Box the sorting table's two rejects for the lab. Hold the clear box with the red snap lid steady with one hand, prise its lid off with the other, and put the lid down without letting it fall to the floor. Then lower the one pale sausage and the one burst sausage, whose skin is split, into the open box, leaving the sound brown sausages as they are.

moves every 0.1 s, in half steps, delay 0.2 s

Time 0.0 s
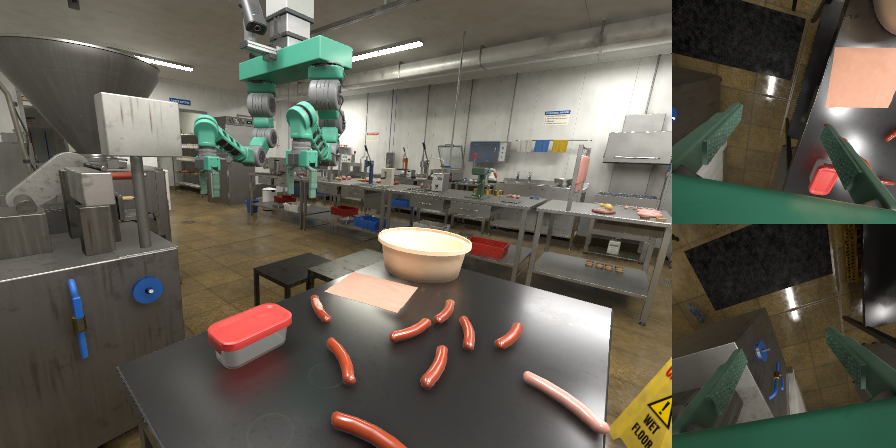C513 R378545551500600500571500429104e399508640 L472537508500600500571500429104e492502596

hold
B501502505
B503508519
B505516536
B507523551
B508527560
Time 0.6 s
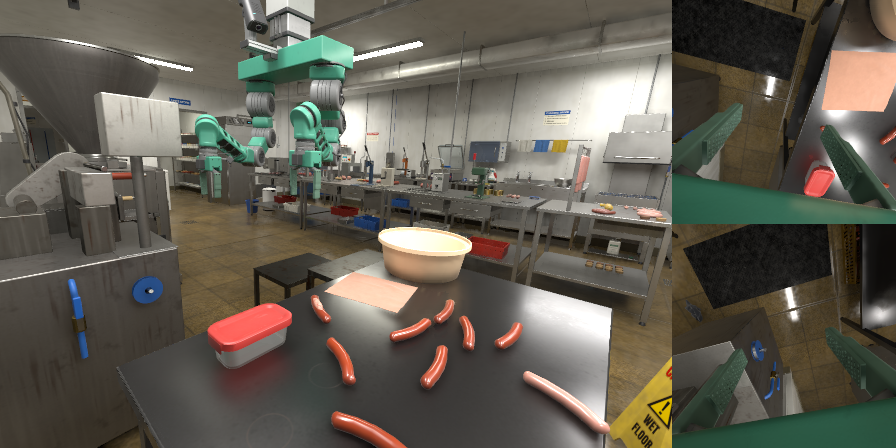C513 R382545546500600500573500432104e400508637 L478537507500600500573500432104e493502596

B508528563
B507527559
B506522549
B505515534
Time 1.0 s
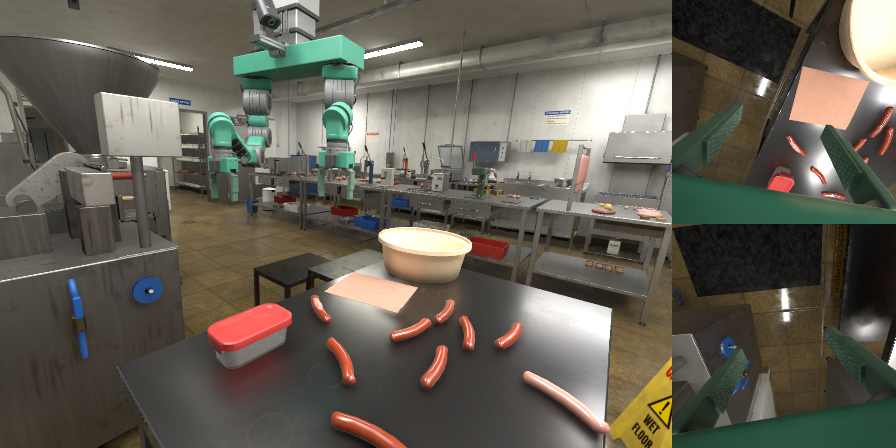C513 R404545525500600500584500446104e404508619 L505537504500600500584500446104e503502594

B502507517
B502503510
B505506519
B510513537
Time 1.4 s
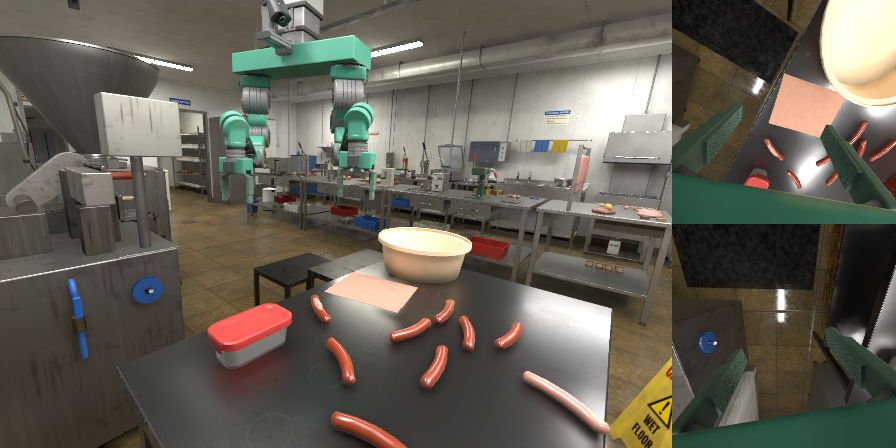C513 R416545516500600500589500454104e409508607 L519537504500600500589500454104e510502594

B513520552
B516524562
B516524563
B515522559
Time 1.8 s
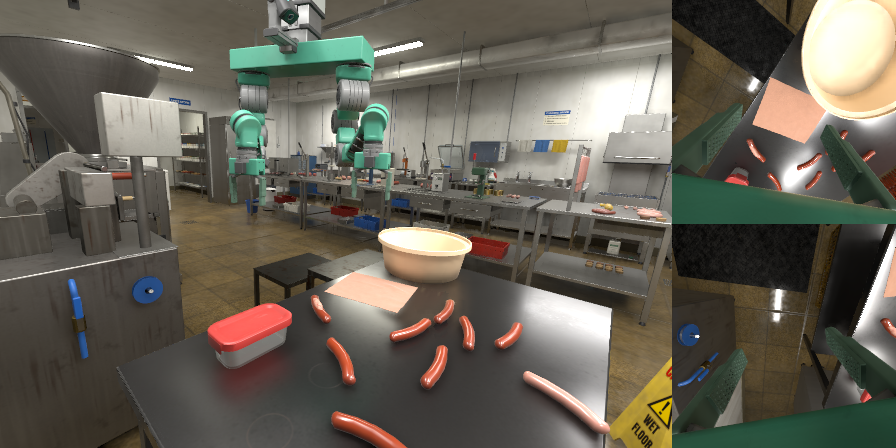C513 R431545505500600500594500466104e412508597 L534537506500600500594500466104e514502594

B513519551
B510514537
B505507520
B503503510
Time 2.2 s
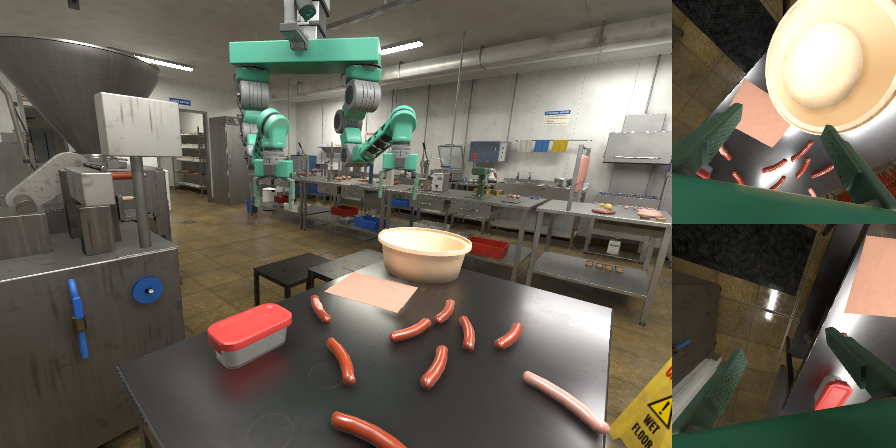C513 R455545492500600500598500482104e421508578 L557537510500600500598500482104e522502594

B506504517
B512509535
B518513551
B521516560
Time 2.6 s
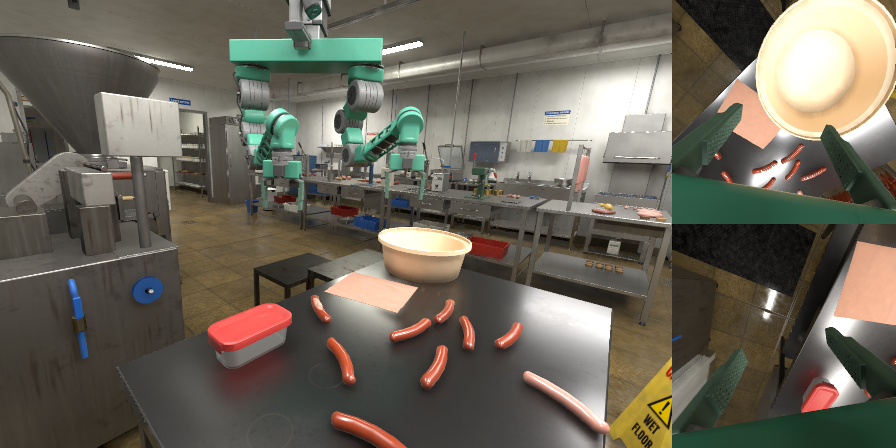C513 R461545489500600500599500488104e424508573 L562537513500600500599500488104e524502594

B522518563
B521517561
B519515554
B514510540
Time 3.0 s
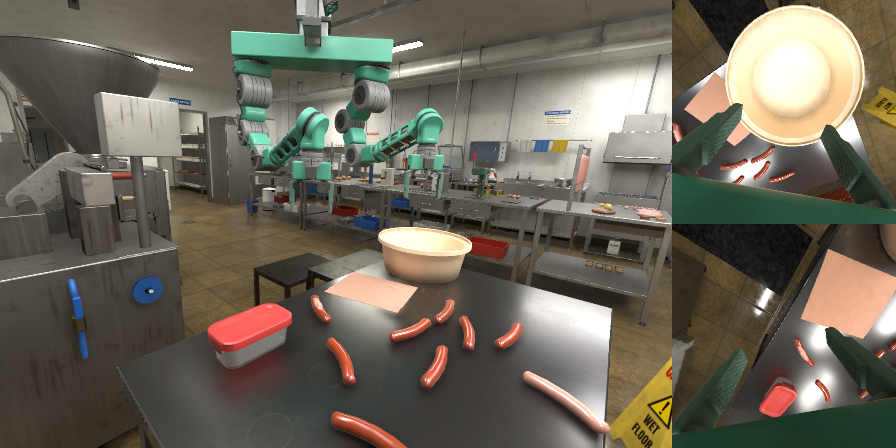C513 R487545479500600500600500506104e433508556 L581537521500600500600500506104e528502594

B508506523
B503502510
B506502514
B514504531
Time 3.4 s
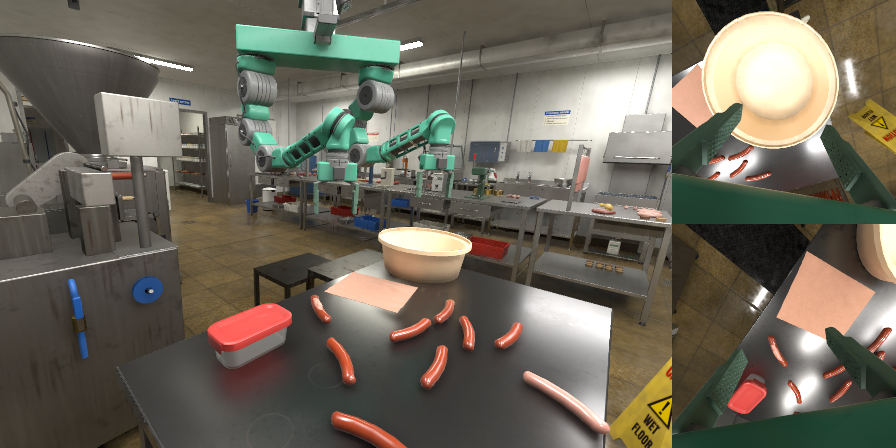C513 R502545475500600500599500516104e442507544 L592537527500600500599500516104e531502594

B522507549
B526509559
B528510563
B527510561
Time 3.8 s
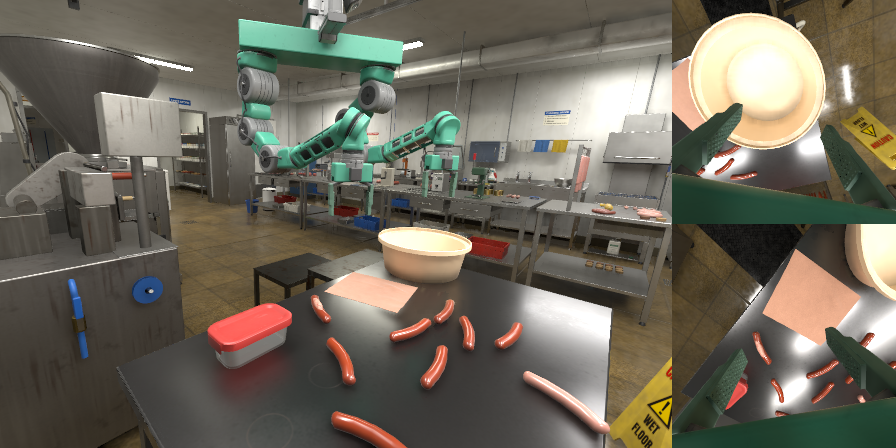C513 R515545472500600500596500527104e447508536 L599537533500600500596500527104e532502593

B523509553
B517506539
B509503521
hold
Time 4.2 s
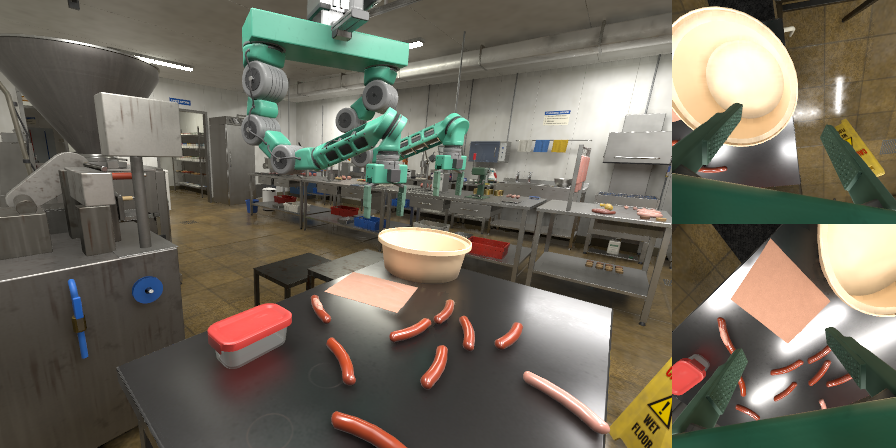C513 R539545469500600500590500543104e461508520 L611537544500600500590500543104e534502591

hold
hold
hold
hold
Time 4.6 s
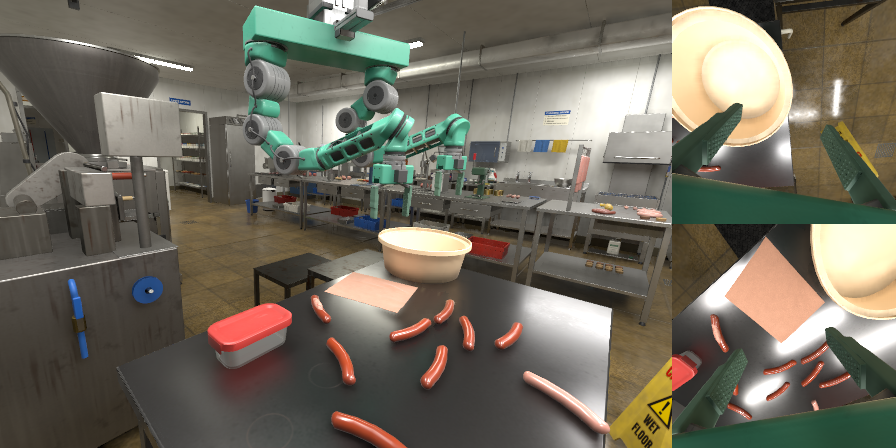C513 R542545469500600500589500545104e464508517 L612537545500600500589500545104e534502591

hold
L522506505508506490500
L544510510519512480500
L563510509525518471500
L574506505527522466500
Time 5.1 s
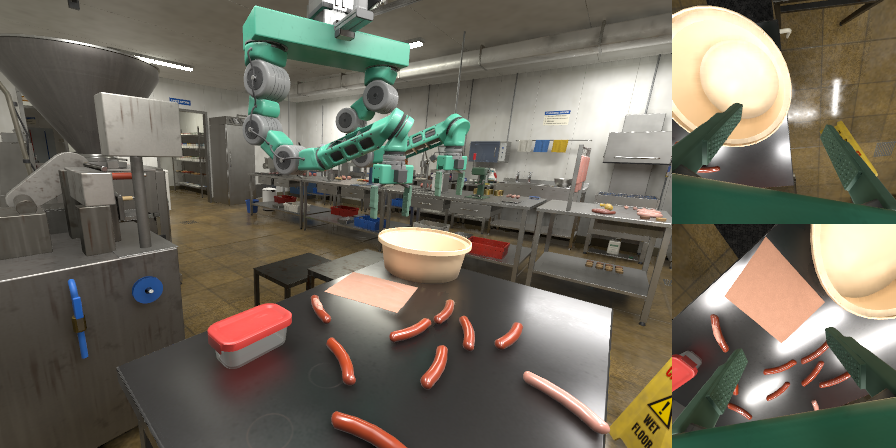C513 R542545469500600500589500545104e464508517 L613537546502600502590497544104e535503591

L581498497529526462500
L582490486530528460500
L580480475528528460500
L577474465526528459500
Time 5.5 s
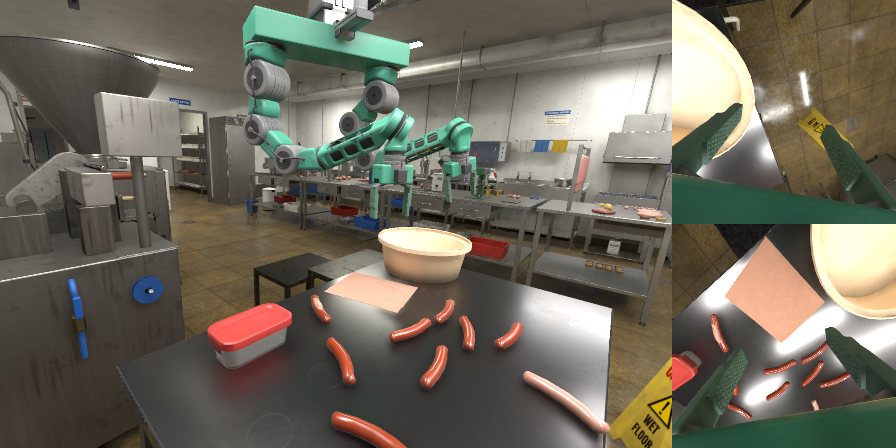C513 R542545469500600500589500545104e464508517 L628539547527594519591469526104e539506590

L571466454521530459500
L565462443521532461500
L559456431521534461500
L553452420519534460500
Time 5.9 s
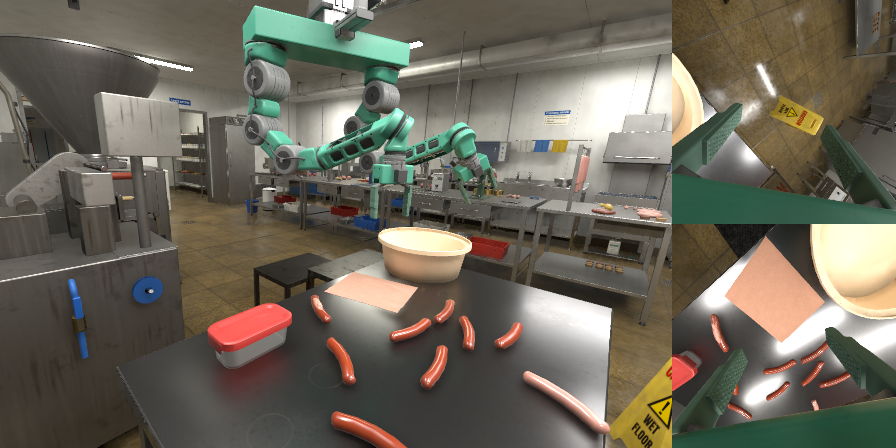C513 R542545469500600500589500545104e464508517 L644534540557578527581441500104e543509587

L542450411517536459500e510504487
L532448403516538461500e509502489
L521446392515538463500e508504486
L510448387513538464500
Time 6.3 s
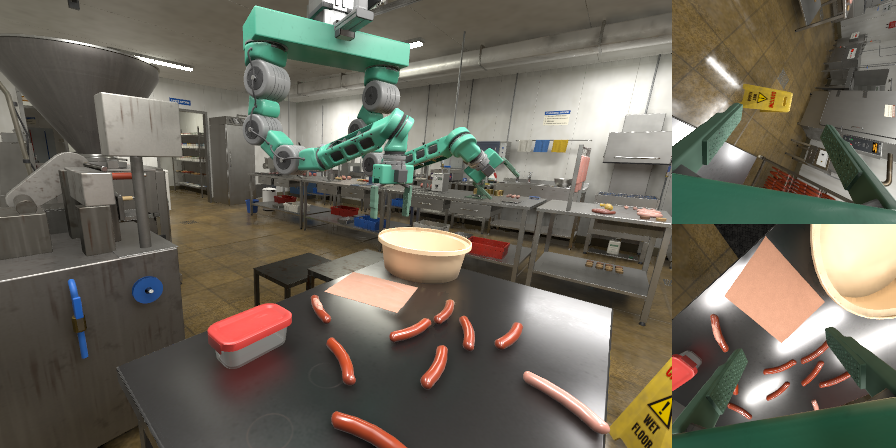C513 R542545469500600500589500545104e464507517 L655524524581555519558423473104e547511584

L497448382513540464500
L486452384512540466500
L476454381511540468500
L467458382511538470500
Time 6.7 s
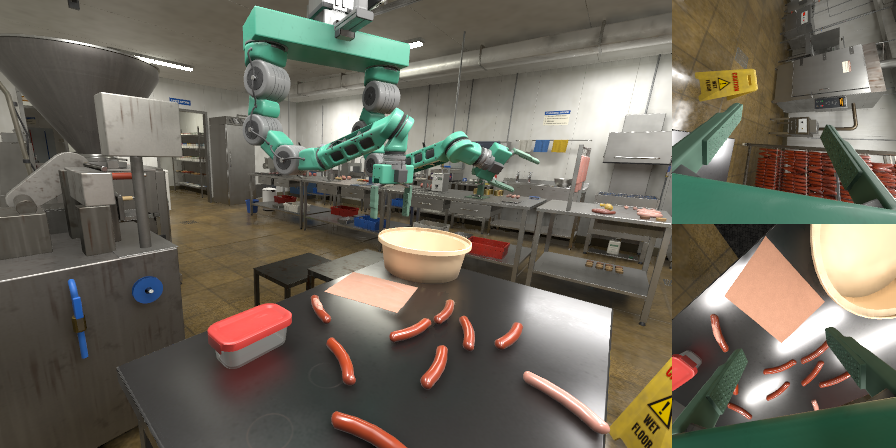C513 R542545469500600500589500545104e464508517 L658513501595531499527416452104e549512580

L459462385510538472500
L450466386509538473500
L441472388508538475500
R497500497500498500500 L435474392508538475500
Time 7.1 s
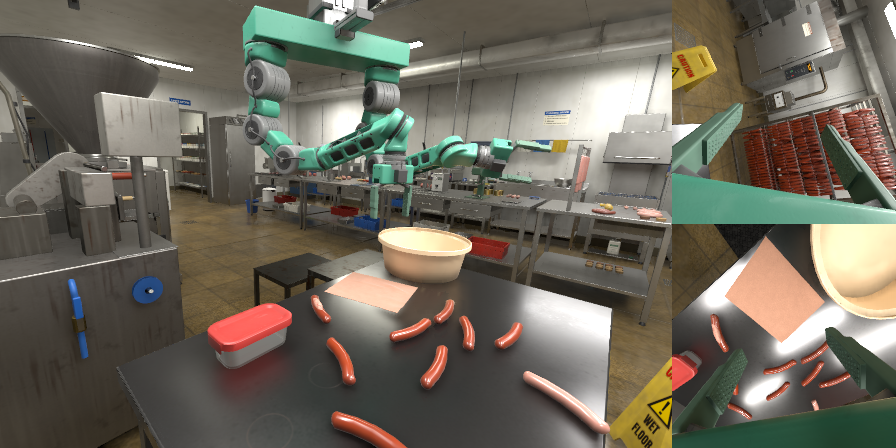C513 R542545469500600500589500545104e464508517 L652504476596510475494418443104e550513576

R484498487500490500500 L428480398509538478500
R468494473500480500500 L422482400509536478500
R452490458500470500500 L416486404509536478500
R443490450500464500500 L411490406508536480500
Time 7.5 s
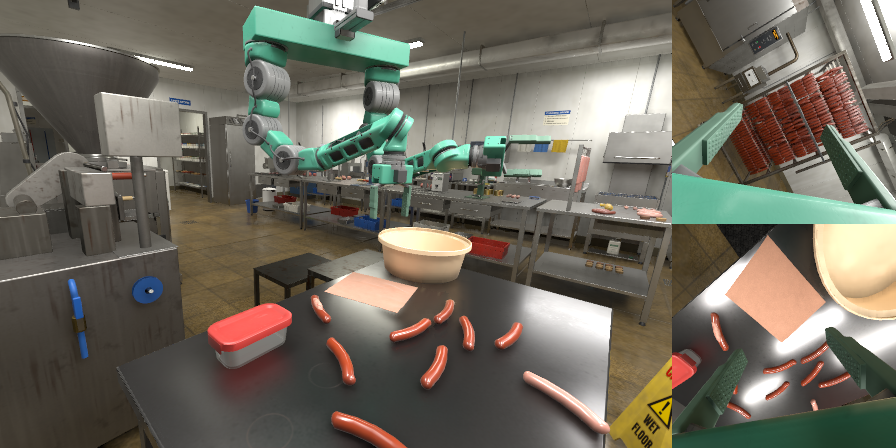C513 R541545468500600500588500548104e463508517 L638498453587497450465426443104e550513573

R439490449500460500500 L406492413508536480500
R437490448500460500500 L402498418510536480500
R438490446500460500500 L400502423510536482500
R438492446499460502500 L396506428510536482500
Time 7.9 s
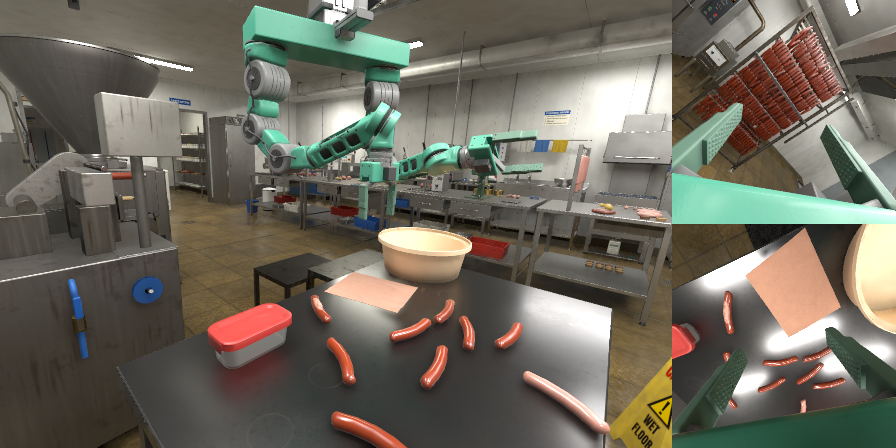C513 R529543459500600500573500568104e459506516 L620496434570488430440437451104e550514569

R440490447499460502500 L393510436510536482500
R439490449500462500500 L390512441510536482500
R439490449500462500500 L389516445511536483500
R439490449499460502500 L386518450511534483500
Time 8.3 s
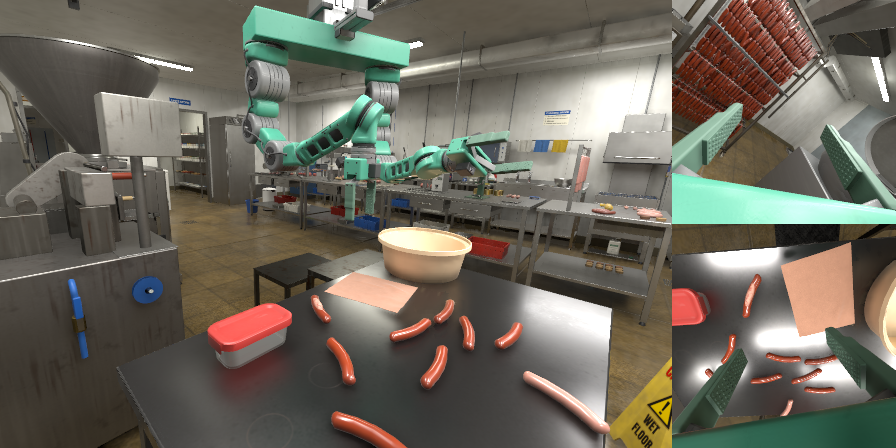C513 R516541447500600500550500586104e455504515 L598497419548486414422449464104e550513566

R440490447499460502500 L384522456511534483500
R439492449500460500500e491478485 L382526461511534483500e497488492
R438490446500460500500 L381530468511536483500
R437490448500462500500 L381532474511534483500
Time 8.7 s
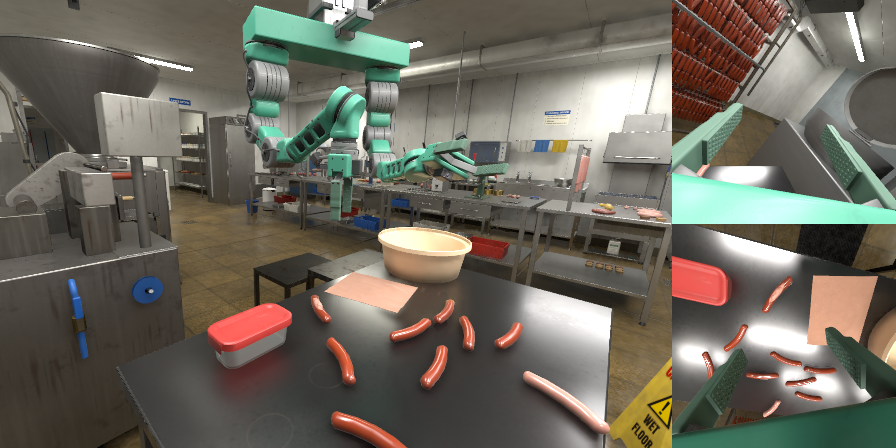C513 R503539436500600500524500597104e453501512 L574501408524489404409462482104e548511563

R439490449498462499500 L382538481513534484500
R439490449498460499500e496496490 L380540487515534485500e492454482
R438488446499460502500 L379544493516536483500
R438490446499460502500e493474469 L375550498517536481500e495482487
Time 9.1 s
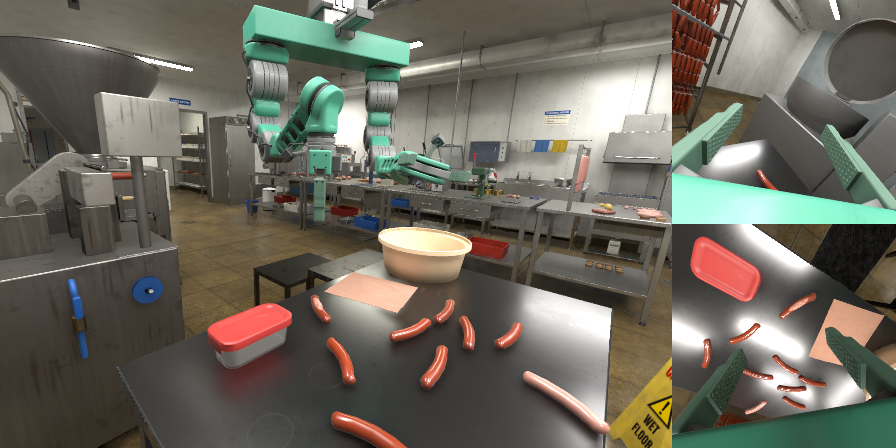C513 R490537425500600501496499600104e451497508 L549507402499496400403474502104e547503559

R441488445500460500500 L377550503516536483500
R439490449500460500500 L385552510516534483500
R440490447500460500500 L388554518517534481500
R437490448498462499500 L390554525517534481500
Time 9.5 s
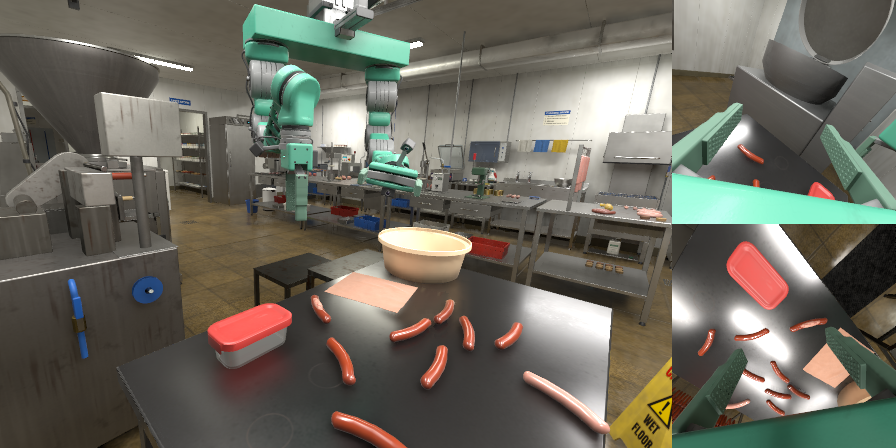C513 R477535414500600501466500594104e450493502 L523517401474508404404485524104e545498556

R439490449497462501500 L392558531517536481500
R443490450499462502500 L396560537517536481500
R453492457500468500500 L402560543517534479500
R463494469500476500500 L410558545517532479500e484496487
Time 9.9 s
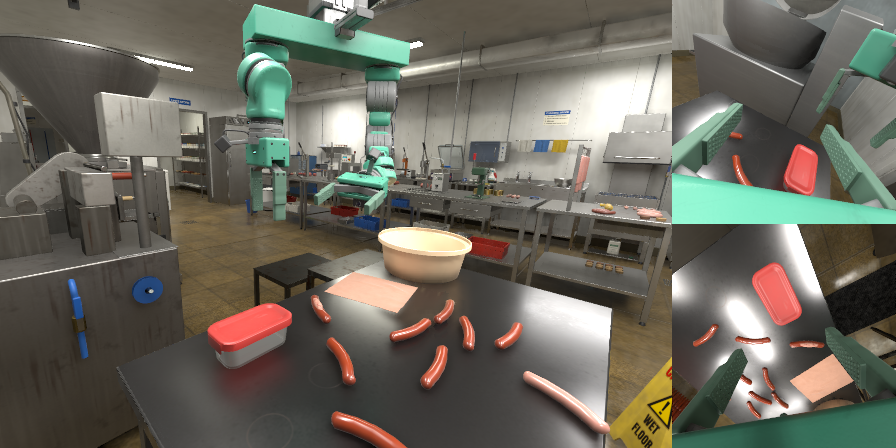C513 R464533403500600500441500581104e448489494 L500529406454524415411494546104e542493552

R478496484e494488489 L426552543514528482500e487508490
L445542538512522486500e488508493
R501498498498500499500 L471522523508512492500e493500495
Le497500497
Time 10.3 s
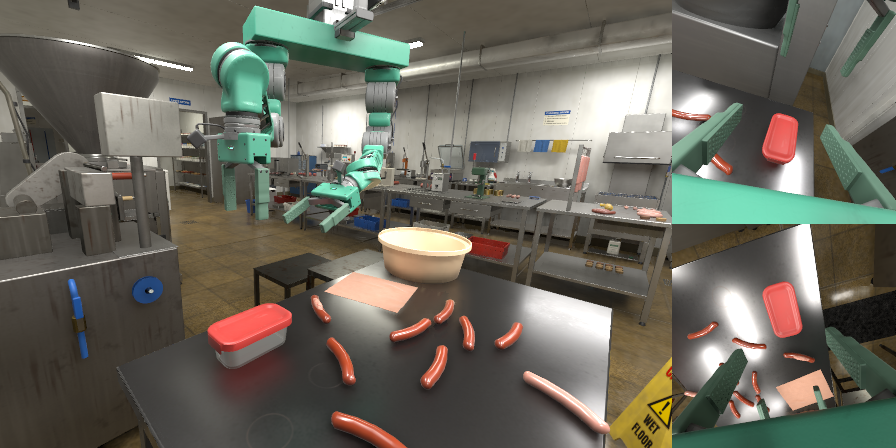C513 R456531396500600501428499569104e446485488 L481541415441541431424499565104e538492549

L500502500501502498500
hold
hold
R500502500 L502504501
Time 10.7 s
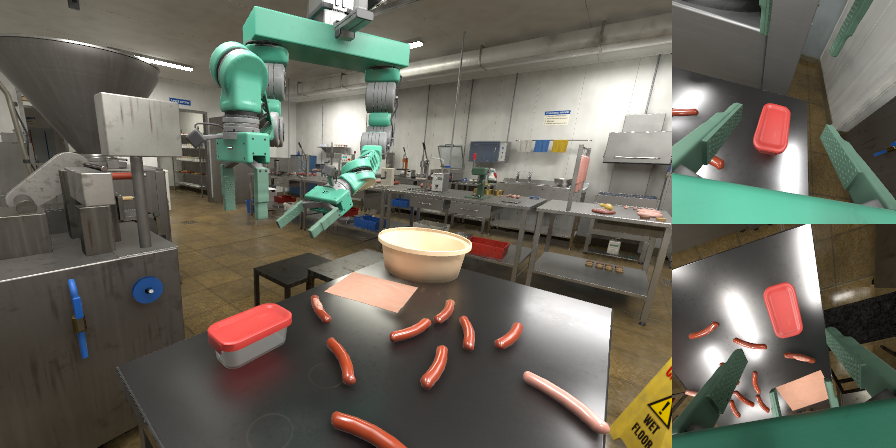C513 R456531396500600500428500569104e446485488 L477544418439546436428500569104e537492548

R500510500e500508500 L500510500e501514503
R500522500e500522500 L500520500e501526503
R499536502e500534500 L499534502e499536502
R499544502e500542500 L500544500e500542500
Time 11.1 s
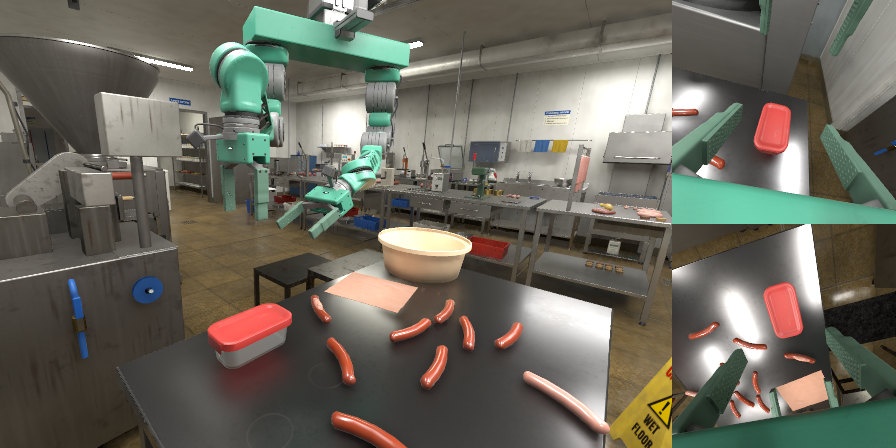C513 R456532396500600500428500569104e446485488 L477545418439546436428500569104e538493548

R500552500e500548500 L500552500e500548500
R500556500e500552500 L500554500e500550500
R500554500e500550500 L500554500e500548500
R500546500e500546500 L500546500e500544500
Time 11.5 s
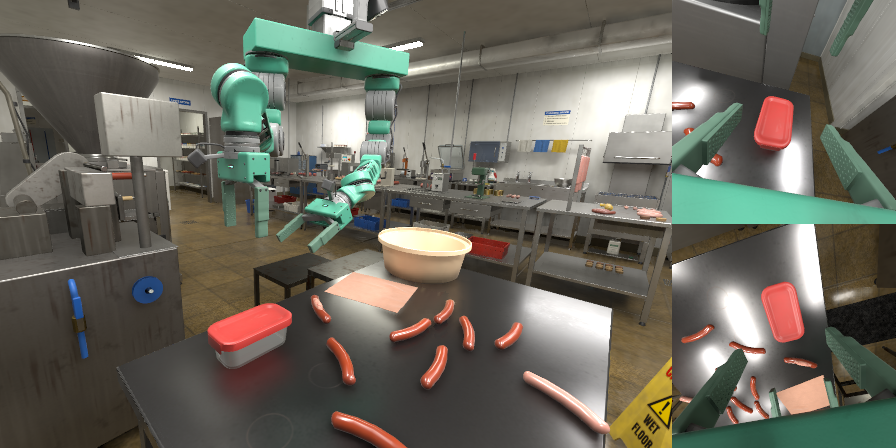C513 R456541396500600500428500569104e446494489 L477554418439546436428500569104e537502548

R501542498e500544500 L500542500e500544500
R500542500e500544500 L500544500e500544500
R500544500e500544500 L500546500e500544500
R500544500e500544500 L500544500e500544500
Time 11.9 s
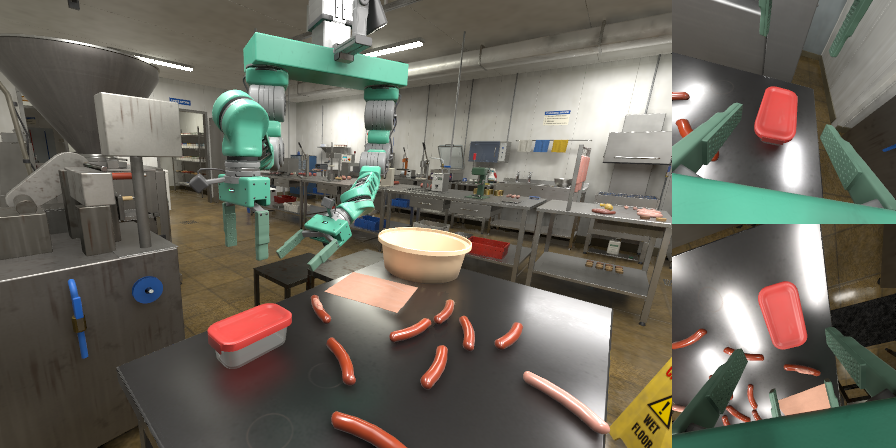C513 R456552396500600500428500569104e446504489 L477564418439546436428500569104e537512548

R500544500e500544500 L500542500e500544500
R500542500e500544500 L500542500e500544500
R500544500e500544500 L500544500e500544500
R500540500e500542500 L500542500e500542500
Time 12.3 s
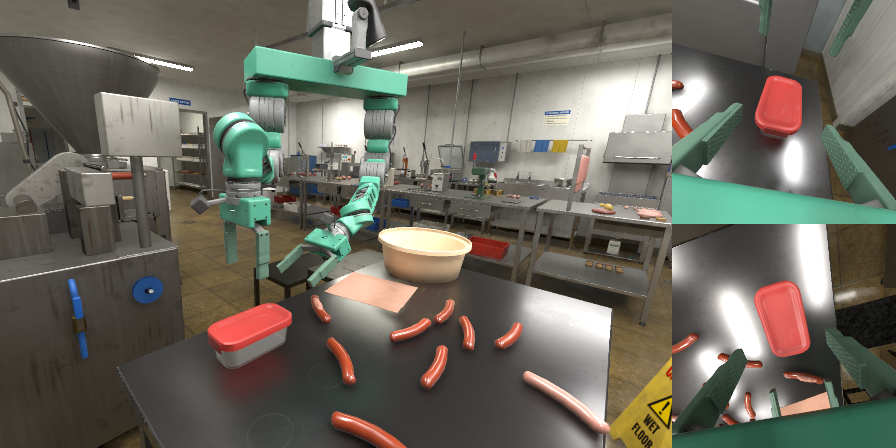C513 R456561396500600500428500569104e446514489 L477574418439546436428500569104e537521548

R500540500e500540500 L500540500e500542500
R500540500e500542500 L500540500e500542500
R500542500e500542500 L500542500e500542500
R500540500e500542500 L500540500e500542500
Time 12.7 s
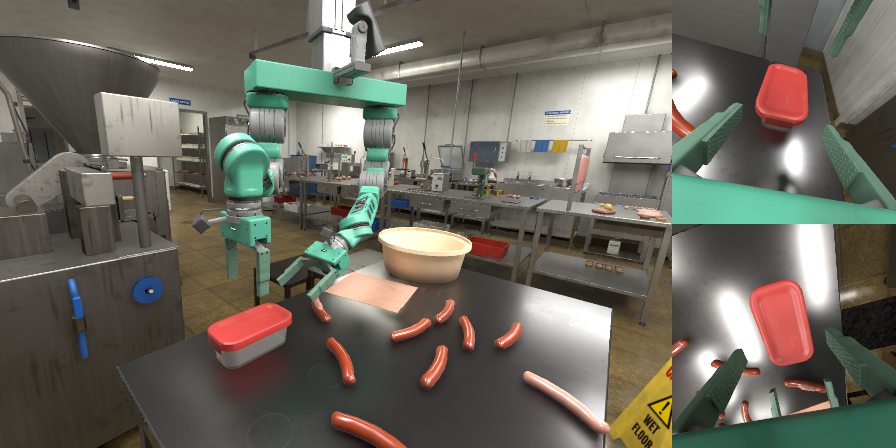C513 R456570396500600500428500569104e446523489 L477583418439546436428500569104e537530548

R500530500e501536498 L500530500e501538503
R500516500e501524498 L500516500e501526503
L501506498e500512500
hold
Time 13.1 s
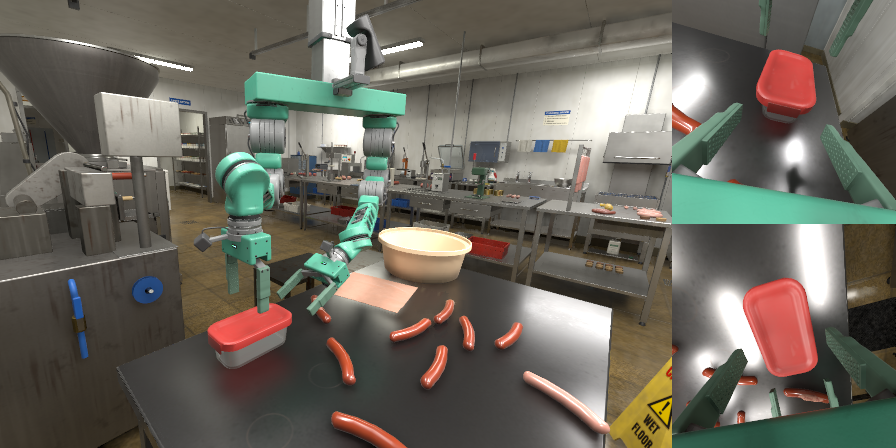C513 R456578396500600500428500569104e446531488 L477591418439546436428500569104e538539548

hold
hold
hold
R505504504 L488512488
R510508508 L474526474
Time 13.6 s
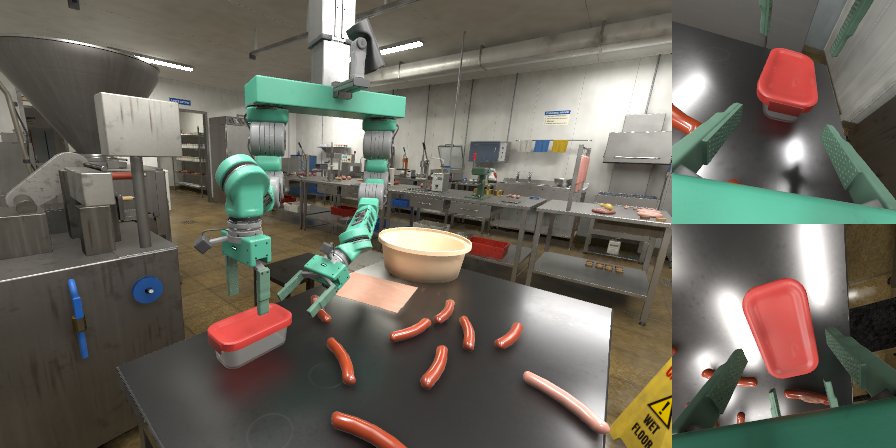C513 R456579396500600500428500569104e446532488 L477591418439546436428500569104e538540548

R512510512e502502505 L465532464499498502500e480508455
R514512514500498500500 L462534460
R516514518 L468530467
R518516518 L475522472
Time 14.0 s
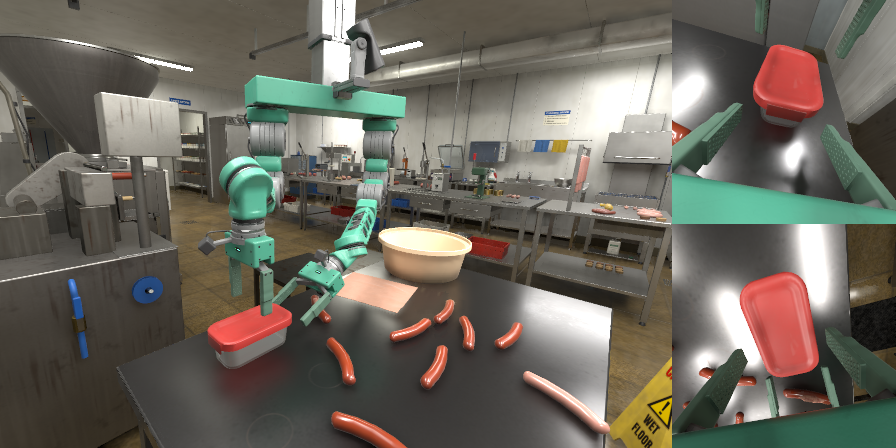C513 R458580397500600500428500569104e446533490 L473595413439545435427500569104e535541542

R517516516 L479520478
R512518512 L480518481500500500462
R508518508 L482514482
R506518507 L484512482
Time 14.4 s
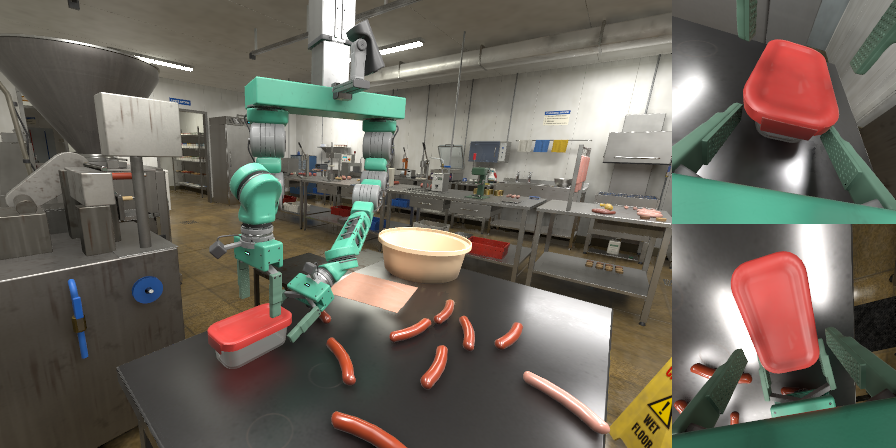C513 R461583401500600500427500568104e447535493 L467601407439545435427500569104e531540533

R503516503 L491508490
R502512501 L497504497
R500506500
hold
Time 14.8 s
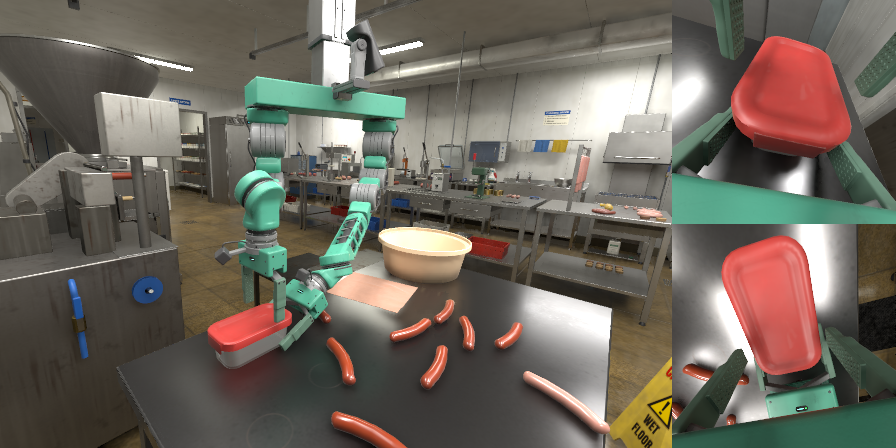C513 R463587402500600500427500568104e447537495 L464603404439545435427500569099e529539528

hold
hold
hold
R498512499499498502500e500498500 Le501508503
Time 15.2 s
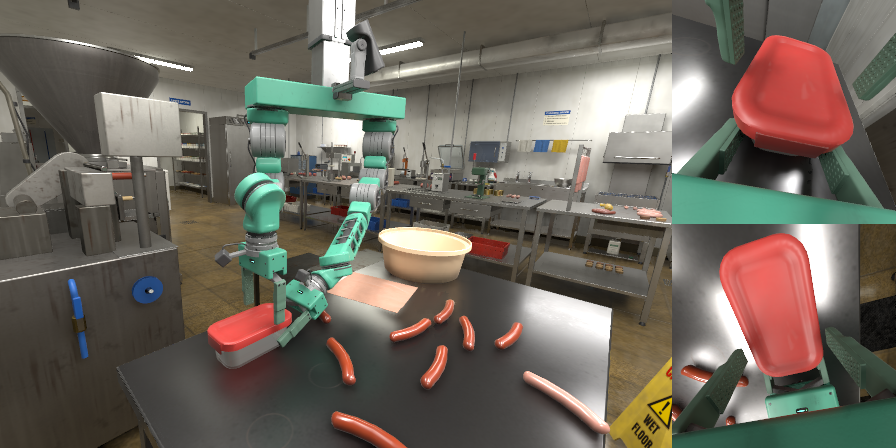C513 R463587402500600500427500568104e447538495 L464604404439545435427500568077e529539528

R496526498499496502482
R498532499
R500528500
R500516500
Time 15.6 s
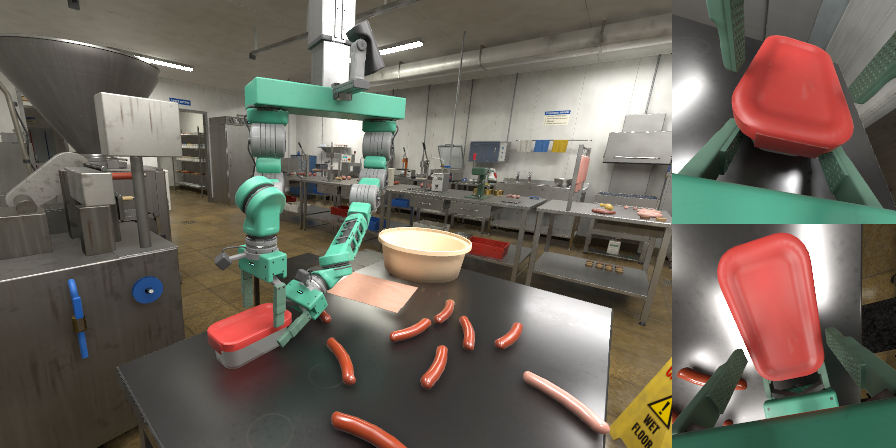C513 R462590402499600500426500567104e447538495 L464604404439545435427500569076e529540529

hold
L501502498
hold
R500496500 L500504500
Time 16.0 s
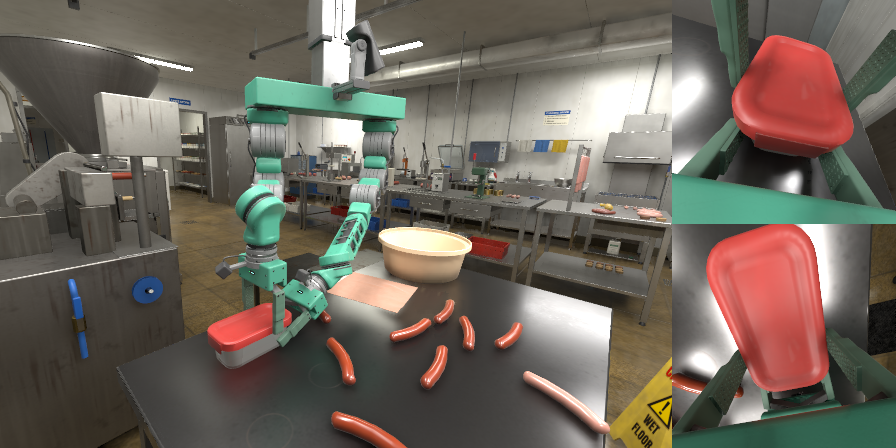C513 R462594402499600500426500567098e447539495 L464604404439545435427500569076e529540529

R500494500 L502506501
R500490500 L502508501
R500486500 L502510501
R500482500 L502512501
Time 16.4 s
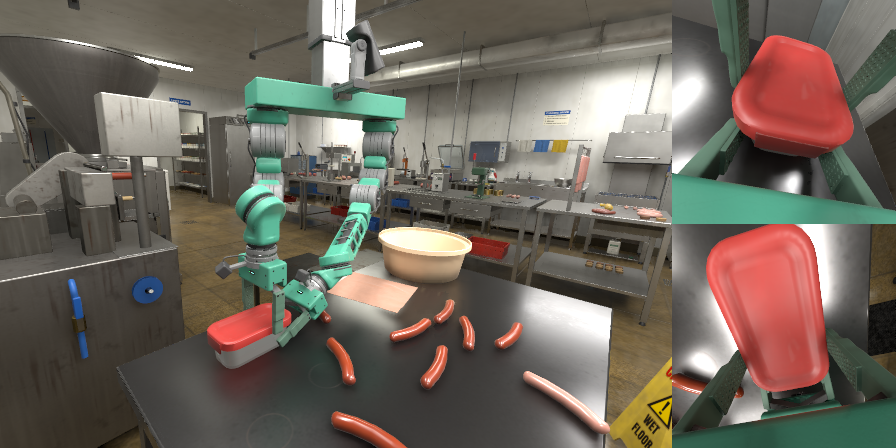C513 R462594402499600499426500567097e447539495 L464603404439545435427500569076e529540529

R502478501 L502514501503498499500
R502474501 L502510501
R500478500
R499478502 L500506504
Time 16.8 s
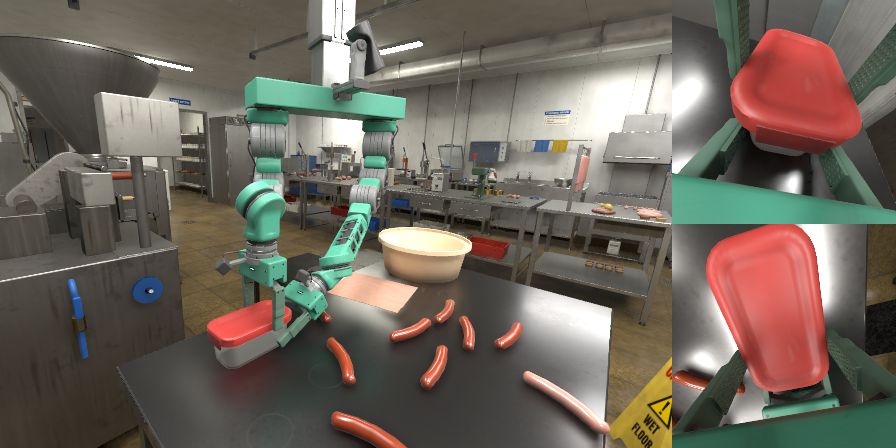C513 R462591402499600499426500567097e447538495 L464604403439544435427500568076e529540529

R499480502 L500504504
R500488500
R500496500502500501500
hold
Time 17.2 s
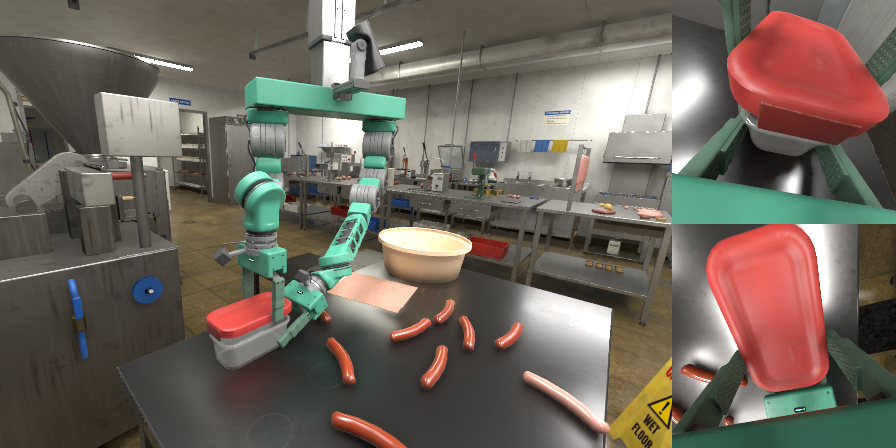C513 R462586402500600499426500567097e447537495 L464604403439545434427500568076e529540529

hold
hold
hold
hold
R499500502
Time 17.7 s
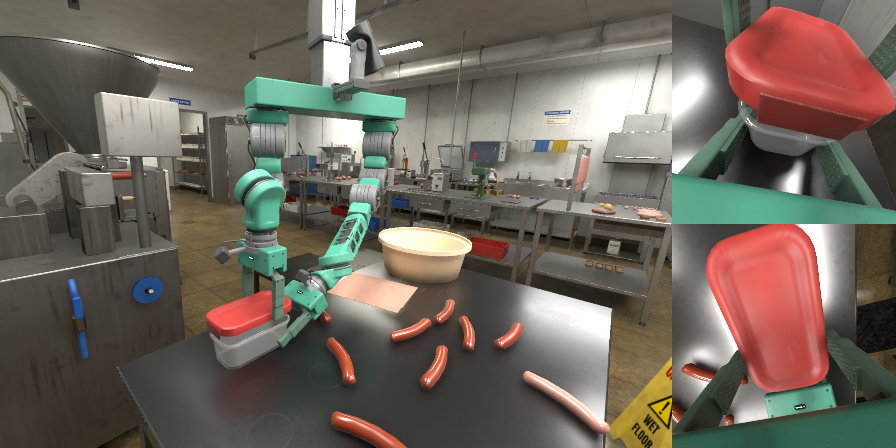C513 R462586402499600500426499567097e447536494 L464604403439545434427500568076e529540529

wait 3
R511492483 L497502501
R524486463 L496500500
R540488436498502499500
R550496421 L498498499500500500528
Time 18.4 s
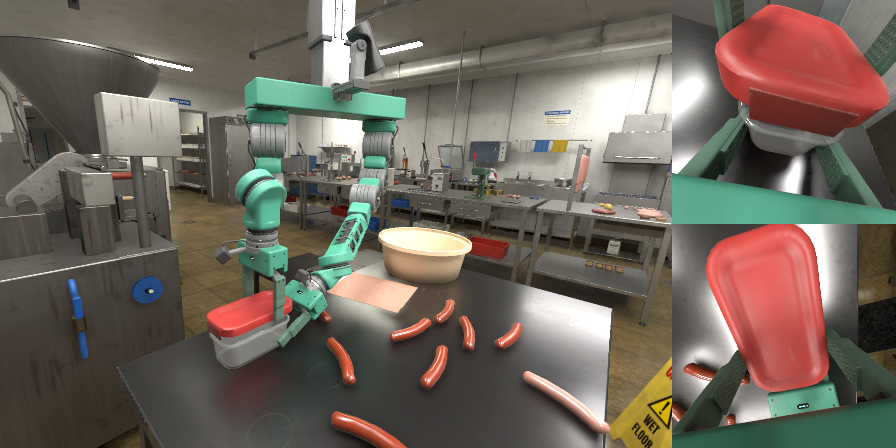C513 R464585400499600501426499567097e447536493 L464604404439545434427500568076e529540529

R555498415498502499500
R554500417498502499500
R547514424498502499500
R540534436
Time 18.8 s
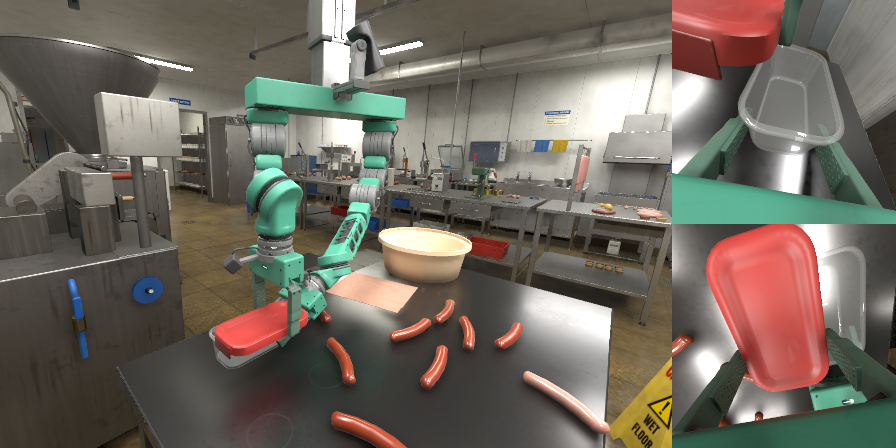C513 R474584384499600501427499568097e453529478 L463604404439545434427500568076e528540529

R525558461
R511574485 L501500503
R502570501 L512492514
R499554502 L525480528
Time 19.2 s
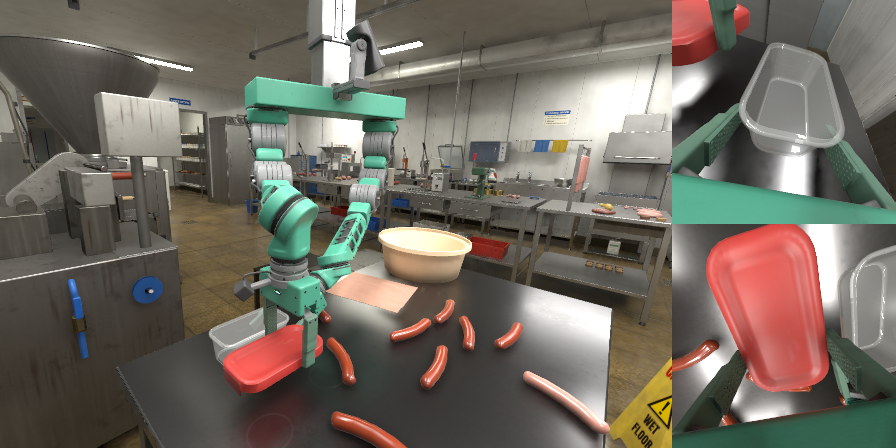C513 R481592373500600501427499569097e458522464 L463603403439545434427500568104e528540529

R500538500 L538470540
R500528500500500500510 L543464546
R500516500 L543460546
L542456546500500500500
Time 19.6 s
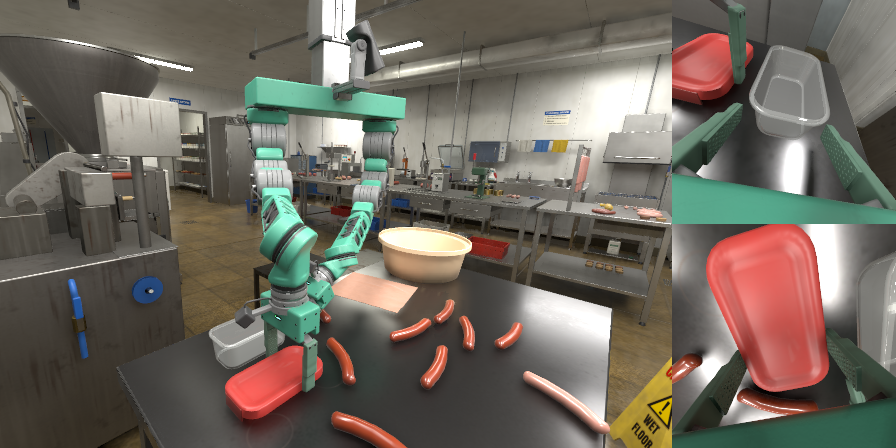C513 R481603373500600500427500569097e458526464 L469599410439545434427500568104e532541536

L538448540
L533438535e519496549
L523440523e513496536
L514454512
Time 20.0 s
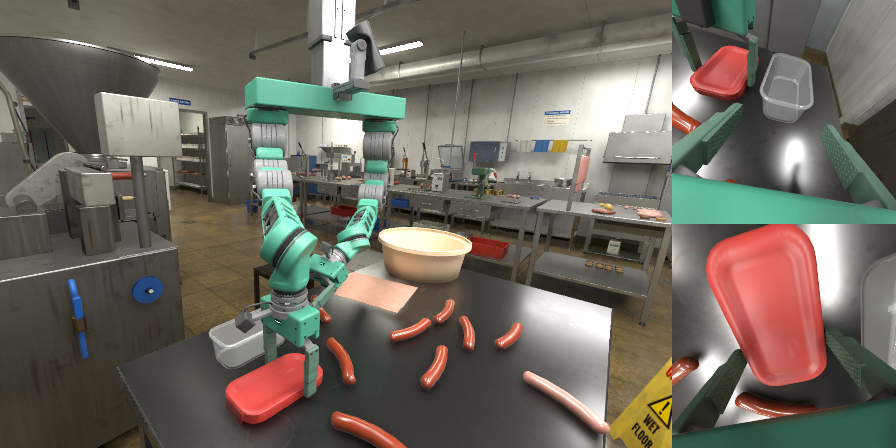C513 R481604373500600500427500569104e458526463 L478589419440545434426500568104e537542550

L505474504
hold
hold
L500500500
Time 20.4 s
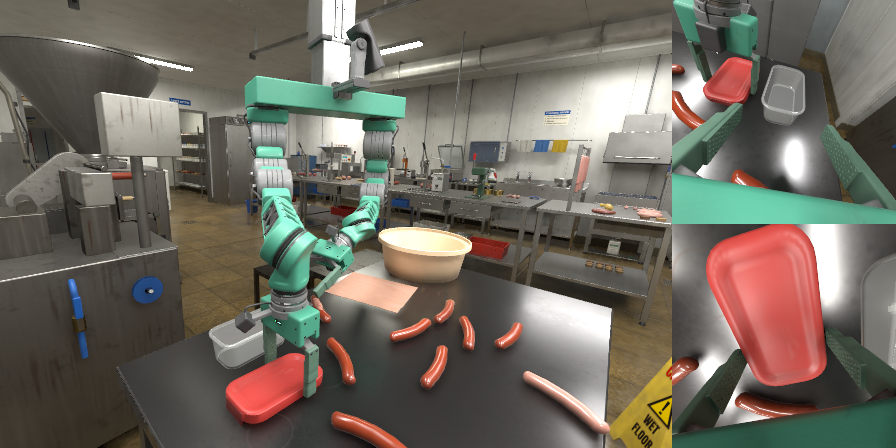C513 R481604373500600500427500569104e458525463 L480581422440545434426500568104e539541555

hold
R500488500
R500466500
R499440497498500499500
R497418497497500503500
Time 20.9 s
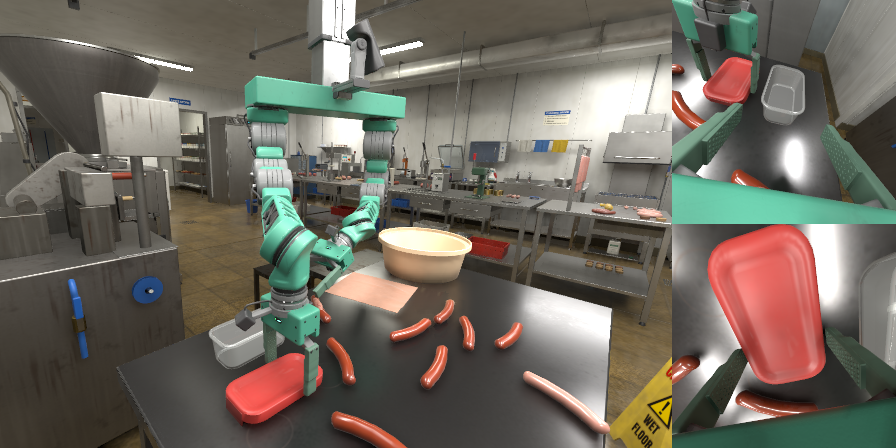C513 R481602373500600500427500569104e458525464 L480581422439545434427500568104e539541555

R479416498496500505460 L500488500
R444434498493498506460 L500464500
R409466499493498506460 L498438499
R392492500495498507500 L497418501
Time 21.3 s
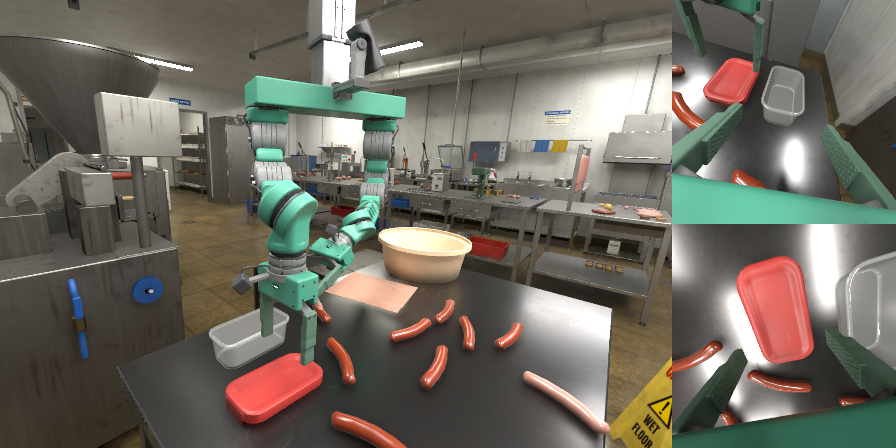C513 R478586372498600497427501568104e457523466 L480579422439545434427500568104e539541555

R389504497495500507500e460512518 L500404500e498484504
R389508497495500507460 L501400498e499486497
R388508499493498506460 L500412500e499486493
R388510499493498506464 L498430499e499488493
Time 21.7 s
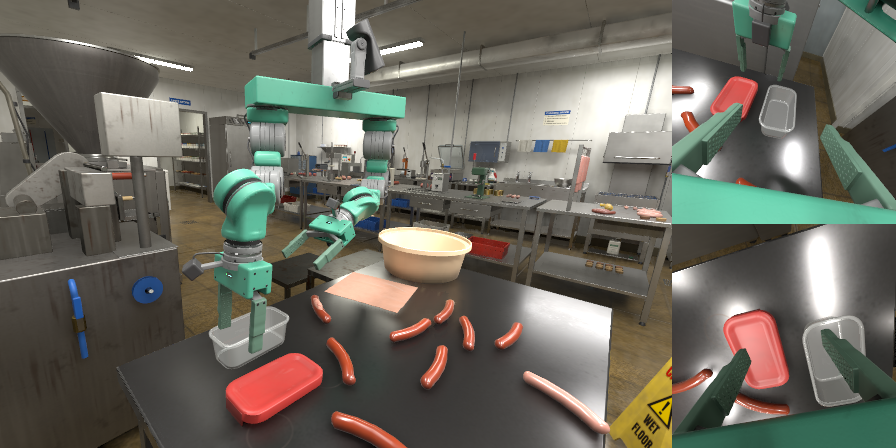C513 R456584372494600492426501568088e449526470 L480561422439545434426500568104e540537556

R388510499493498506500 L499456502e499494493
R389508497495498507500 L500480500
R389506497495500507500
R389508497493500506500
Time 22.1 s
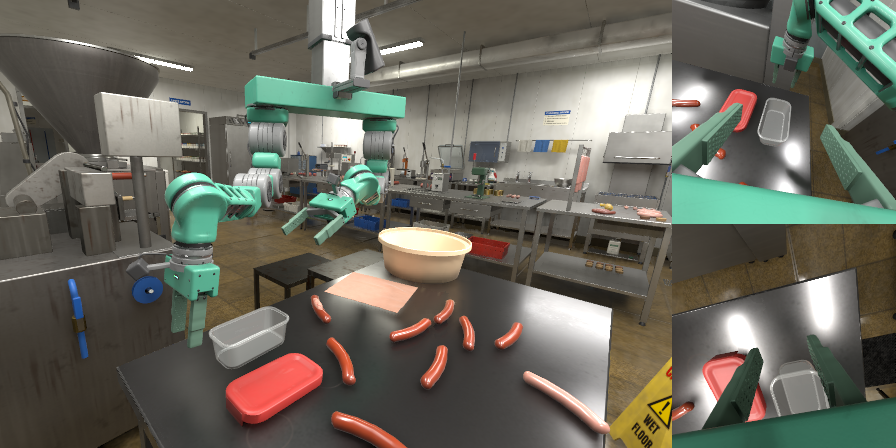C513 R432586372490599488425501567052e441530474 L480548422439545435427500568104e539535555

R388508499493498506500
R388508499493498506500
R387508496493498506500
R387508496493500506500
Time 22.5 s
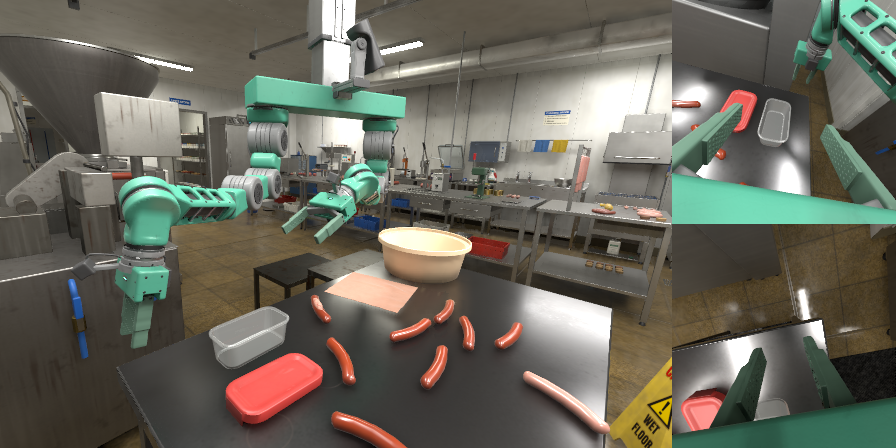C513 R408588371486598483425501566048e433531475 L480548422439545435427500568104e539535554

R388508499493500506500
R390508499493498506500
R400508500496498505500
R421504497496500505500
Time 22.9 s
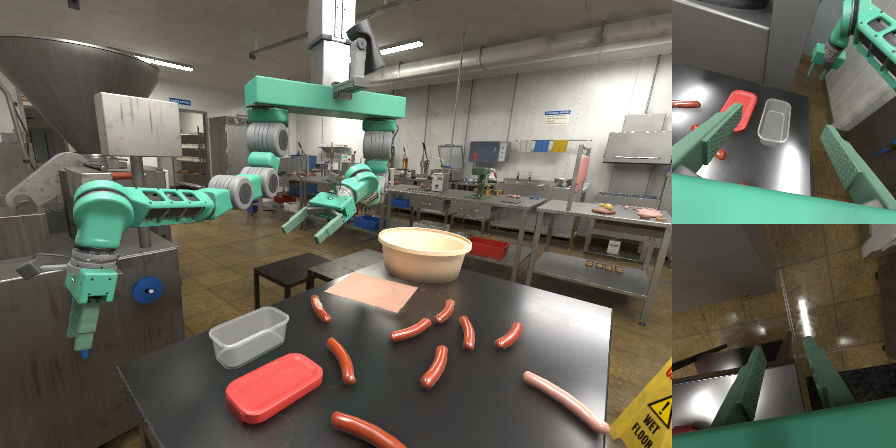C513 R384590371483596479424501565048e424531475 L480548422439545434427500568104e539535554

R447502497497500503500
R476502501
hold
hold
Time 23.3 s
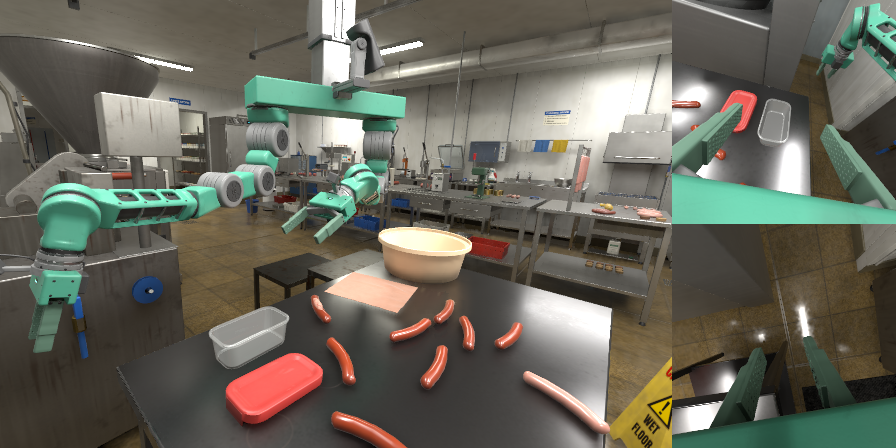C513 R369591371481595477424501565048e418530473 L480548422439545434427500568104e539535554

hold
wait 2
B500500504
B500500511
B500500520
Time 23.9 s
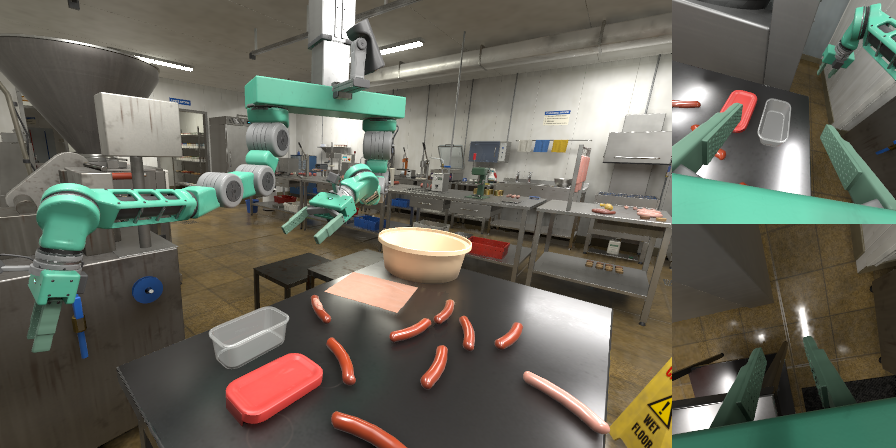C513 R369590371481595476424501565048e417530473 L480548422439545434427500568104e539535554

B500500530
B500500538
B500500546
B500500553
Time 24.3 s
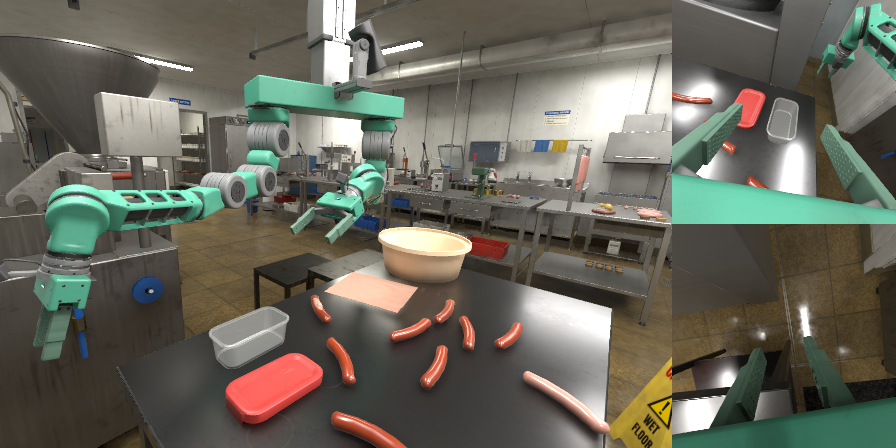C513 R380590364482595475420501560048e422530469 L488548421443545431423500563104e539535557

B500500559
B500500565
B500500570
B499500575
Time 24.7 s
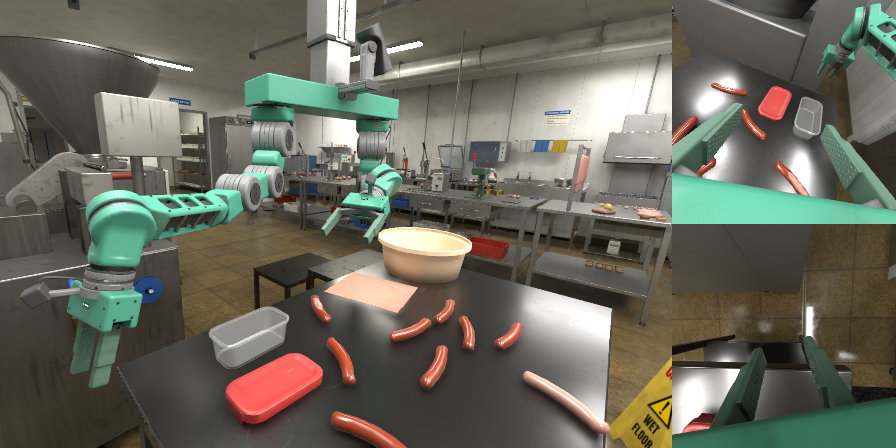C513 R412590348486595473412501547048e437530459 L510548422455545423414500551104e539535564

B499500577
B500500579
B500500580
R502500499 B500500581
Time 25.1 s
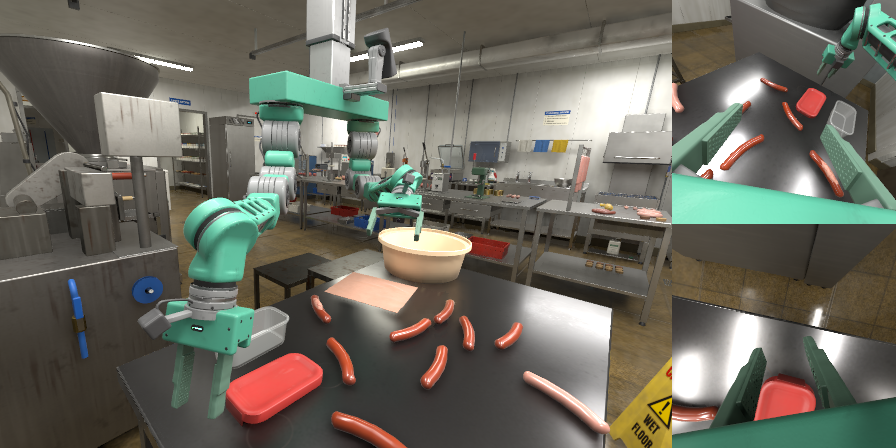C513 R461590335492595471403500526048e461529449 L540548429473545415405500530104e536535575

B500500580
B500500577
B500500574
B500500572
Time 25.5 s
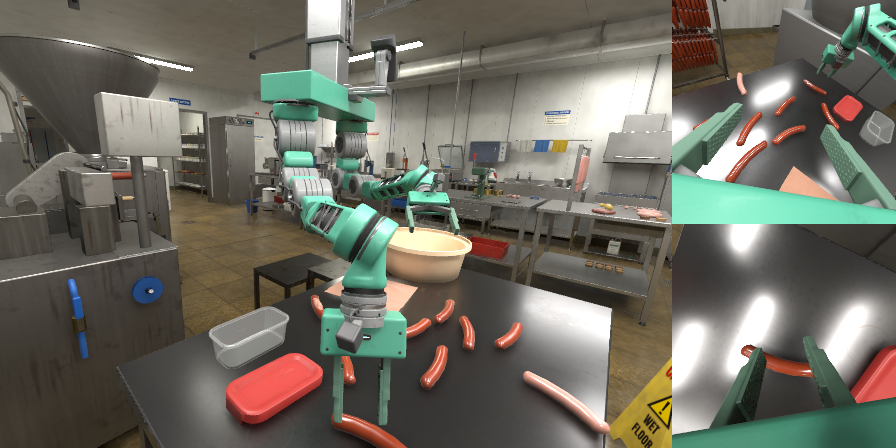C513 R517591334500595470400500501048e489529444 L570548445495545411400500506104e531535585

B500500567
B500500561
B500500555
B500500548
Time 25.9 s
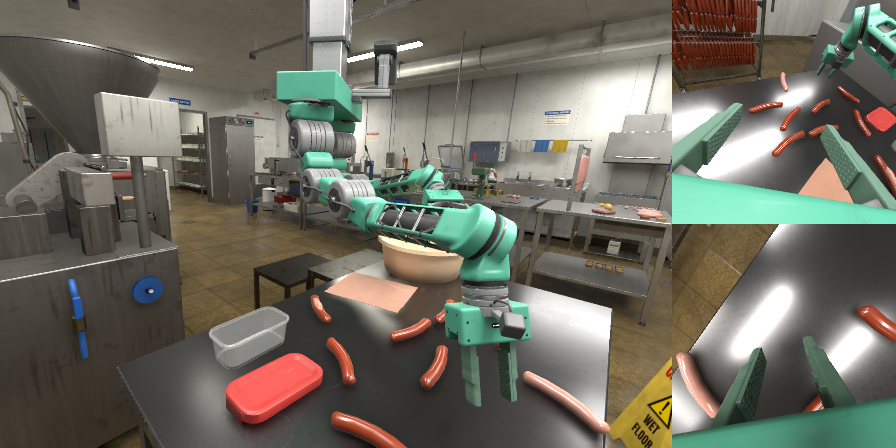C513 R565591345507595470402500480048e513529446 L593548464515545412401500484104e524535592

B500500540
B500500531
B500500523
B500500514
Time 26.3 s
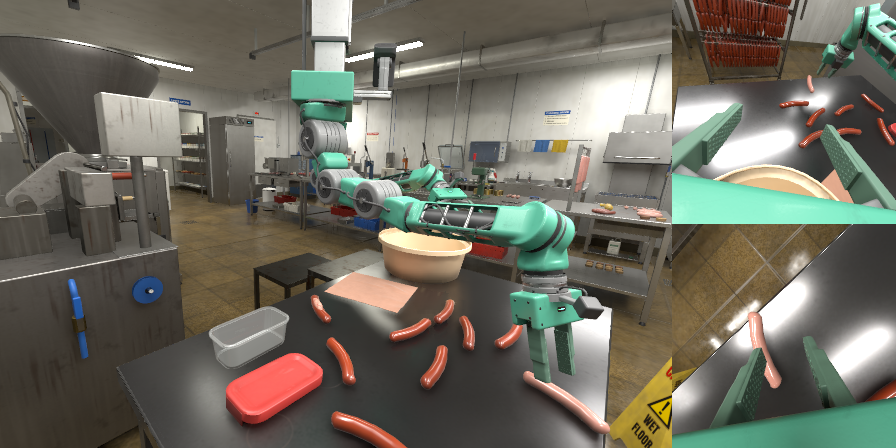C513 R596591358511595472406500465048e530529450 L606548480528545415405500469104e519535596

hold
hold
hold
hold
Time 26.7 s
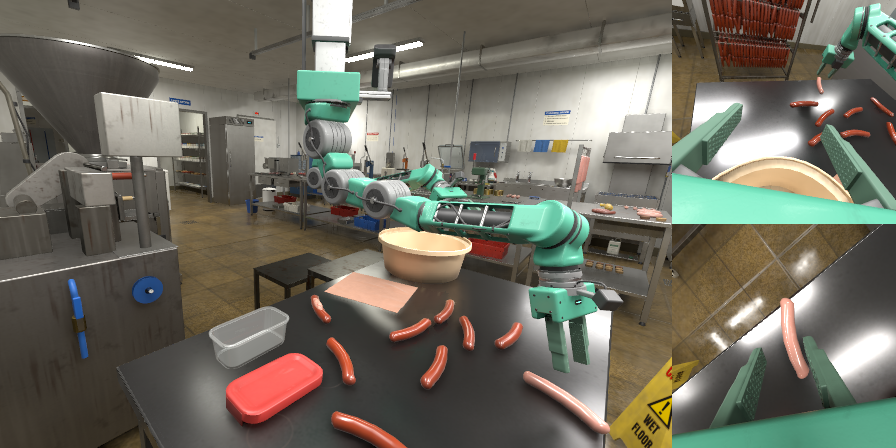C513 R606591363512595472408500461048e535530452 L609548486532545417407500464104e517535597

hold
R490518505
R483536509
R484552507500498500500
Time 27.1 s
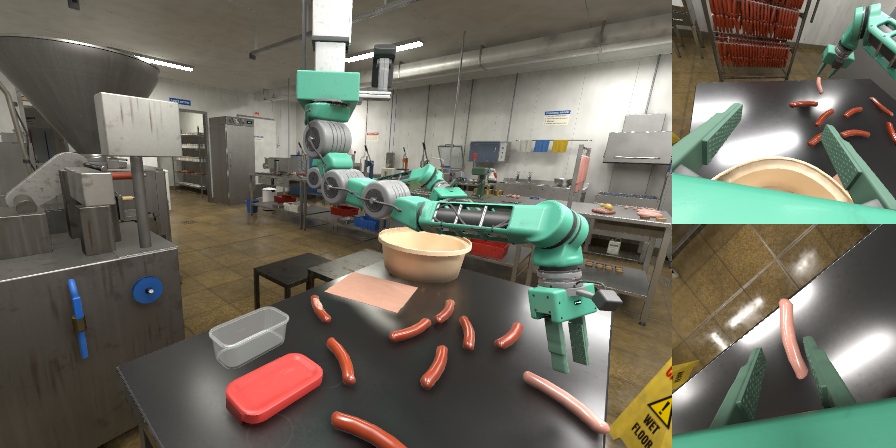C513 R605590363512595472408501461048e535530452 L609548485532545417406500465104e517535597

R494554496
R499548490
R503536490498500500479
R503528492
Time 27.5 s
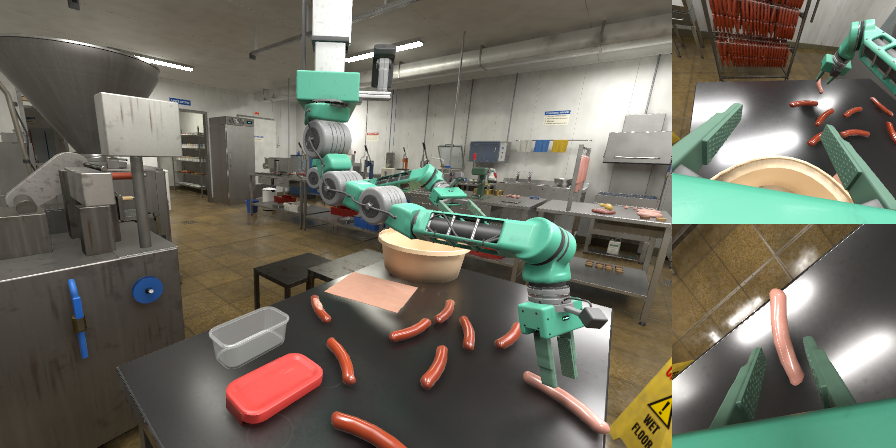C513 R603600364513595472408501460048e533534453 L609548485532545417406500465104e517535597

R504526494
R502514494500500500500
hold
R500500500
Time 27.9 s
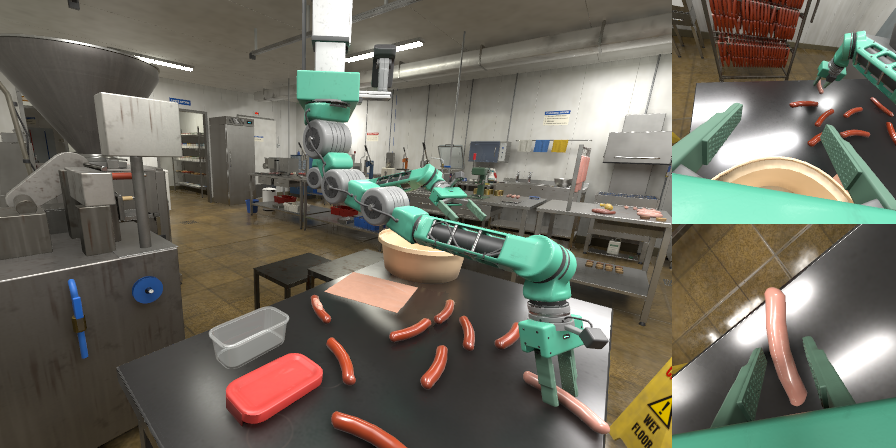C513 R603607362513595472408500460044e534534451 L609548485532545417406500465104e517535597

hold
R500502500
hold
hold
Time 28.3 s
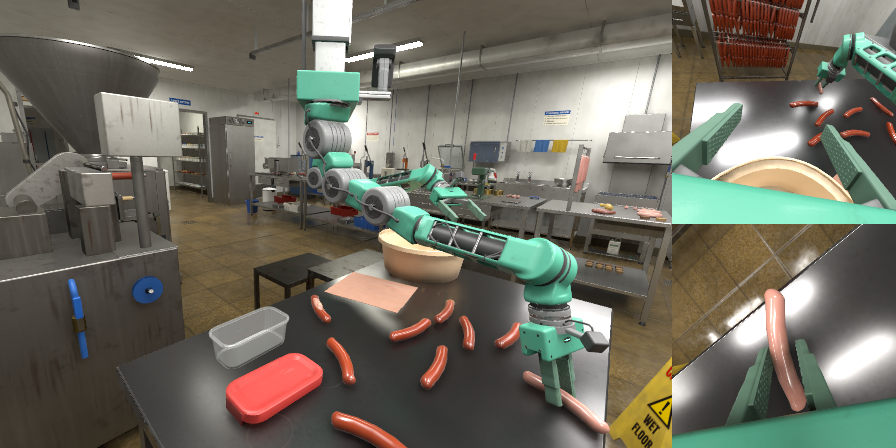C513 R603608362513595472408500460029e535534451 L609548485532545417406500465104e517535597

hold
R500478502
R500452500500502500500
R500426498500508500500
R496416498500516500500
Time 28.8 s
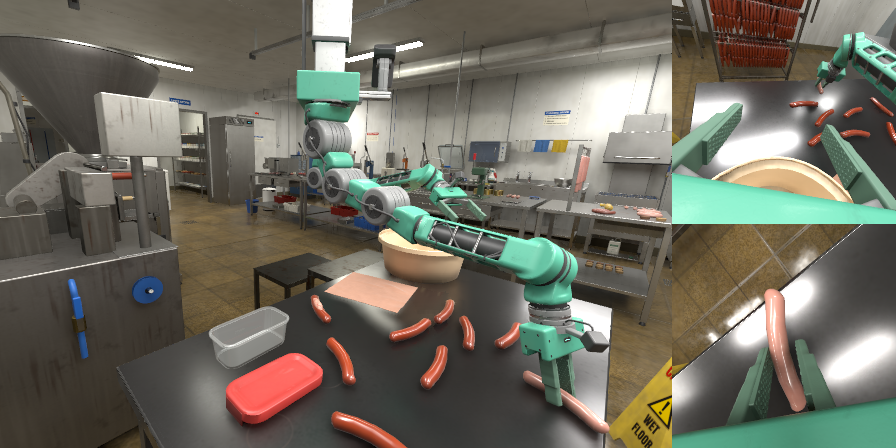C513 R603607362512595472408500460029e534534451 L609548485532545417406500465104e517535597

R476416502500524500500
R450424507500532500500
R421454511502532502500
R399482513502530502500
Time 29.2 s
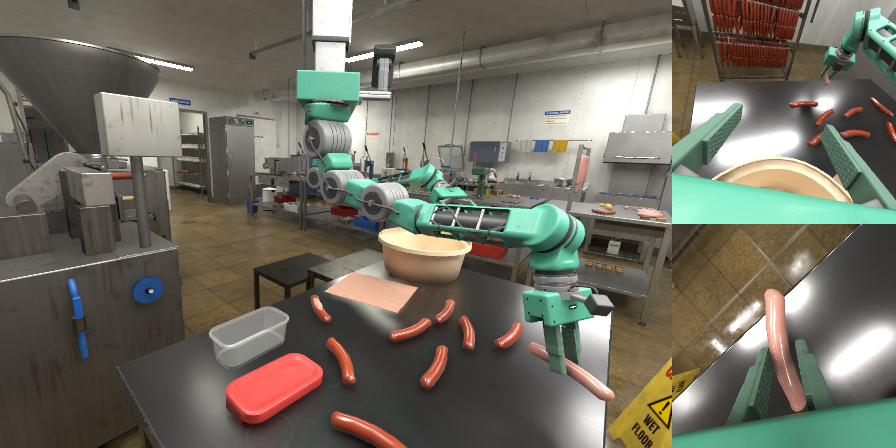C513 R601590362510595470405500470029e533531453 L609548485532545417406500465104e517535597

R389500515500530502500
R387502516500530500500e443530540 Le500502500
R389502517500528500500
R389502515500528502500
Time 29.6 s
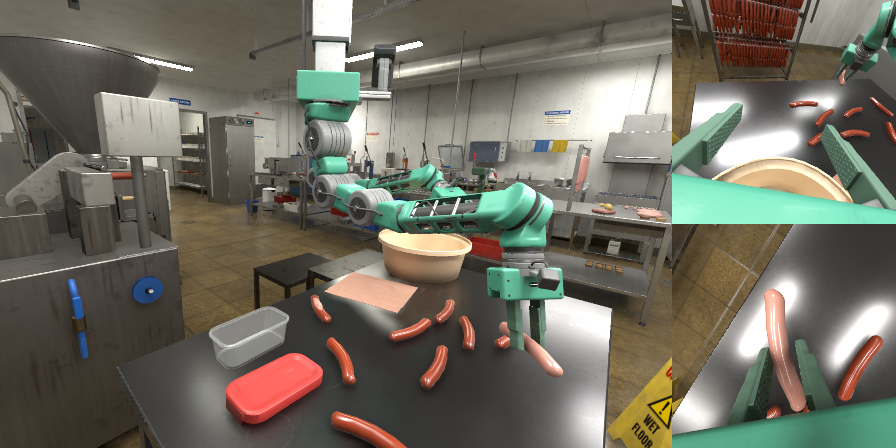C513 R582584364503595469400500492029e524537459 L609548485531545417406500465104e517535597

R387504516502528502500
R387502516502528502500
R387502516500530502500
R389502517500530502500
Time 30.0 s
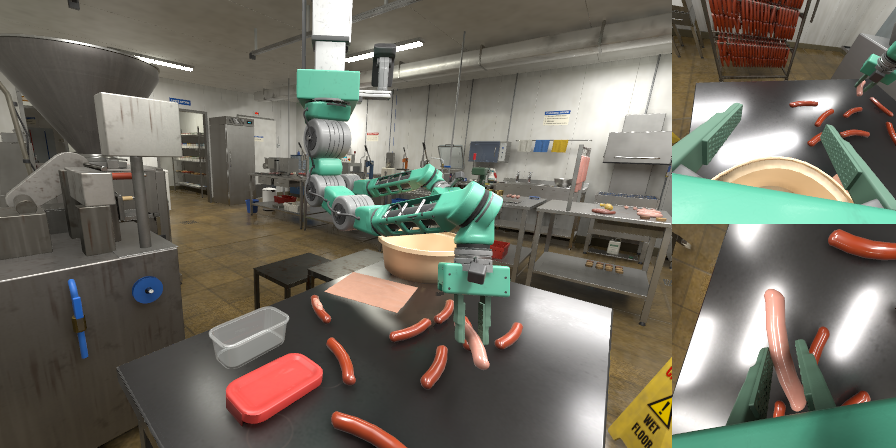C513 R559584368497595469401500512029e513542467 L609548485531545417406500465104e517535597

R389502517500528500500
R395502515500526500500
R411502514502522502500
R435500510502516502500
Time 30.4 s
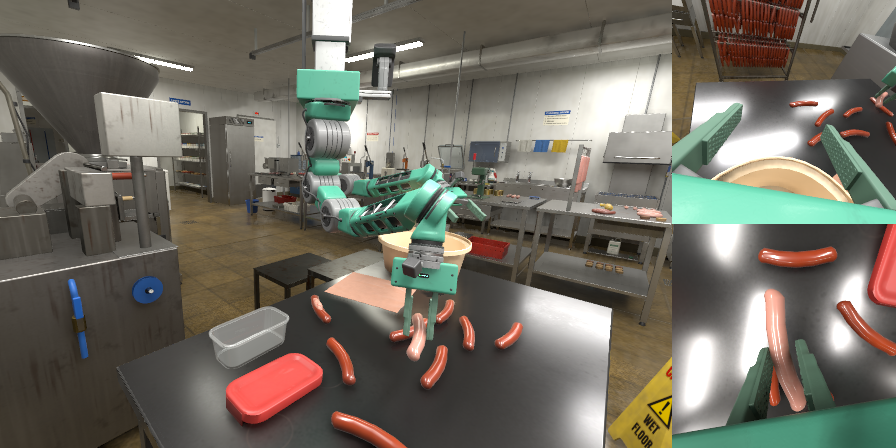C513 R536584372490595470405501533029e505546474 L609548485531545417406500465104e517535597

R466500504500510502500
hold
hold
R500500500
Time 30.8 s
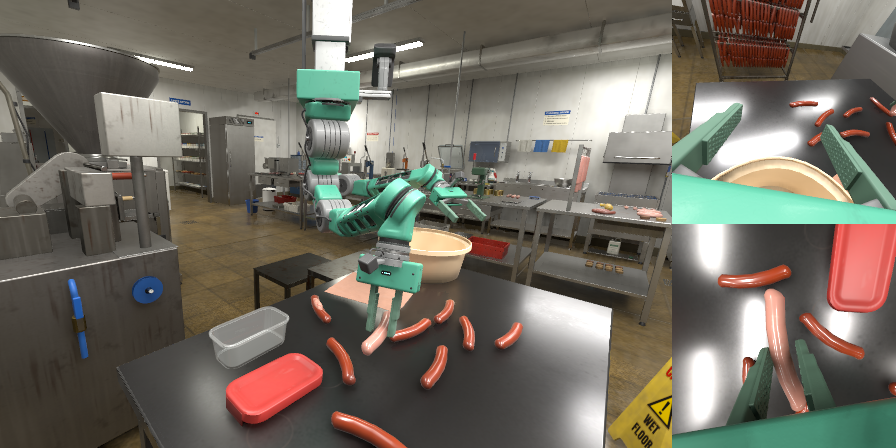C513 R522584374486595472410500544029e501547478 L609548485532545417406500465104e517535597

hold
B498502495
B494510482
B489520465
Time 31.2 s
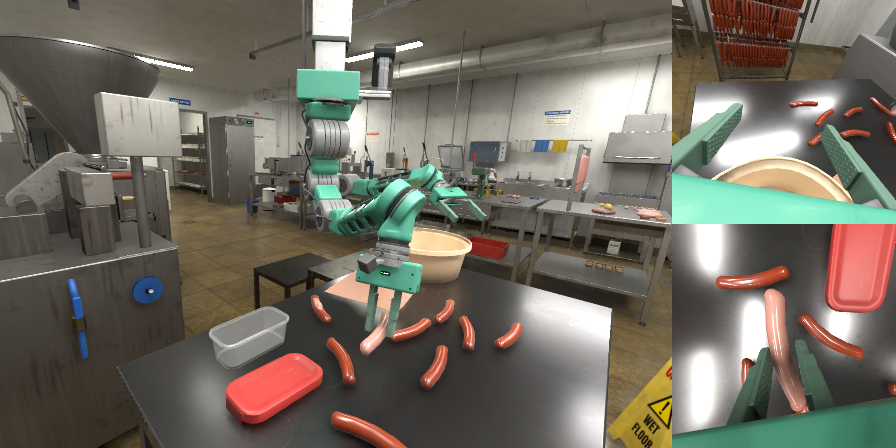C513 R521584374486595472410500545029e501547478 L609548485532545417406500465104e517535597

B484528451
B480533441
B480535439
B482532443
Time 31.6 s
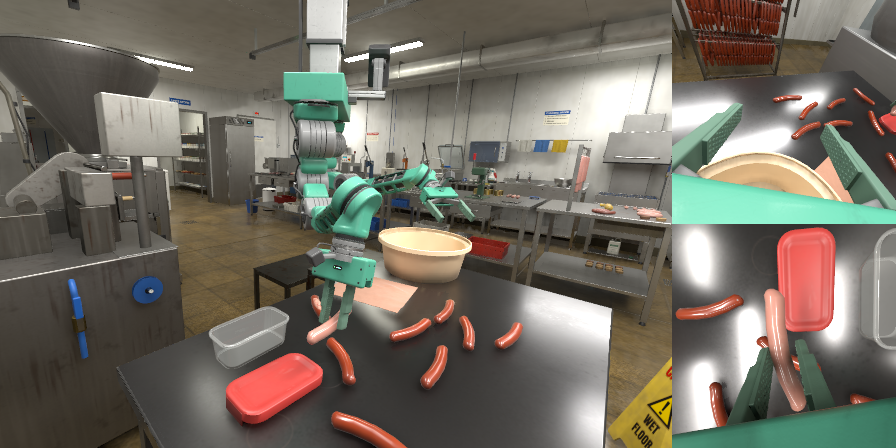C513 R494584381483595474416499555029e489547485 L594548482522545413403500476104e516535602

B486525454
B490517469
B496507488
hold
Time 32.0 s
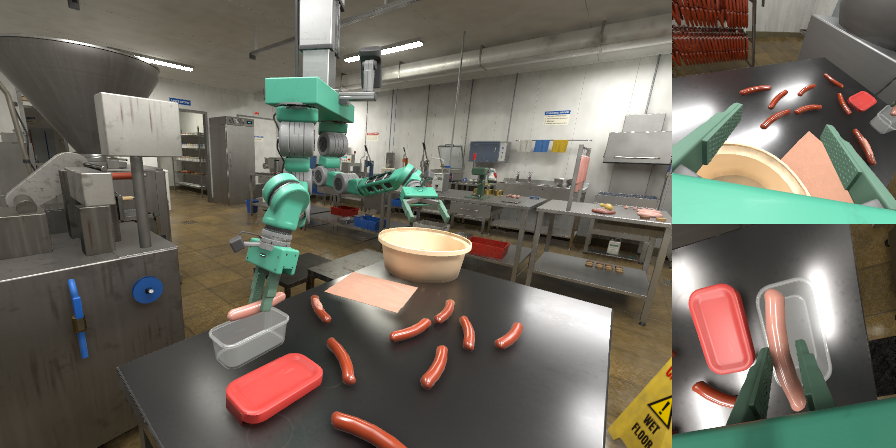C513 R459584397479595477426500567029e469547501 L573548480508545411400500492104e516535612

hold
R501498497500500500500
hold
hold
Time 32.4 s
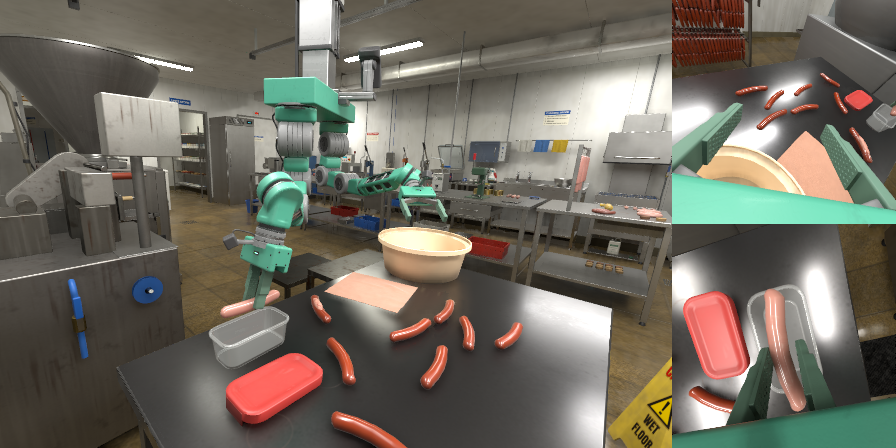C513 R458584397479595477427500568029e467547503 L573548479507545411400500492104e516535613

hold
R493518498500498500500
R486538497500496500500
R489552498
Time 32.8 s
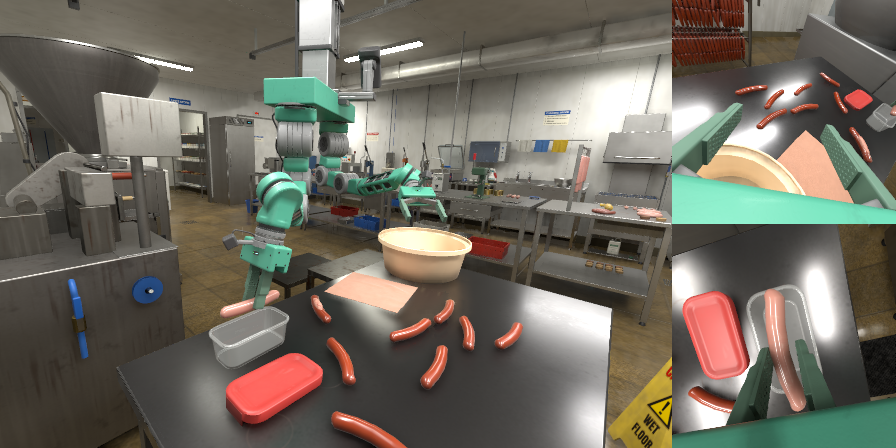C513 R457584397479595477426500568029e467547503 L573548480507545411400500493104e516535613

R497552497
R500554500
R500552500
R500544500
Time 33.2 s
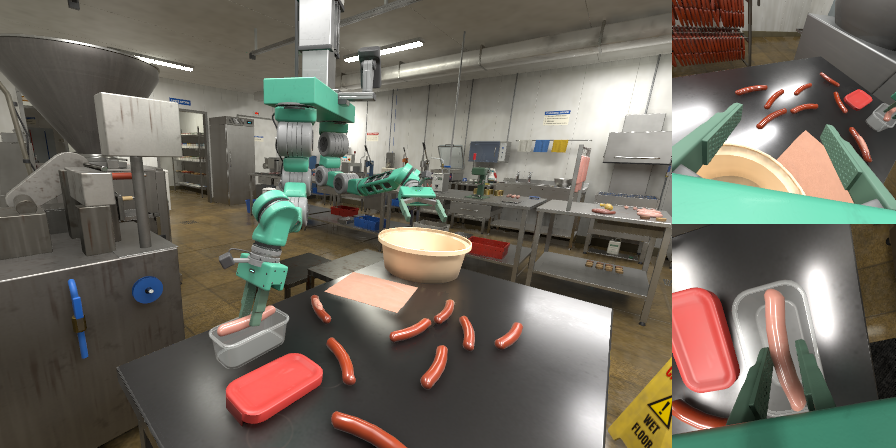C513 R455595397479595477425500567029e466550504 L573548480507545411400500493104e516535613

R500534500
R500528500
R500524500500498500505
R500512500
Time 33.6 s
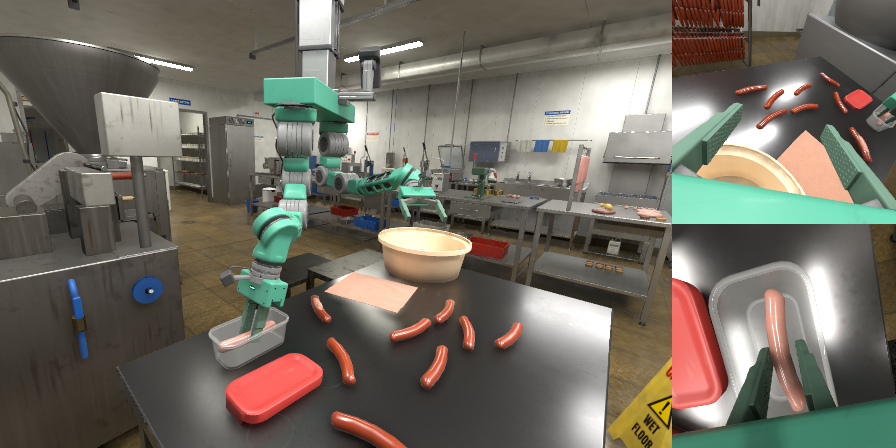C513 R455604397479595477425500567029e466553505 L573548480507545411400500493104e516535613

hold
R500500500
hold
hold
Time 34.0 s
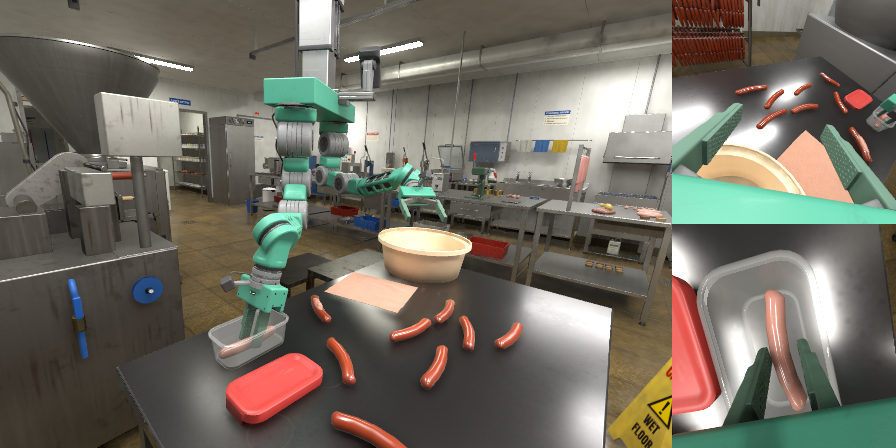C513 R455606397479595477425500566034e466553506 L573548480507545411400500493104e516535613

R500500500
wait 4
R502500499
hold
R502498499
hold
hold
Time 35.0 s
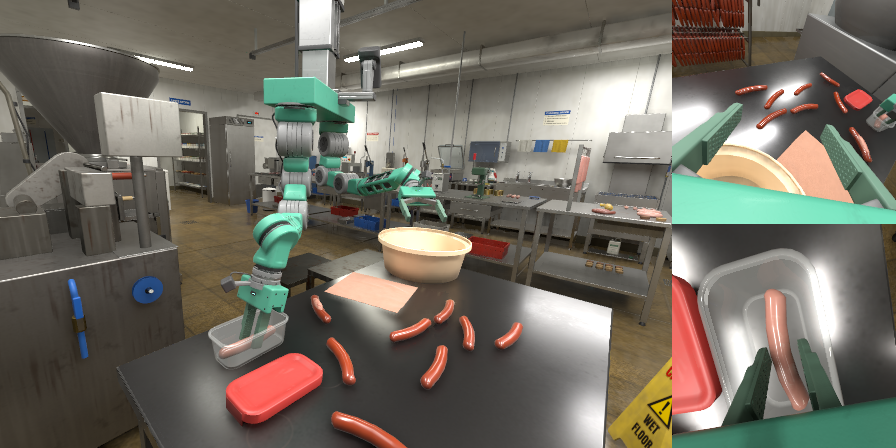C513 R456606397479595477425500566034e466553506 L573548480507545411400500493104e516535613

hold
hold
R500478500
R500456500
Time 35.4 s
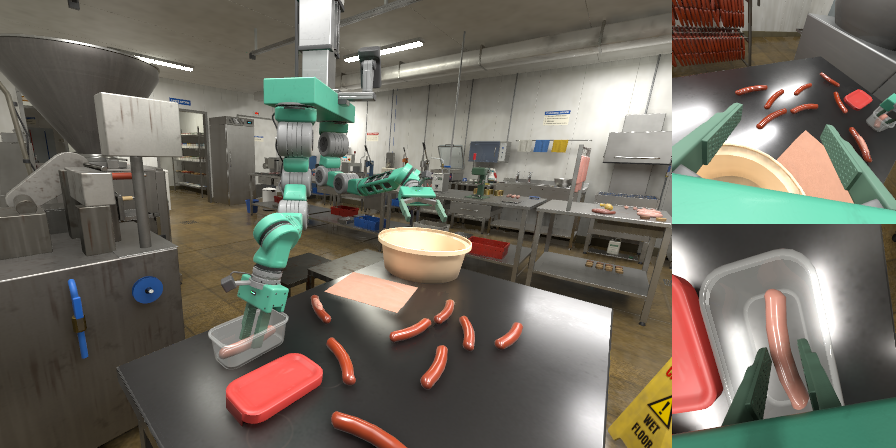C513 R456606397479595477425500566034e466553506 L573548480507545411400500493104e516535613

R499442498
R500444500
R503442501501492497500
R505444502505482496514
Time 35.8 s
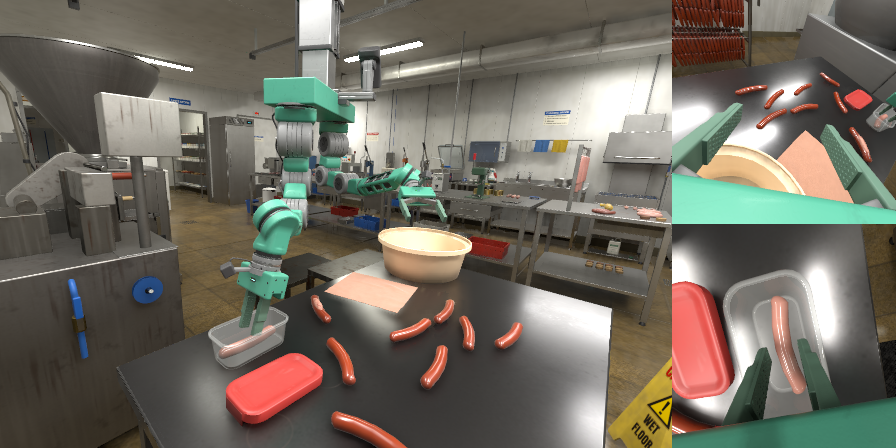C513 R456597397479595477425500566034e466552505 L573548480507545411400500493104e516535613

R512452508507474495500
R521462518509468495500
R534482534509466495500
R545500547511466494500
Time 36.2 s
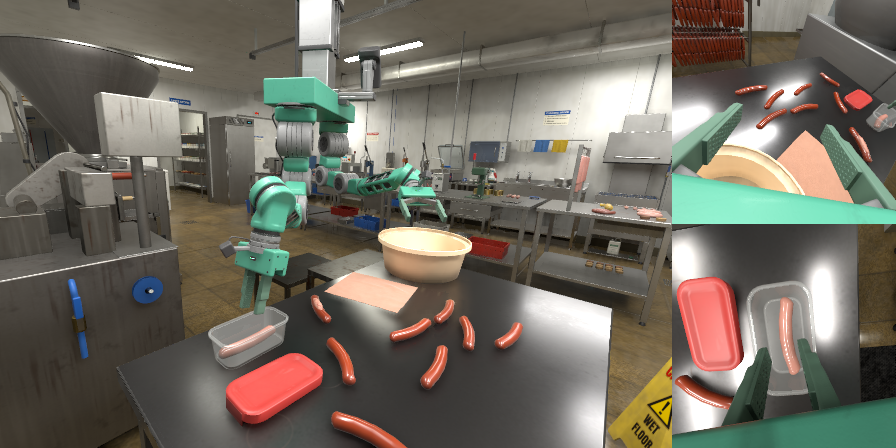C513 R458586398485596477416500555034e466549504 L573548480507545411400500493104e516535613

R552510553511466496500
R554510553511464496500
R551510552509466497500
R549510552510466498500e502490533 Le500502500
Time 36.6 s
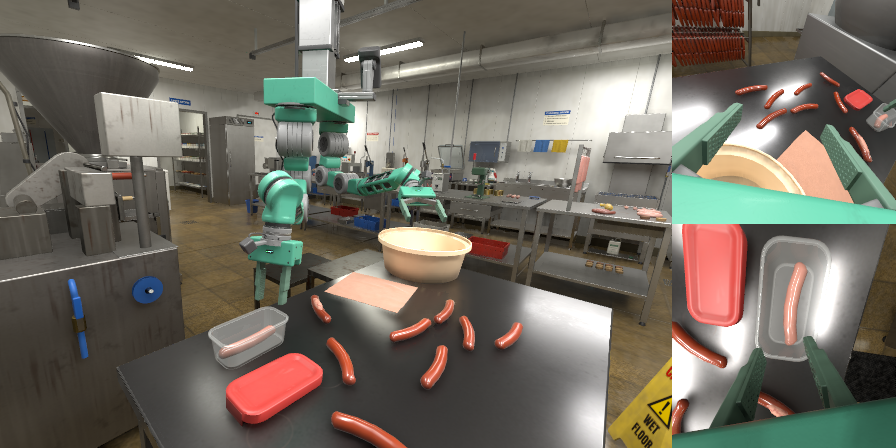C513 R467586408494598482405500532048e466548510 L573548480507545411400500493104e516535613

R550510554512466498500
R551508552512466498500
R550510554513464500500
R549508552511466500500
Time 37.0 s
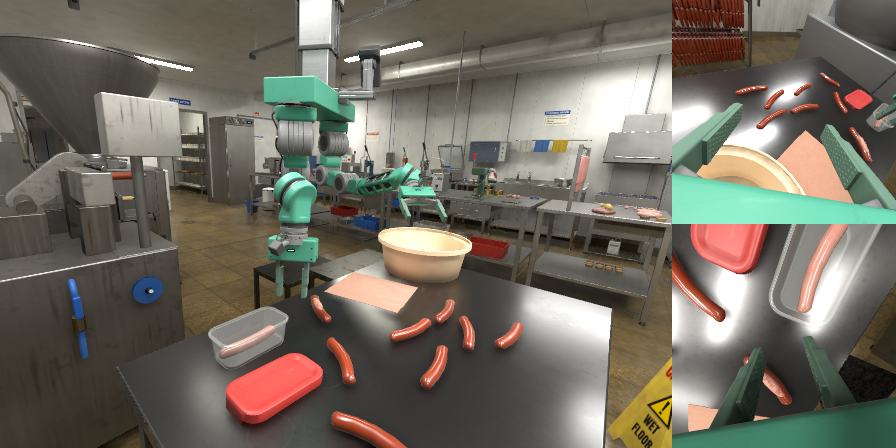C513 R478588419499599488400500507048e467546517 L573548480507545411400500493104e516535613

R547510553511466500500
R546508549511468500500
R537508542509472501500
R526504531507480502500
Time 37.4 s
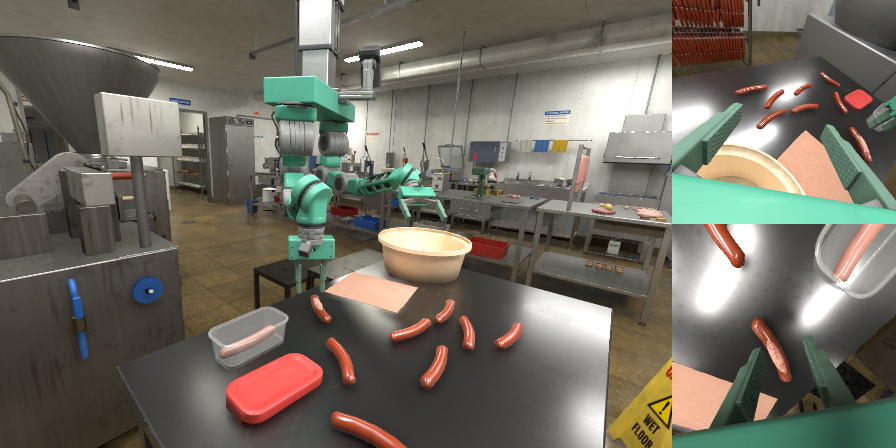C513 R488590430501600496402500481048e466545522 L573548480507545411400500493104e516535613

R514502516
hold
R500500500
hold
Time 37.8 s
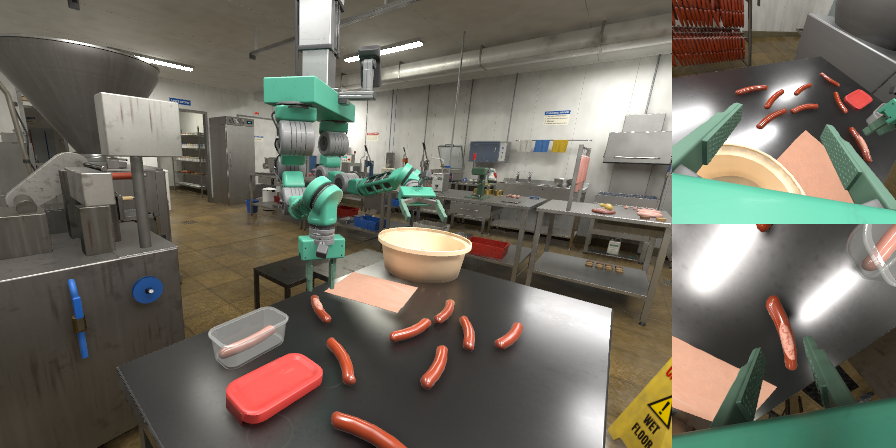C513 R493590435500600500405500470048e466544524 L573548480507545411400500493104e516535613

hold
R498518507500498500500 Le502508499
R495540515500496500500
R494556517
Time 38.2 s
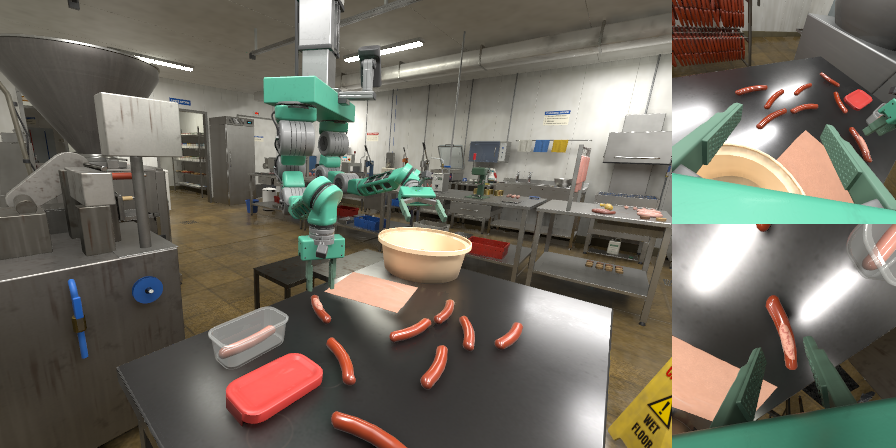C513 R493591435500600500405500470048e466544524 L573548480507545411400500493104e516535613

R497556510500498500500
R500550504
R500538500500500500477
R500532500
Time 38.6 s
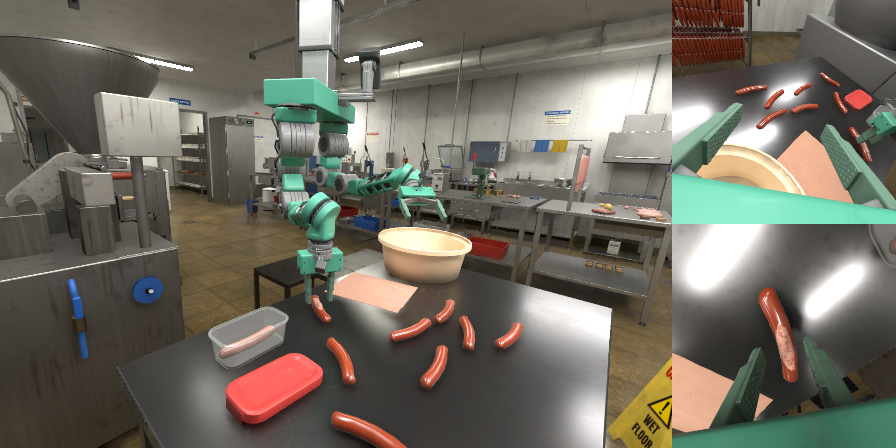C513 R492602438500600501405500468048e465548528 L573548480507545411400500493104e516536613

R500526500
R500516500
hold
R500502500
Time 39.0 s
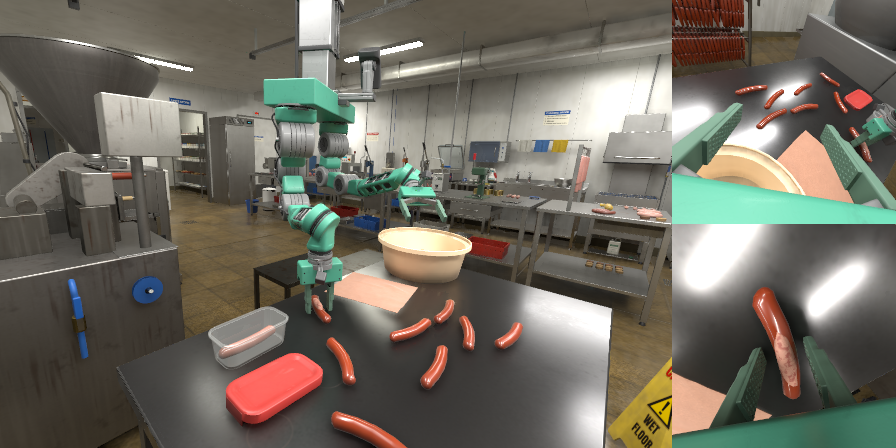C513 R492608438500600500405500468048e465551528 L573548480507545411400500493104e516536613

hold
hold
hold
hold
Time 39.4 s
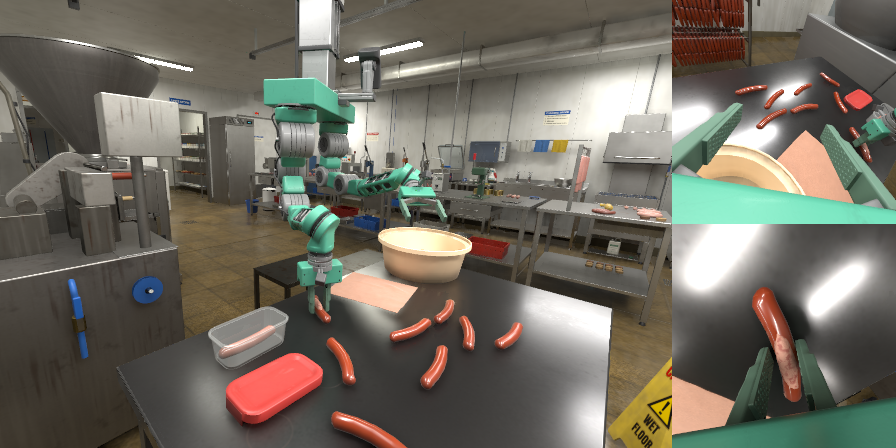C513 R492609438500600500405500468029e465551528 L573548480507545411400500493104e516536613

hold
R500476500
R500448500
R499428498499512498500
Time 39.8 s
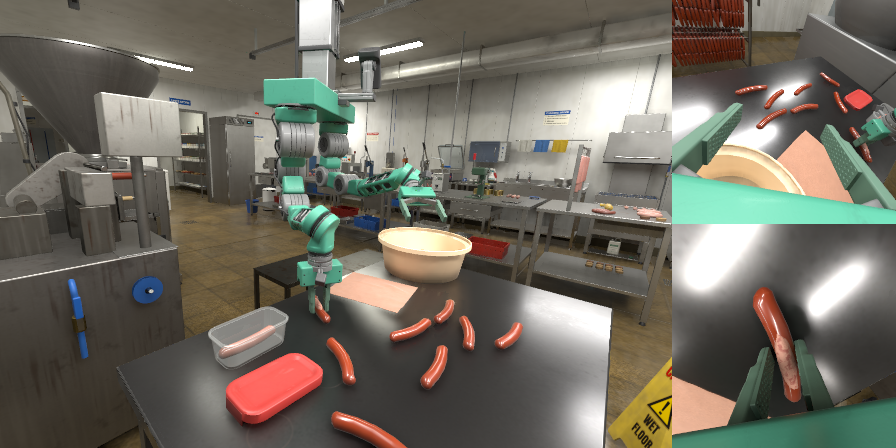C513 R492608438500600501405500468027e465551528 L573548480507545411400500493104e516536613

R499422498500524500500
R493422492500534500500
R487430481500538500500
R470450464500538500500
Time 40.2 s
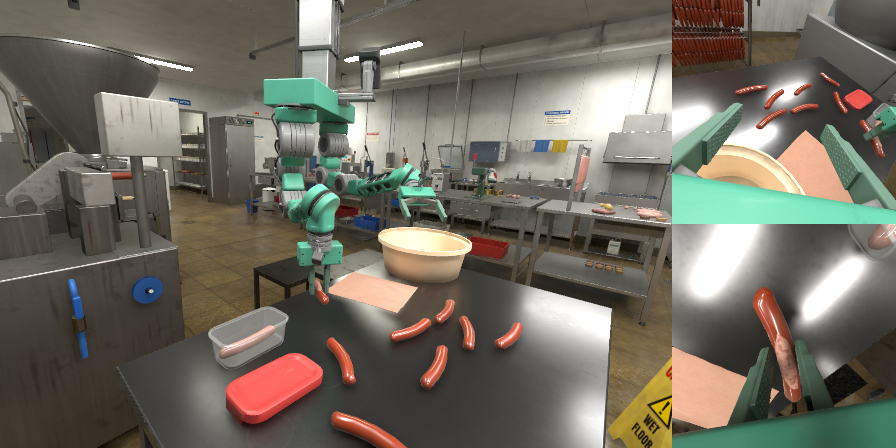C513 R492593438500600500402500479027e465548528 L573548480507545411400500493104e516536613

R455474448501538502500
R444490435501540502500
R442498430500540500500
R439500427500538500500
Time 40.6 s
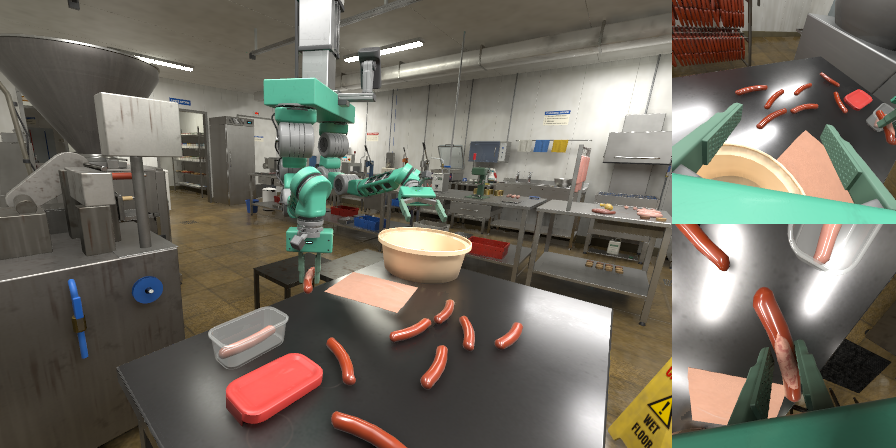C513 R485584430500600500400500507027e467545521 L573548480507545411400500493104e516536613

R439500427498538501500
R436500425498540501500
R436502425498540501500
R439502427498538501500
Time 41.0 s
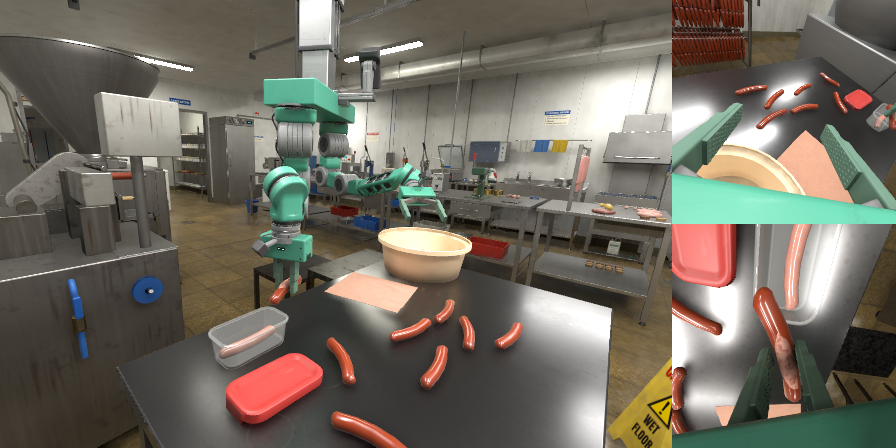C513 R472584414500600500407500536027e467545508 L573548480507545411400500493104e516536613

R442502430498536501500e485486435
R451502441498530501500e487484447
R464500456498524501500
R481502477
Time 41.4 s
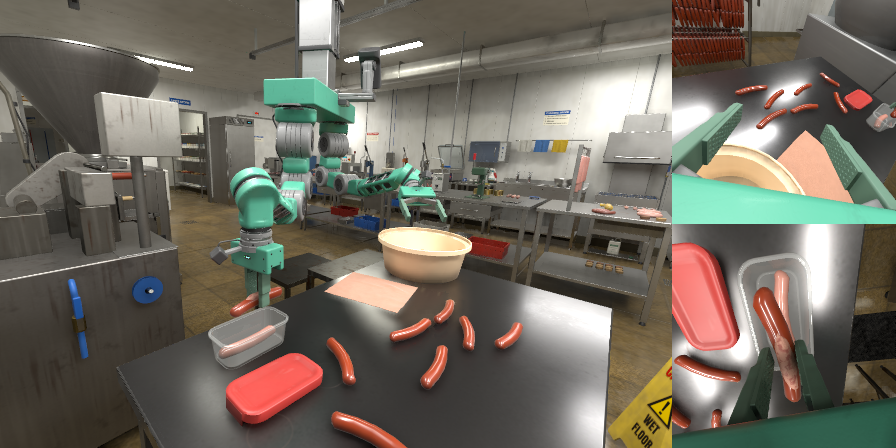C513 R459585400500600500420500560027e464543493 L573548480507545411400500493104e516536613

R495500491498504501500
hold
hold
hold
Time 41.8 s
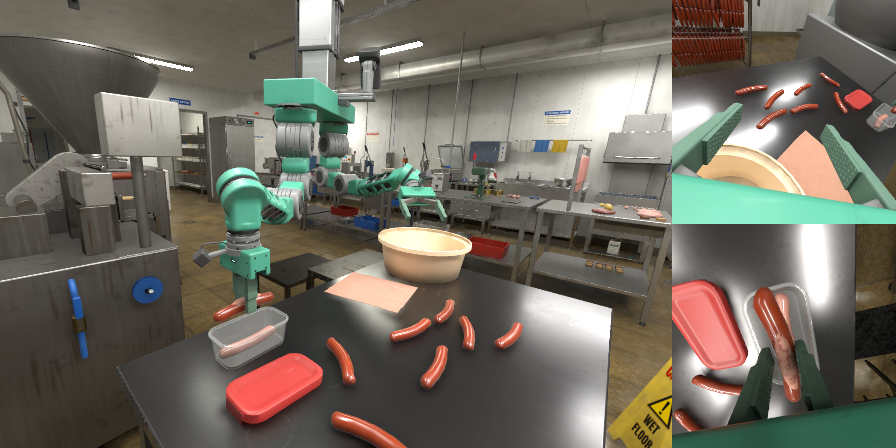C513 R455585395500600500425500566027e463541488 L573548480507545411400500493104e516536613

R510520503
R519540506502500499500
R517554506
R506552500
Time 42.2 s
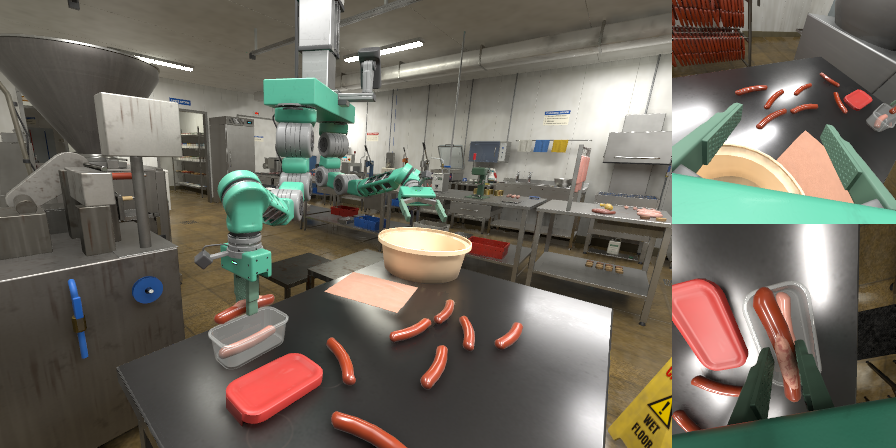C513 R457587395500600499425500566027e463542488 L573548480507545411400500493104e516536613

R499546498
R500538500
R500530500
R500524500500500500507
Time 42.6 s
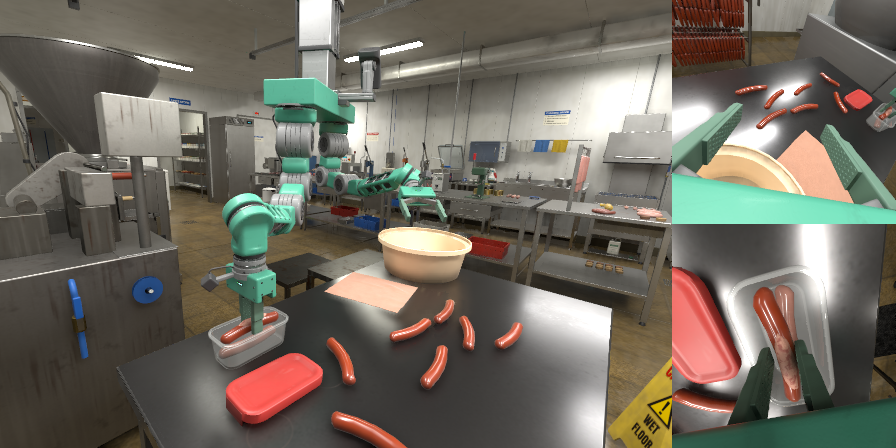C513 R458598396500600500425500566027e464546489 L573548480507545411400500493104e516536613

R500512500
hold
hold
hold
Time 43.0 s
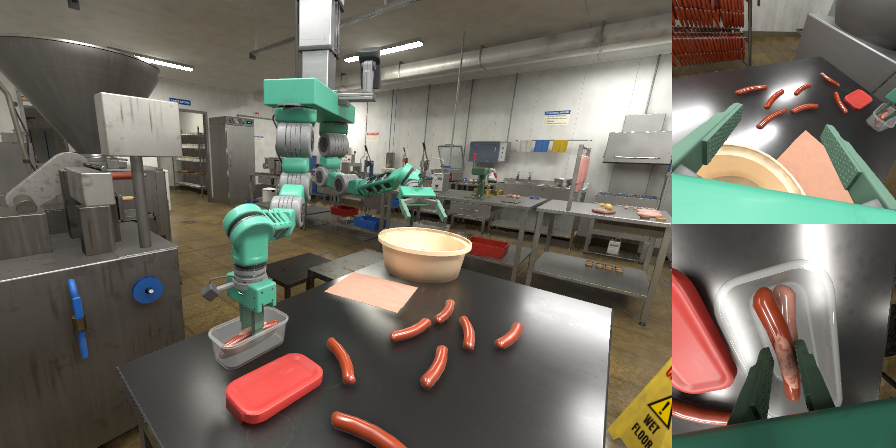C513 R458602396500600500425500566031e464548490 L573548480507545411400500493104e516536613

hold
hold
hold
R500480500
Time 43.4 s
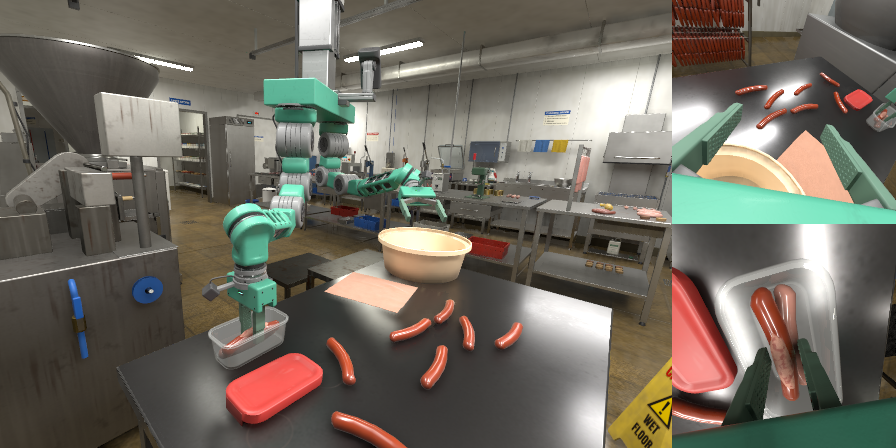C513 R458602396500600500425500566034e464548490 L573548480507545411400500493104e516536613

R500458500
R499442498
R497438499500500500540
R490428489500500500540
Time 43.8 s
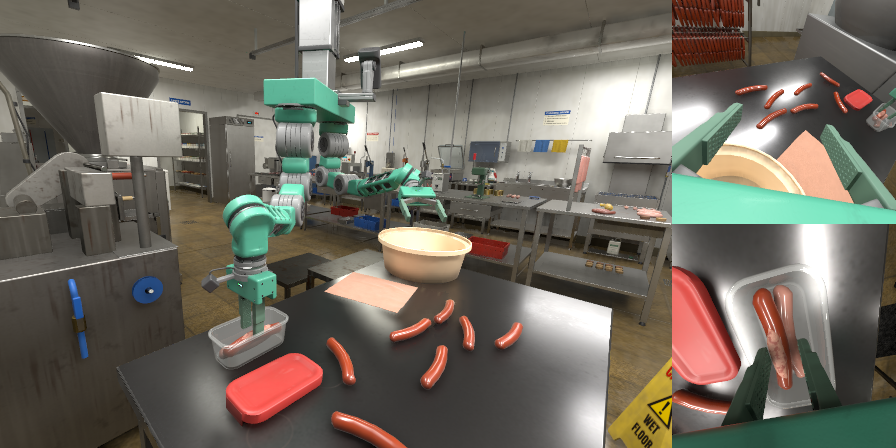C513 R458596396500600500425500566034e464546489 L573548480507545411400500493104e516536613

R482422479500500500540
R480430475500500500540
R484448480500500500540
R492474490502500499537
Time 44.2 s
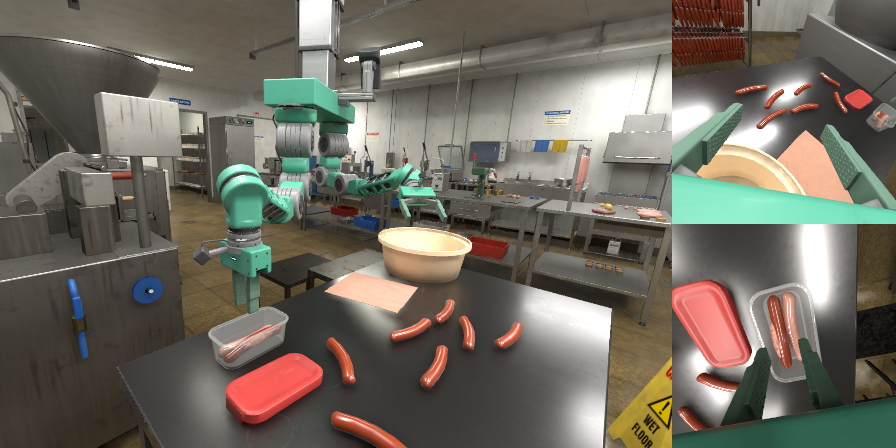C513 R456581393500600500425500566039e463541486 L573548480507545411400500493104e516536613

hold
R500500500500500500500
hold
hold
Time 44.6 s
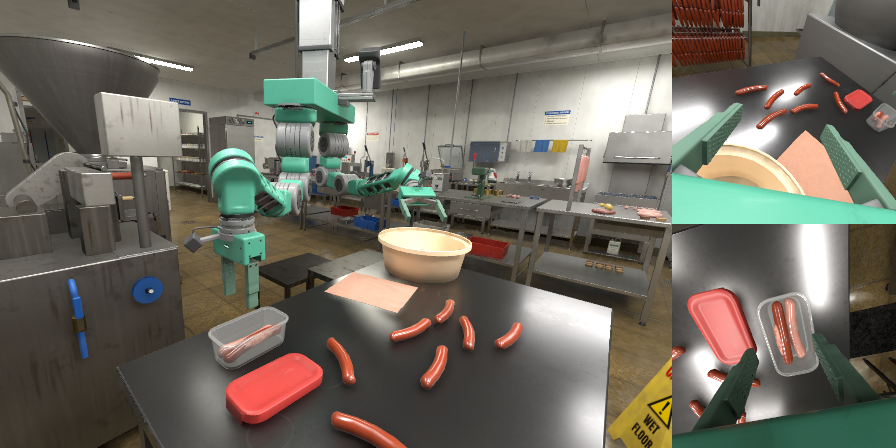C513 R454576391500600500425500566074e462536482 L573548480507545411400500493104e516536613

R500500500
hold
hold
hold
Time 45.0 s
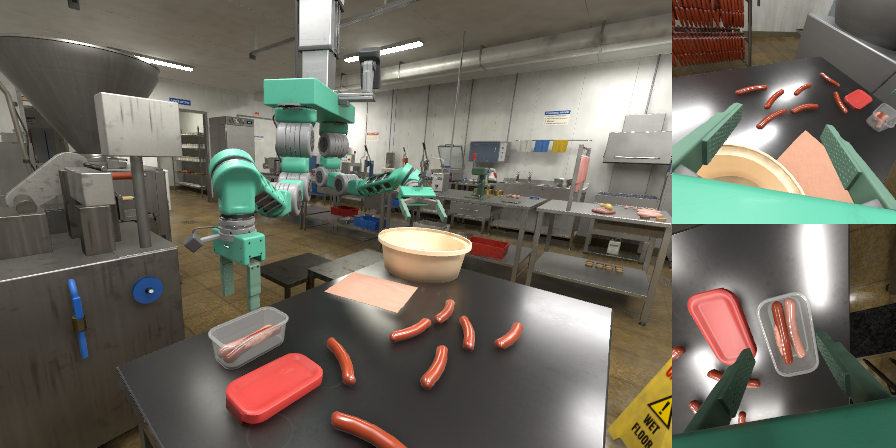C513 R454576391500600500425500566080e462536482 L573548480507545411400500493104e516536613

hold
hold
hold
hold
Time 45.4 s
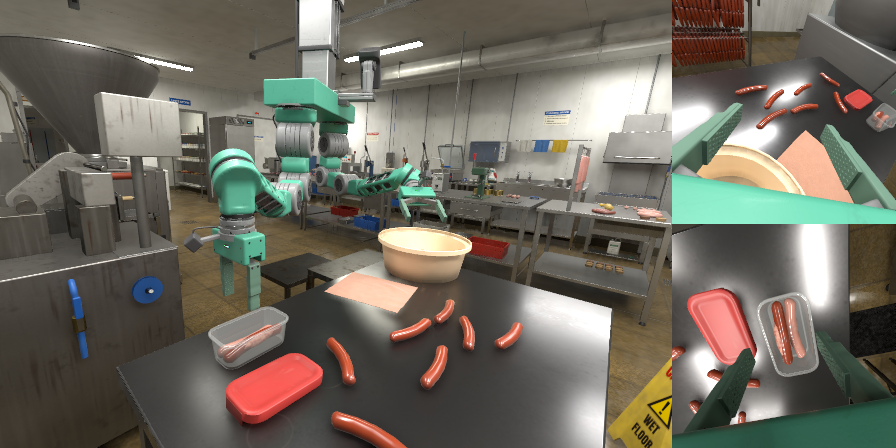C513 R454576391500600500425500566080e462536482 L573548480507545411400500493104e516536613

done
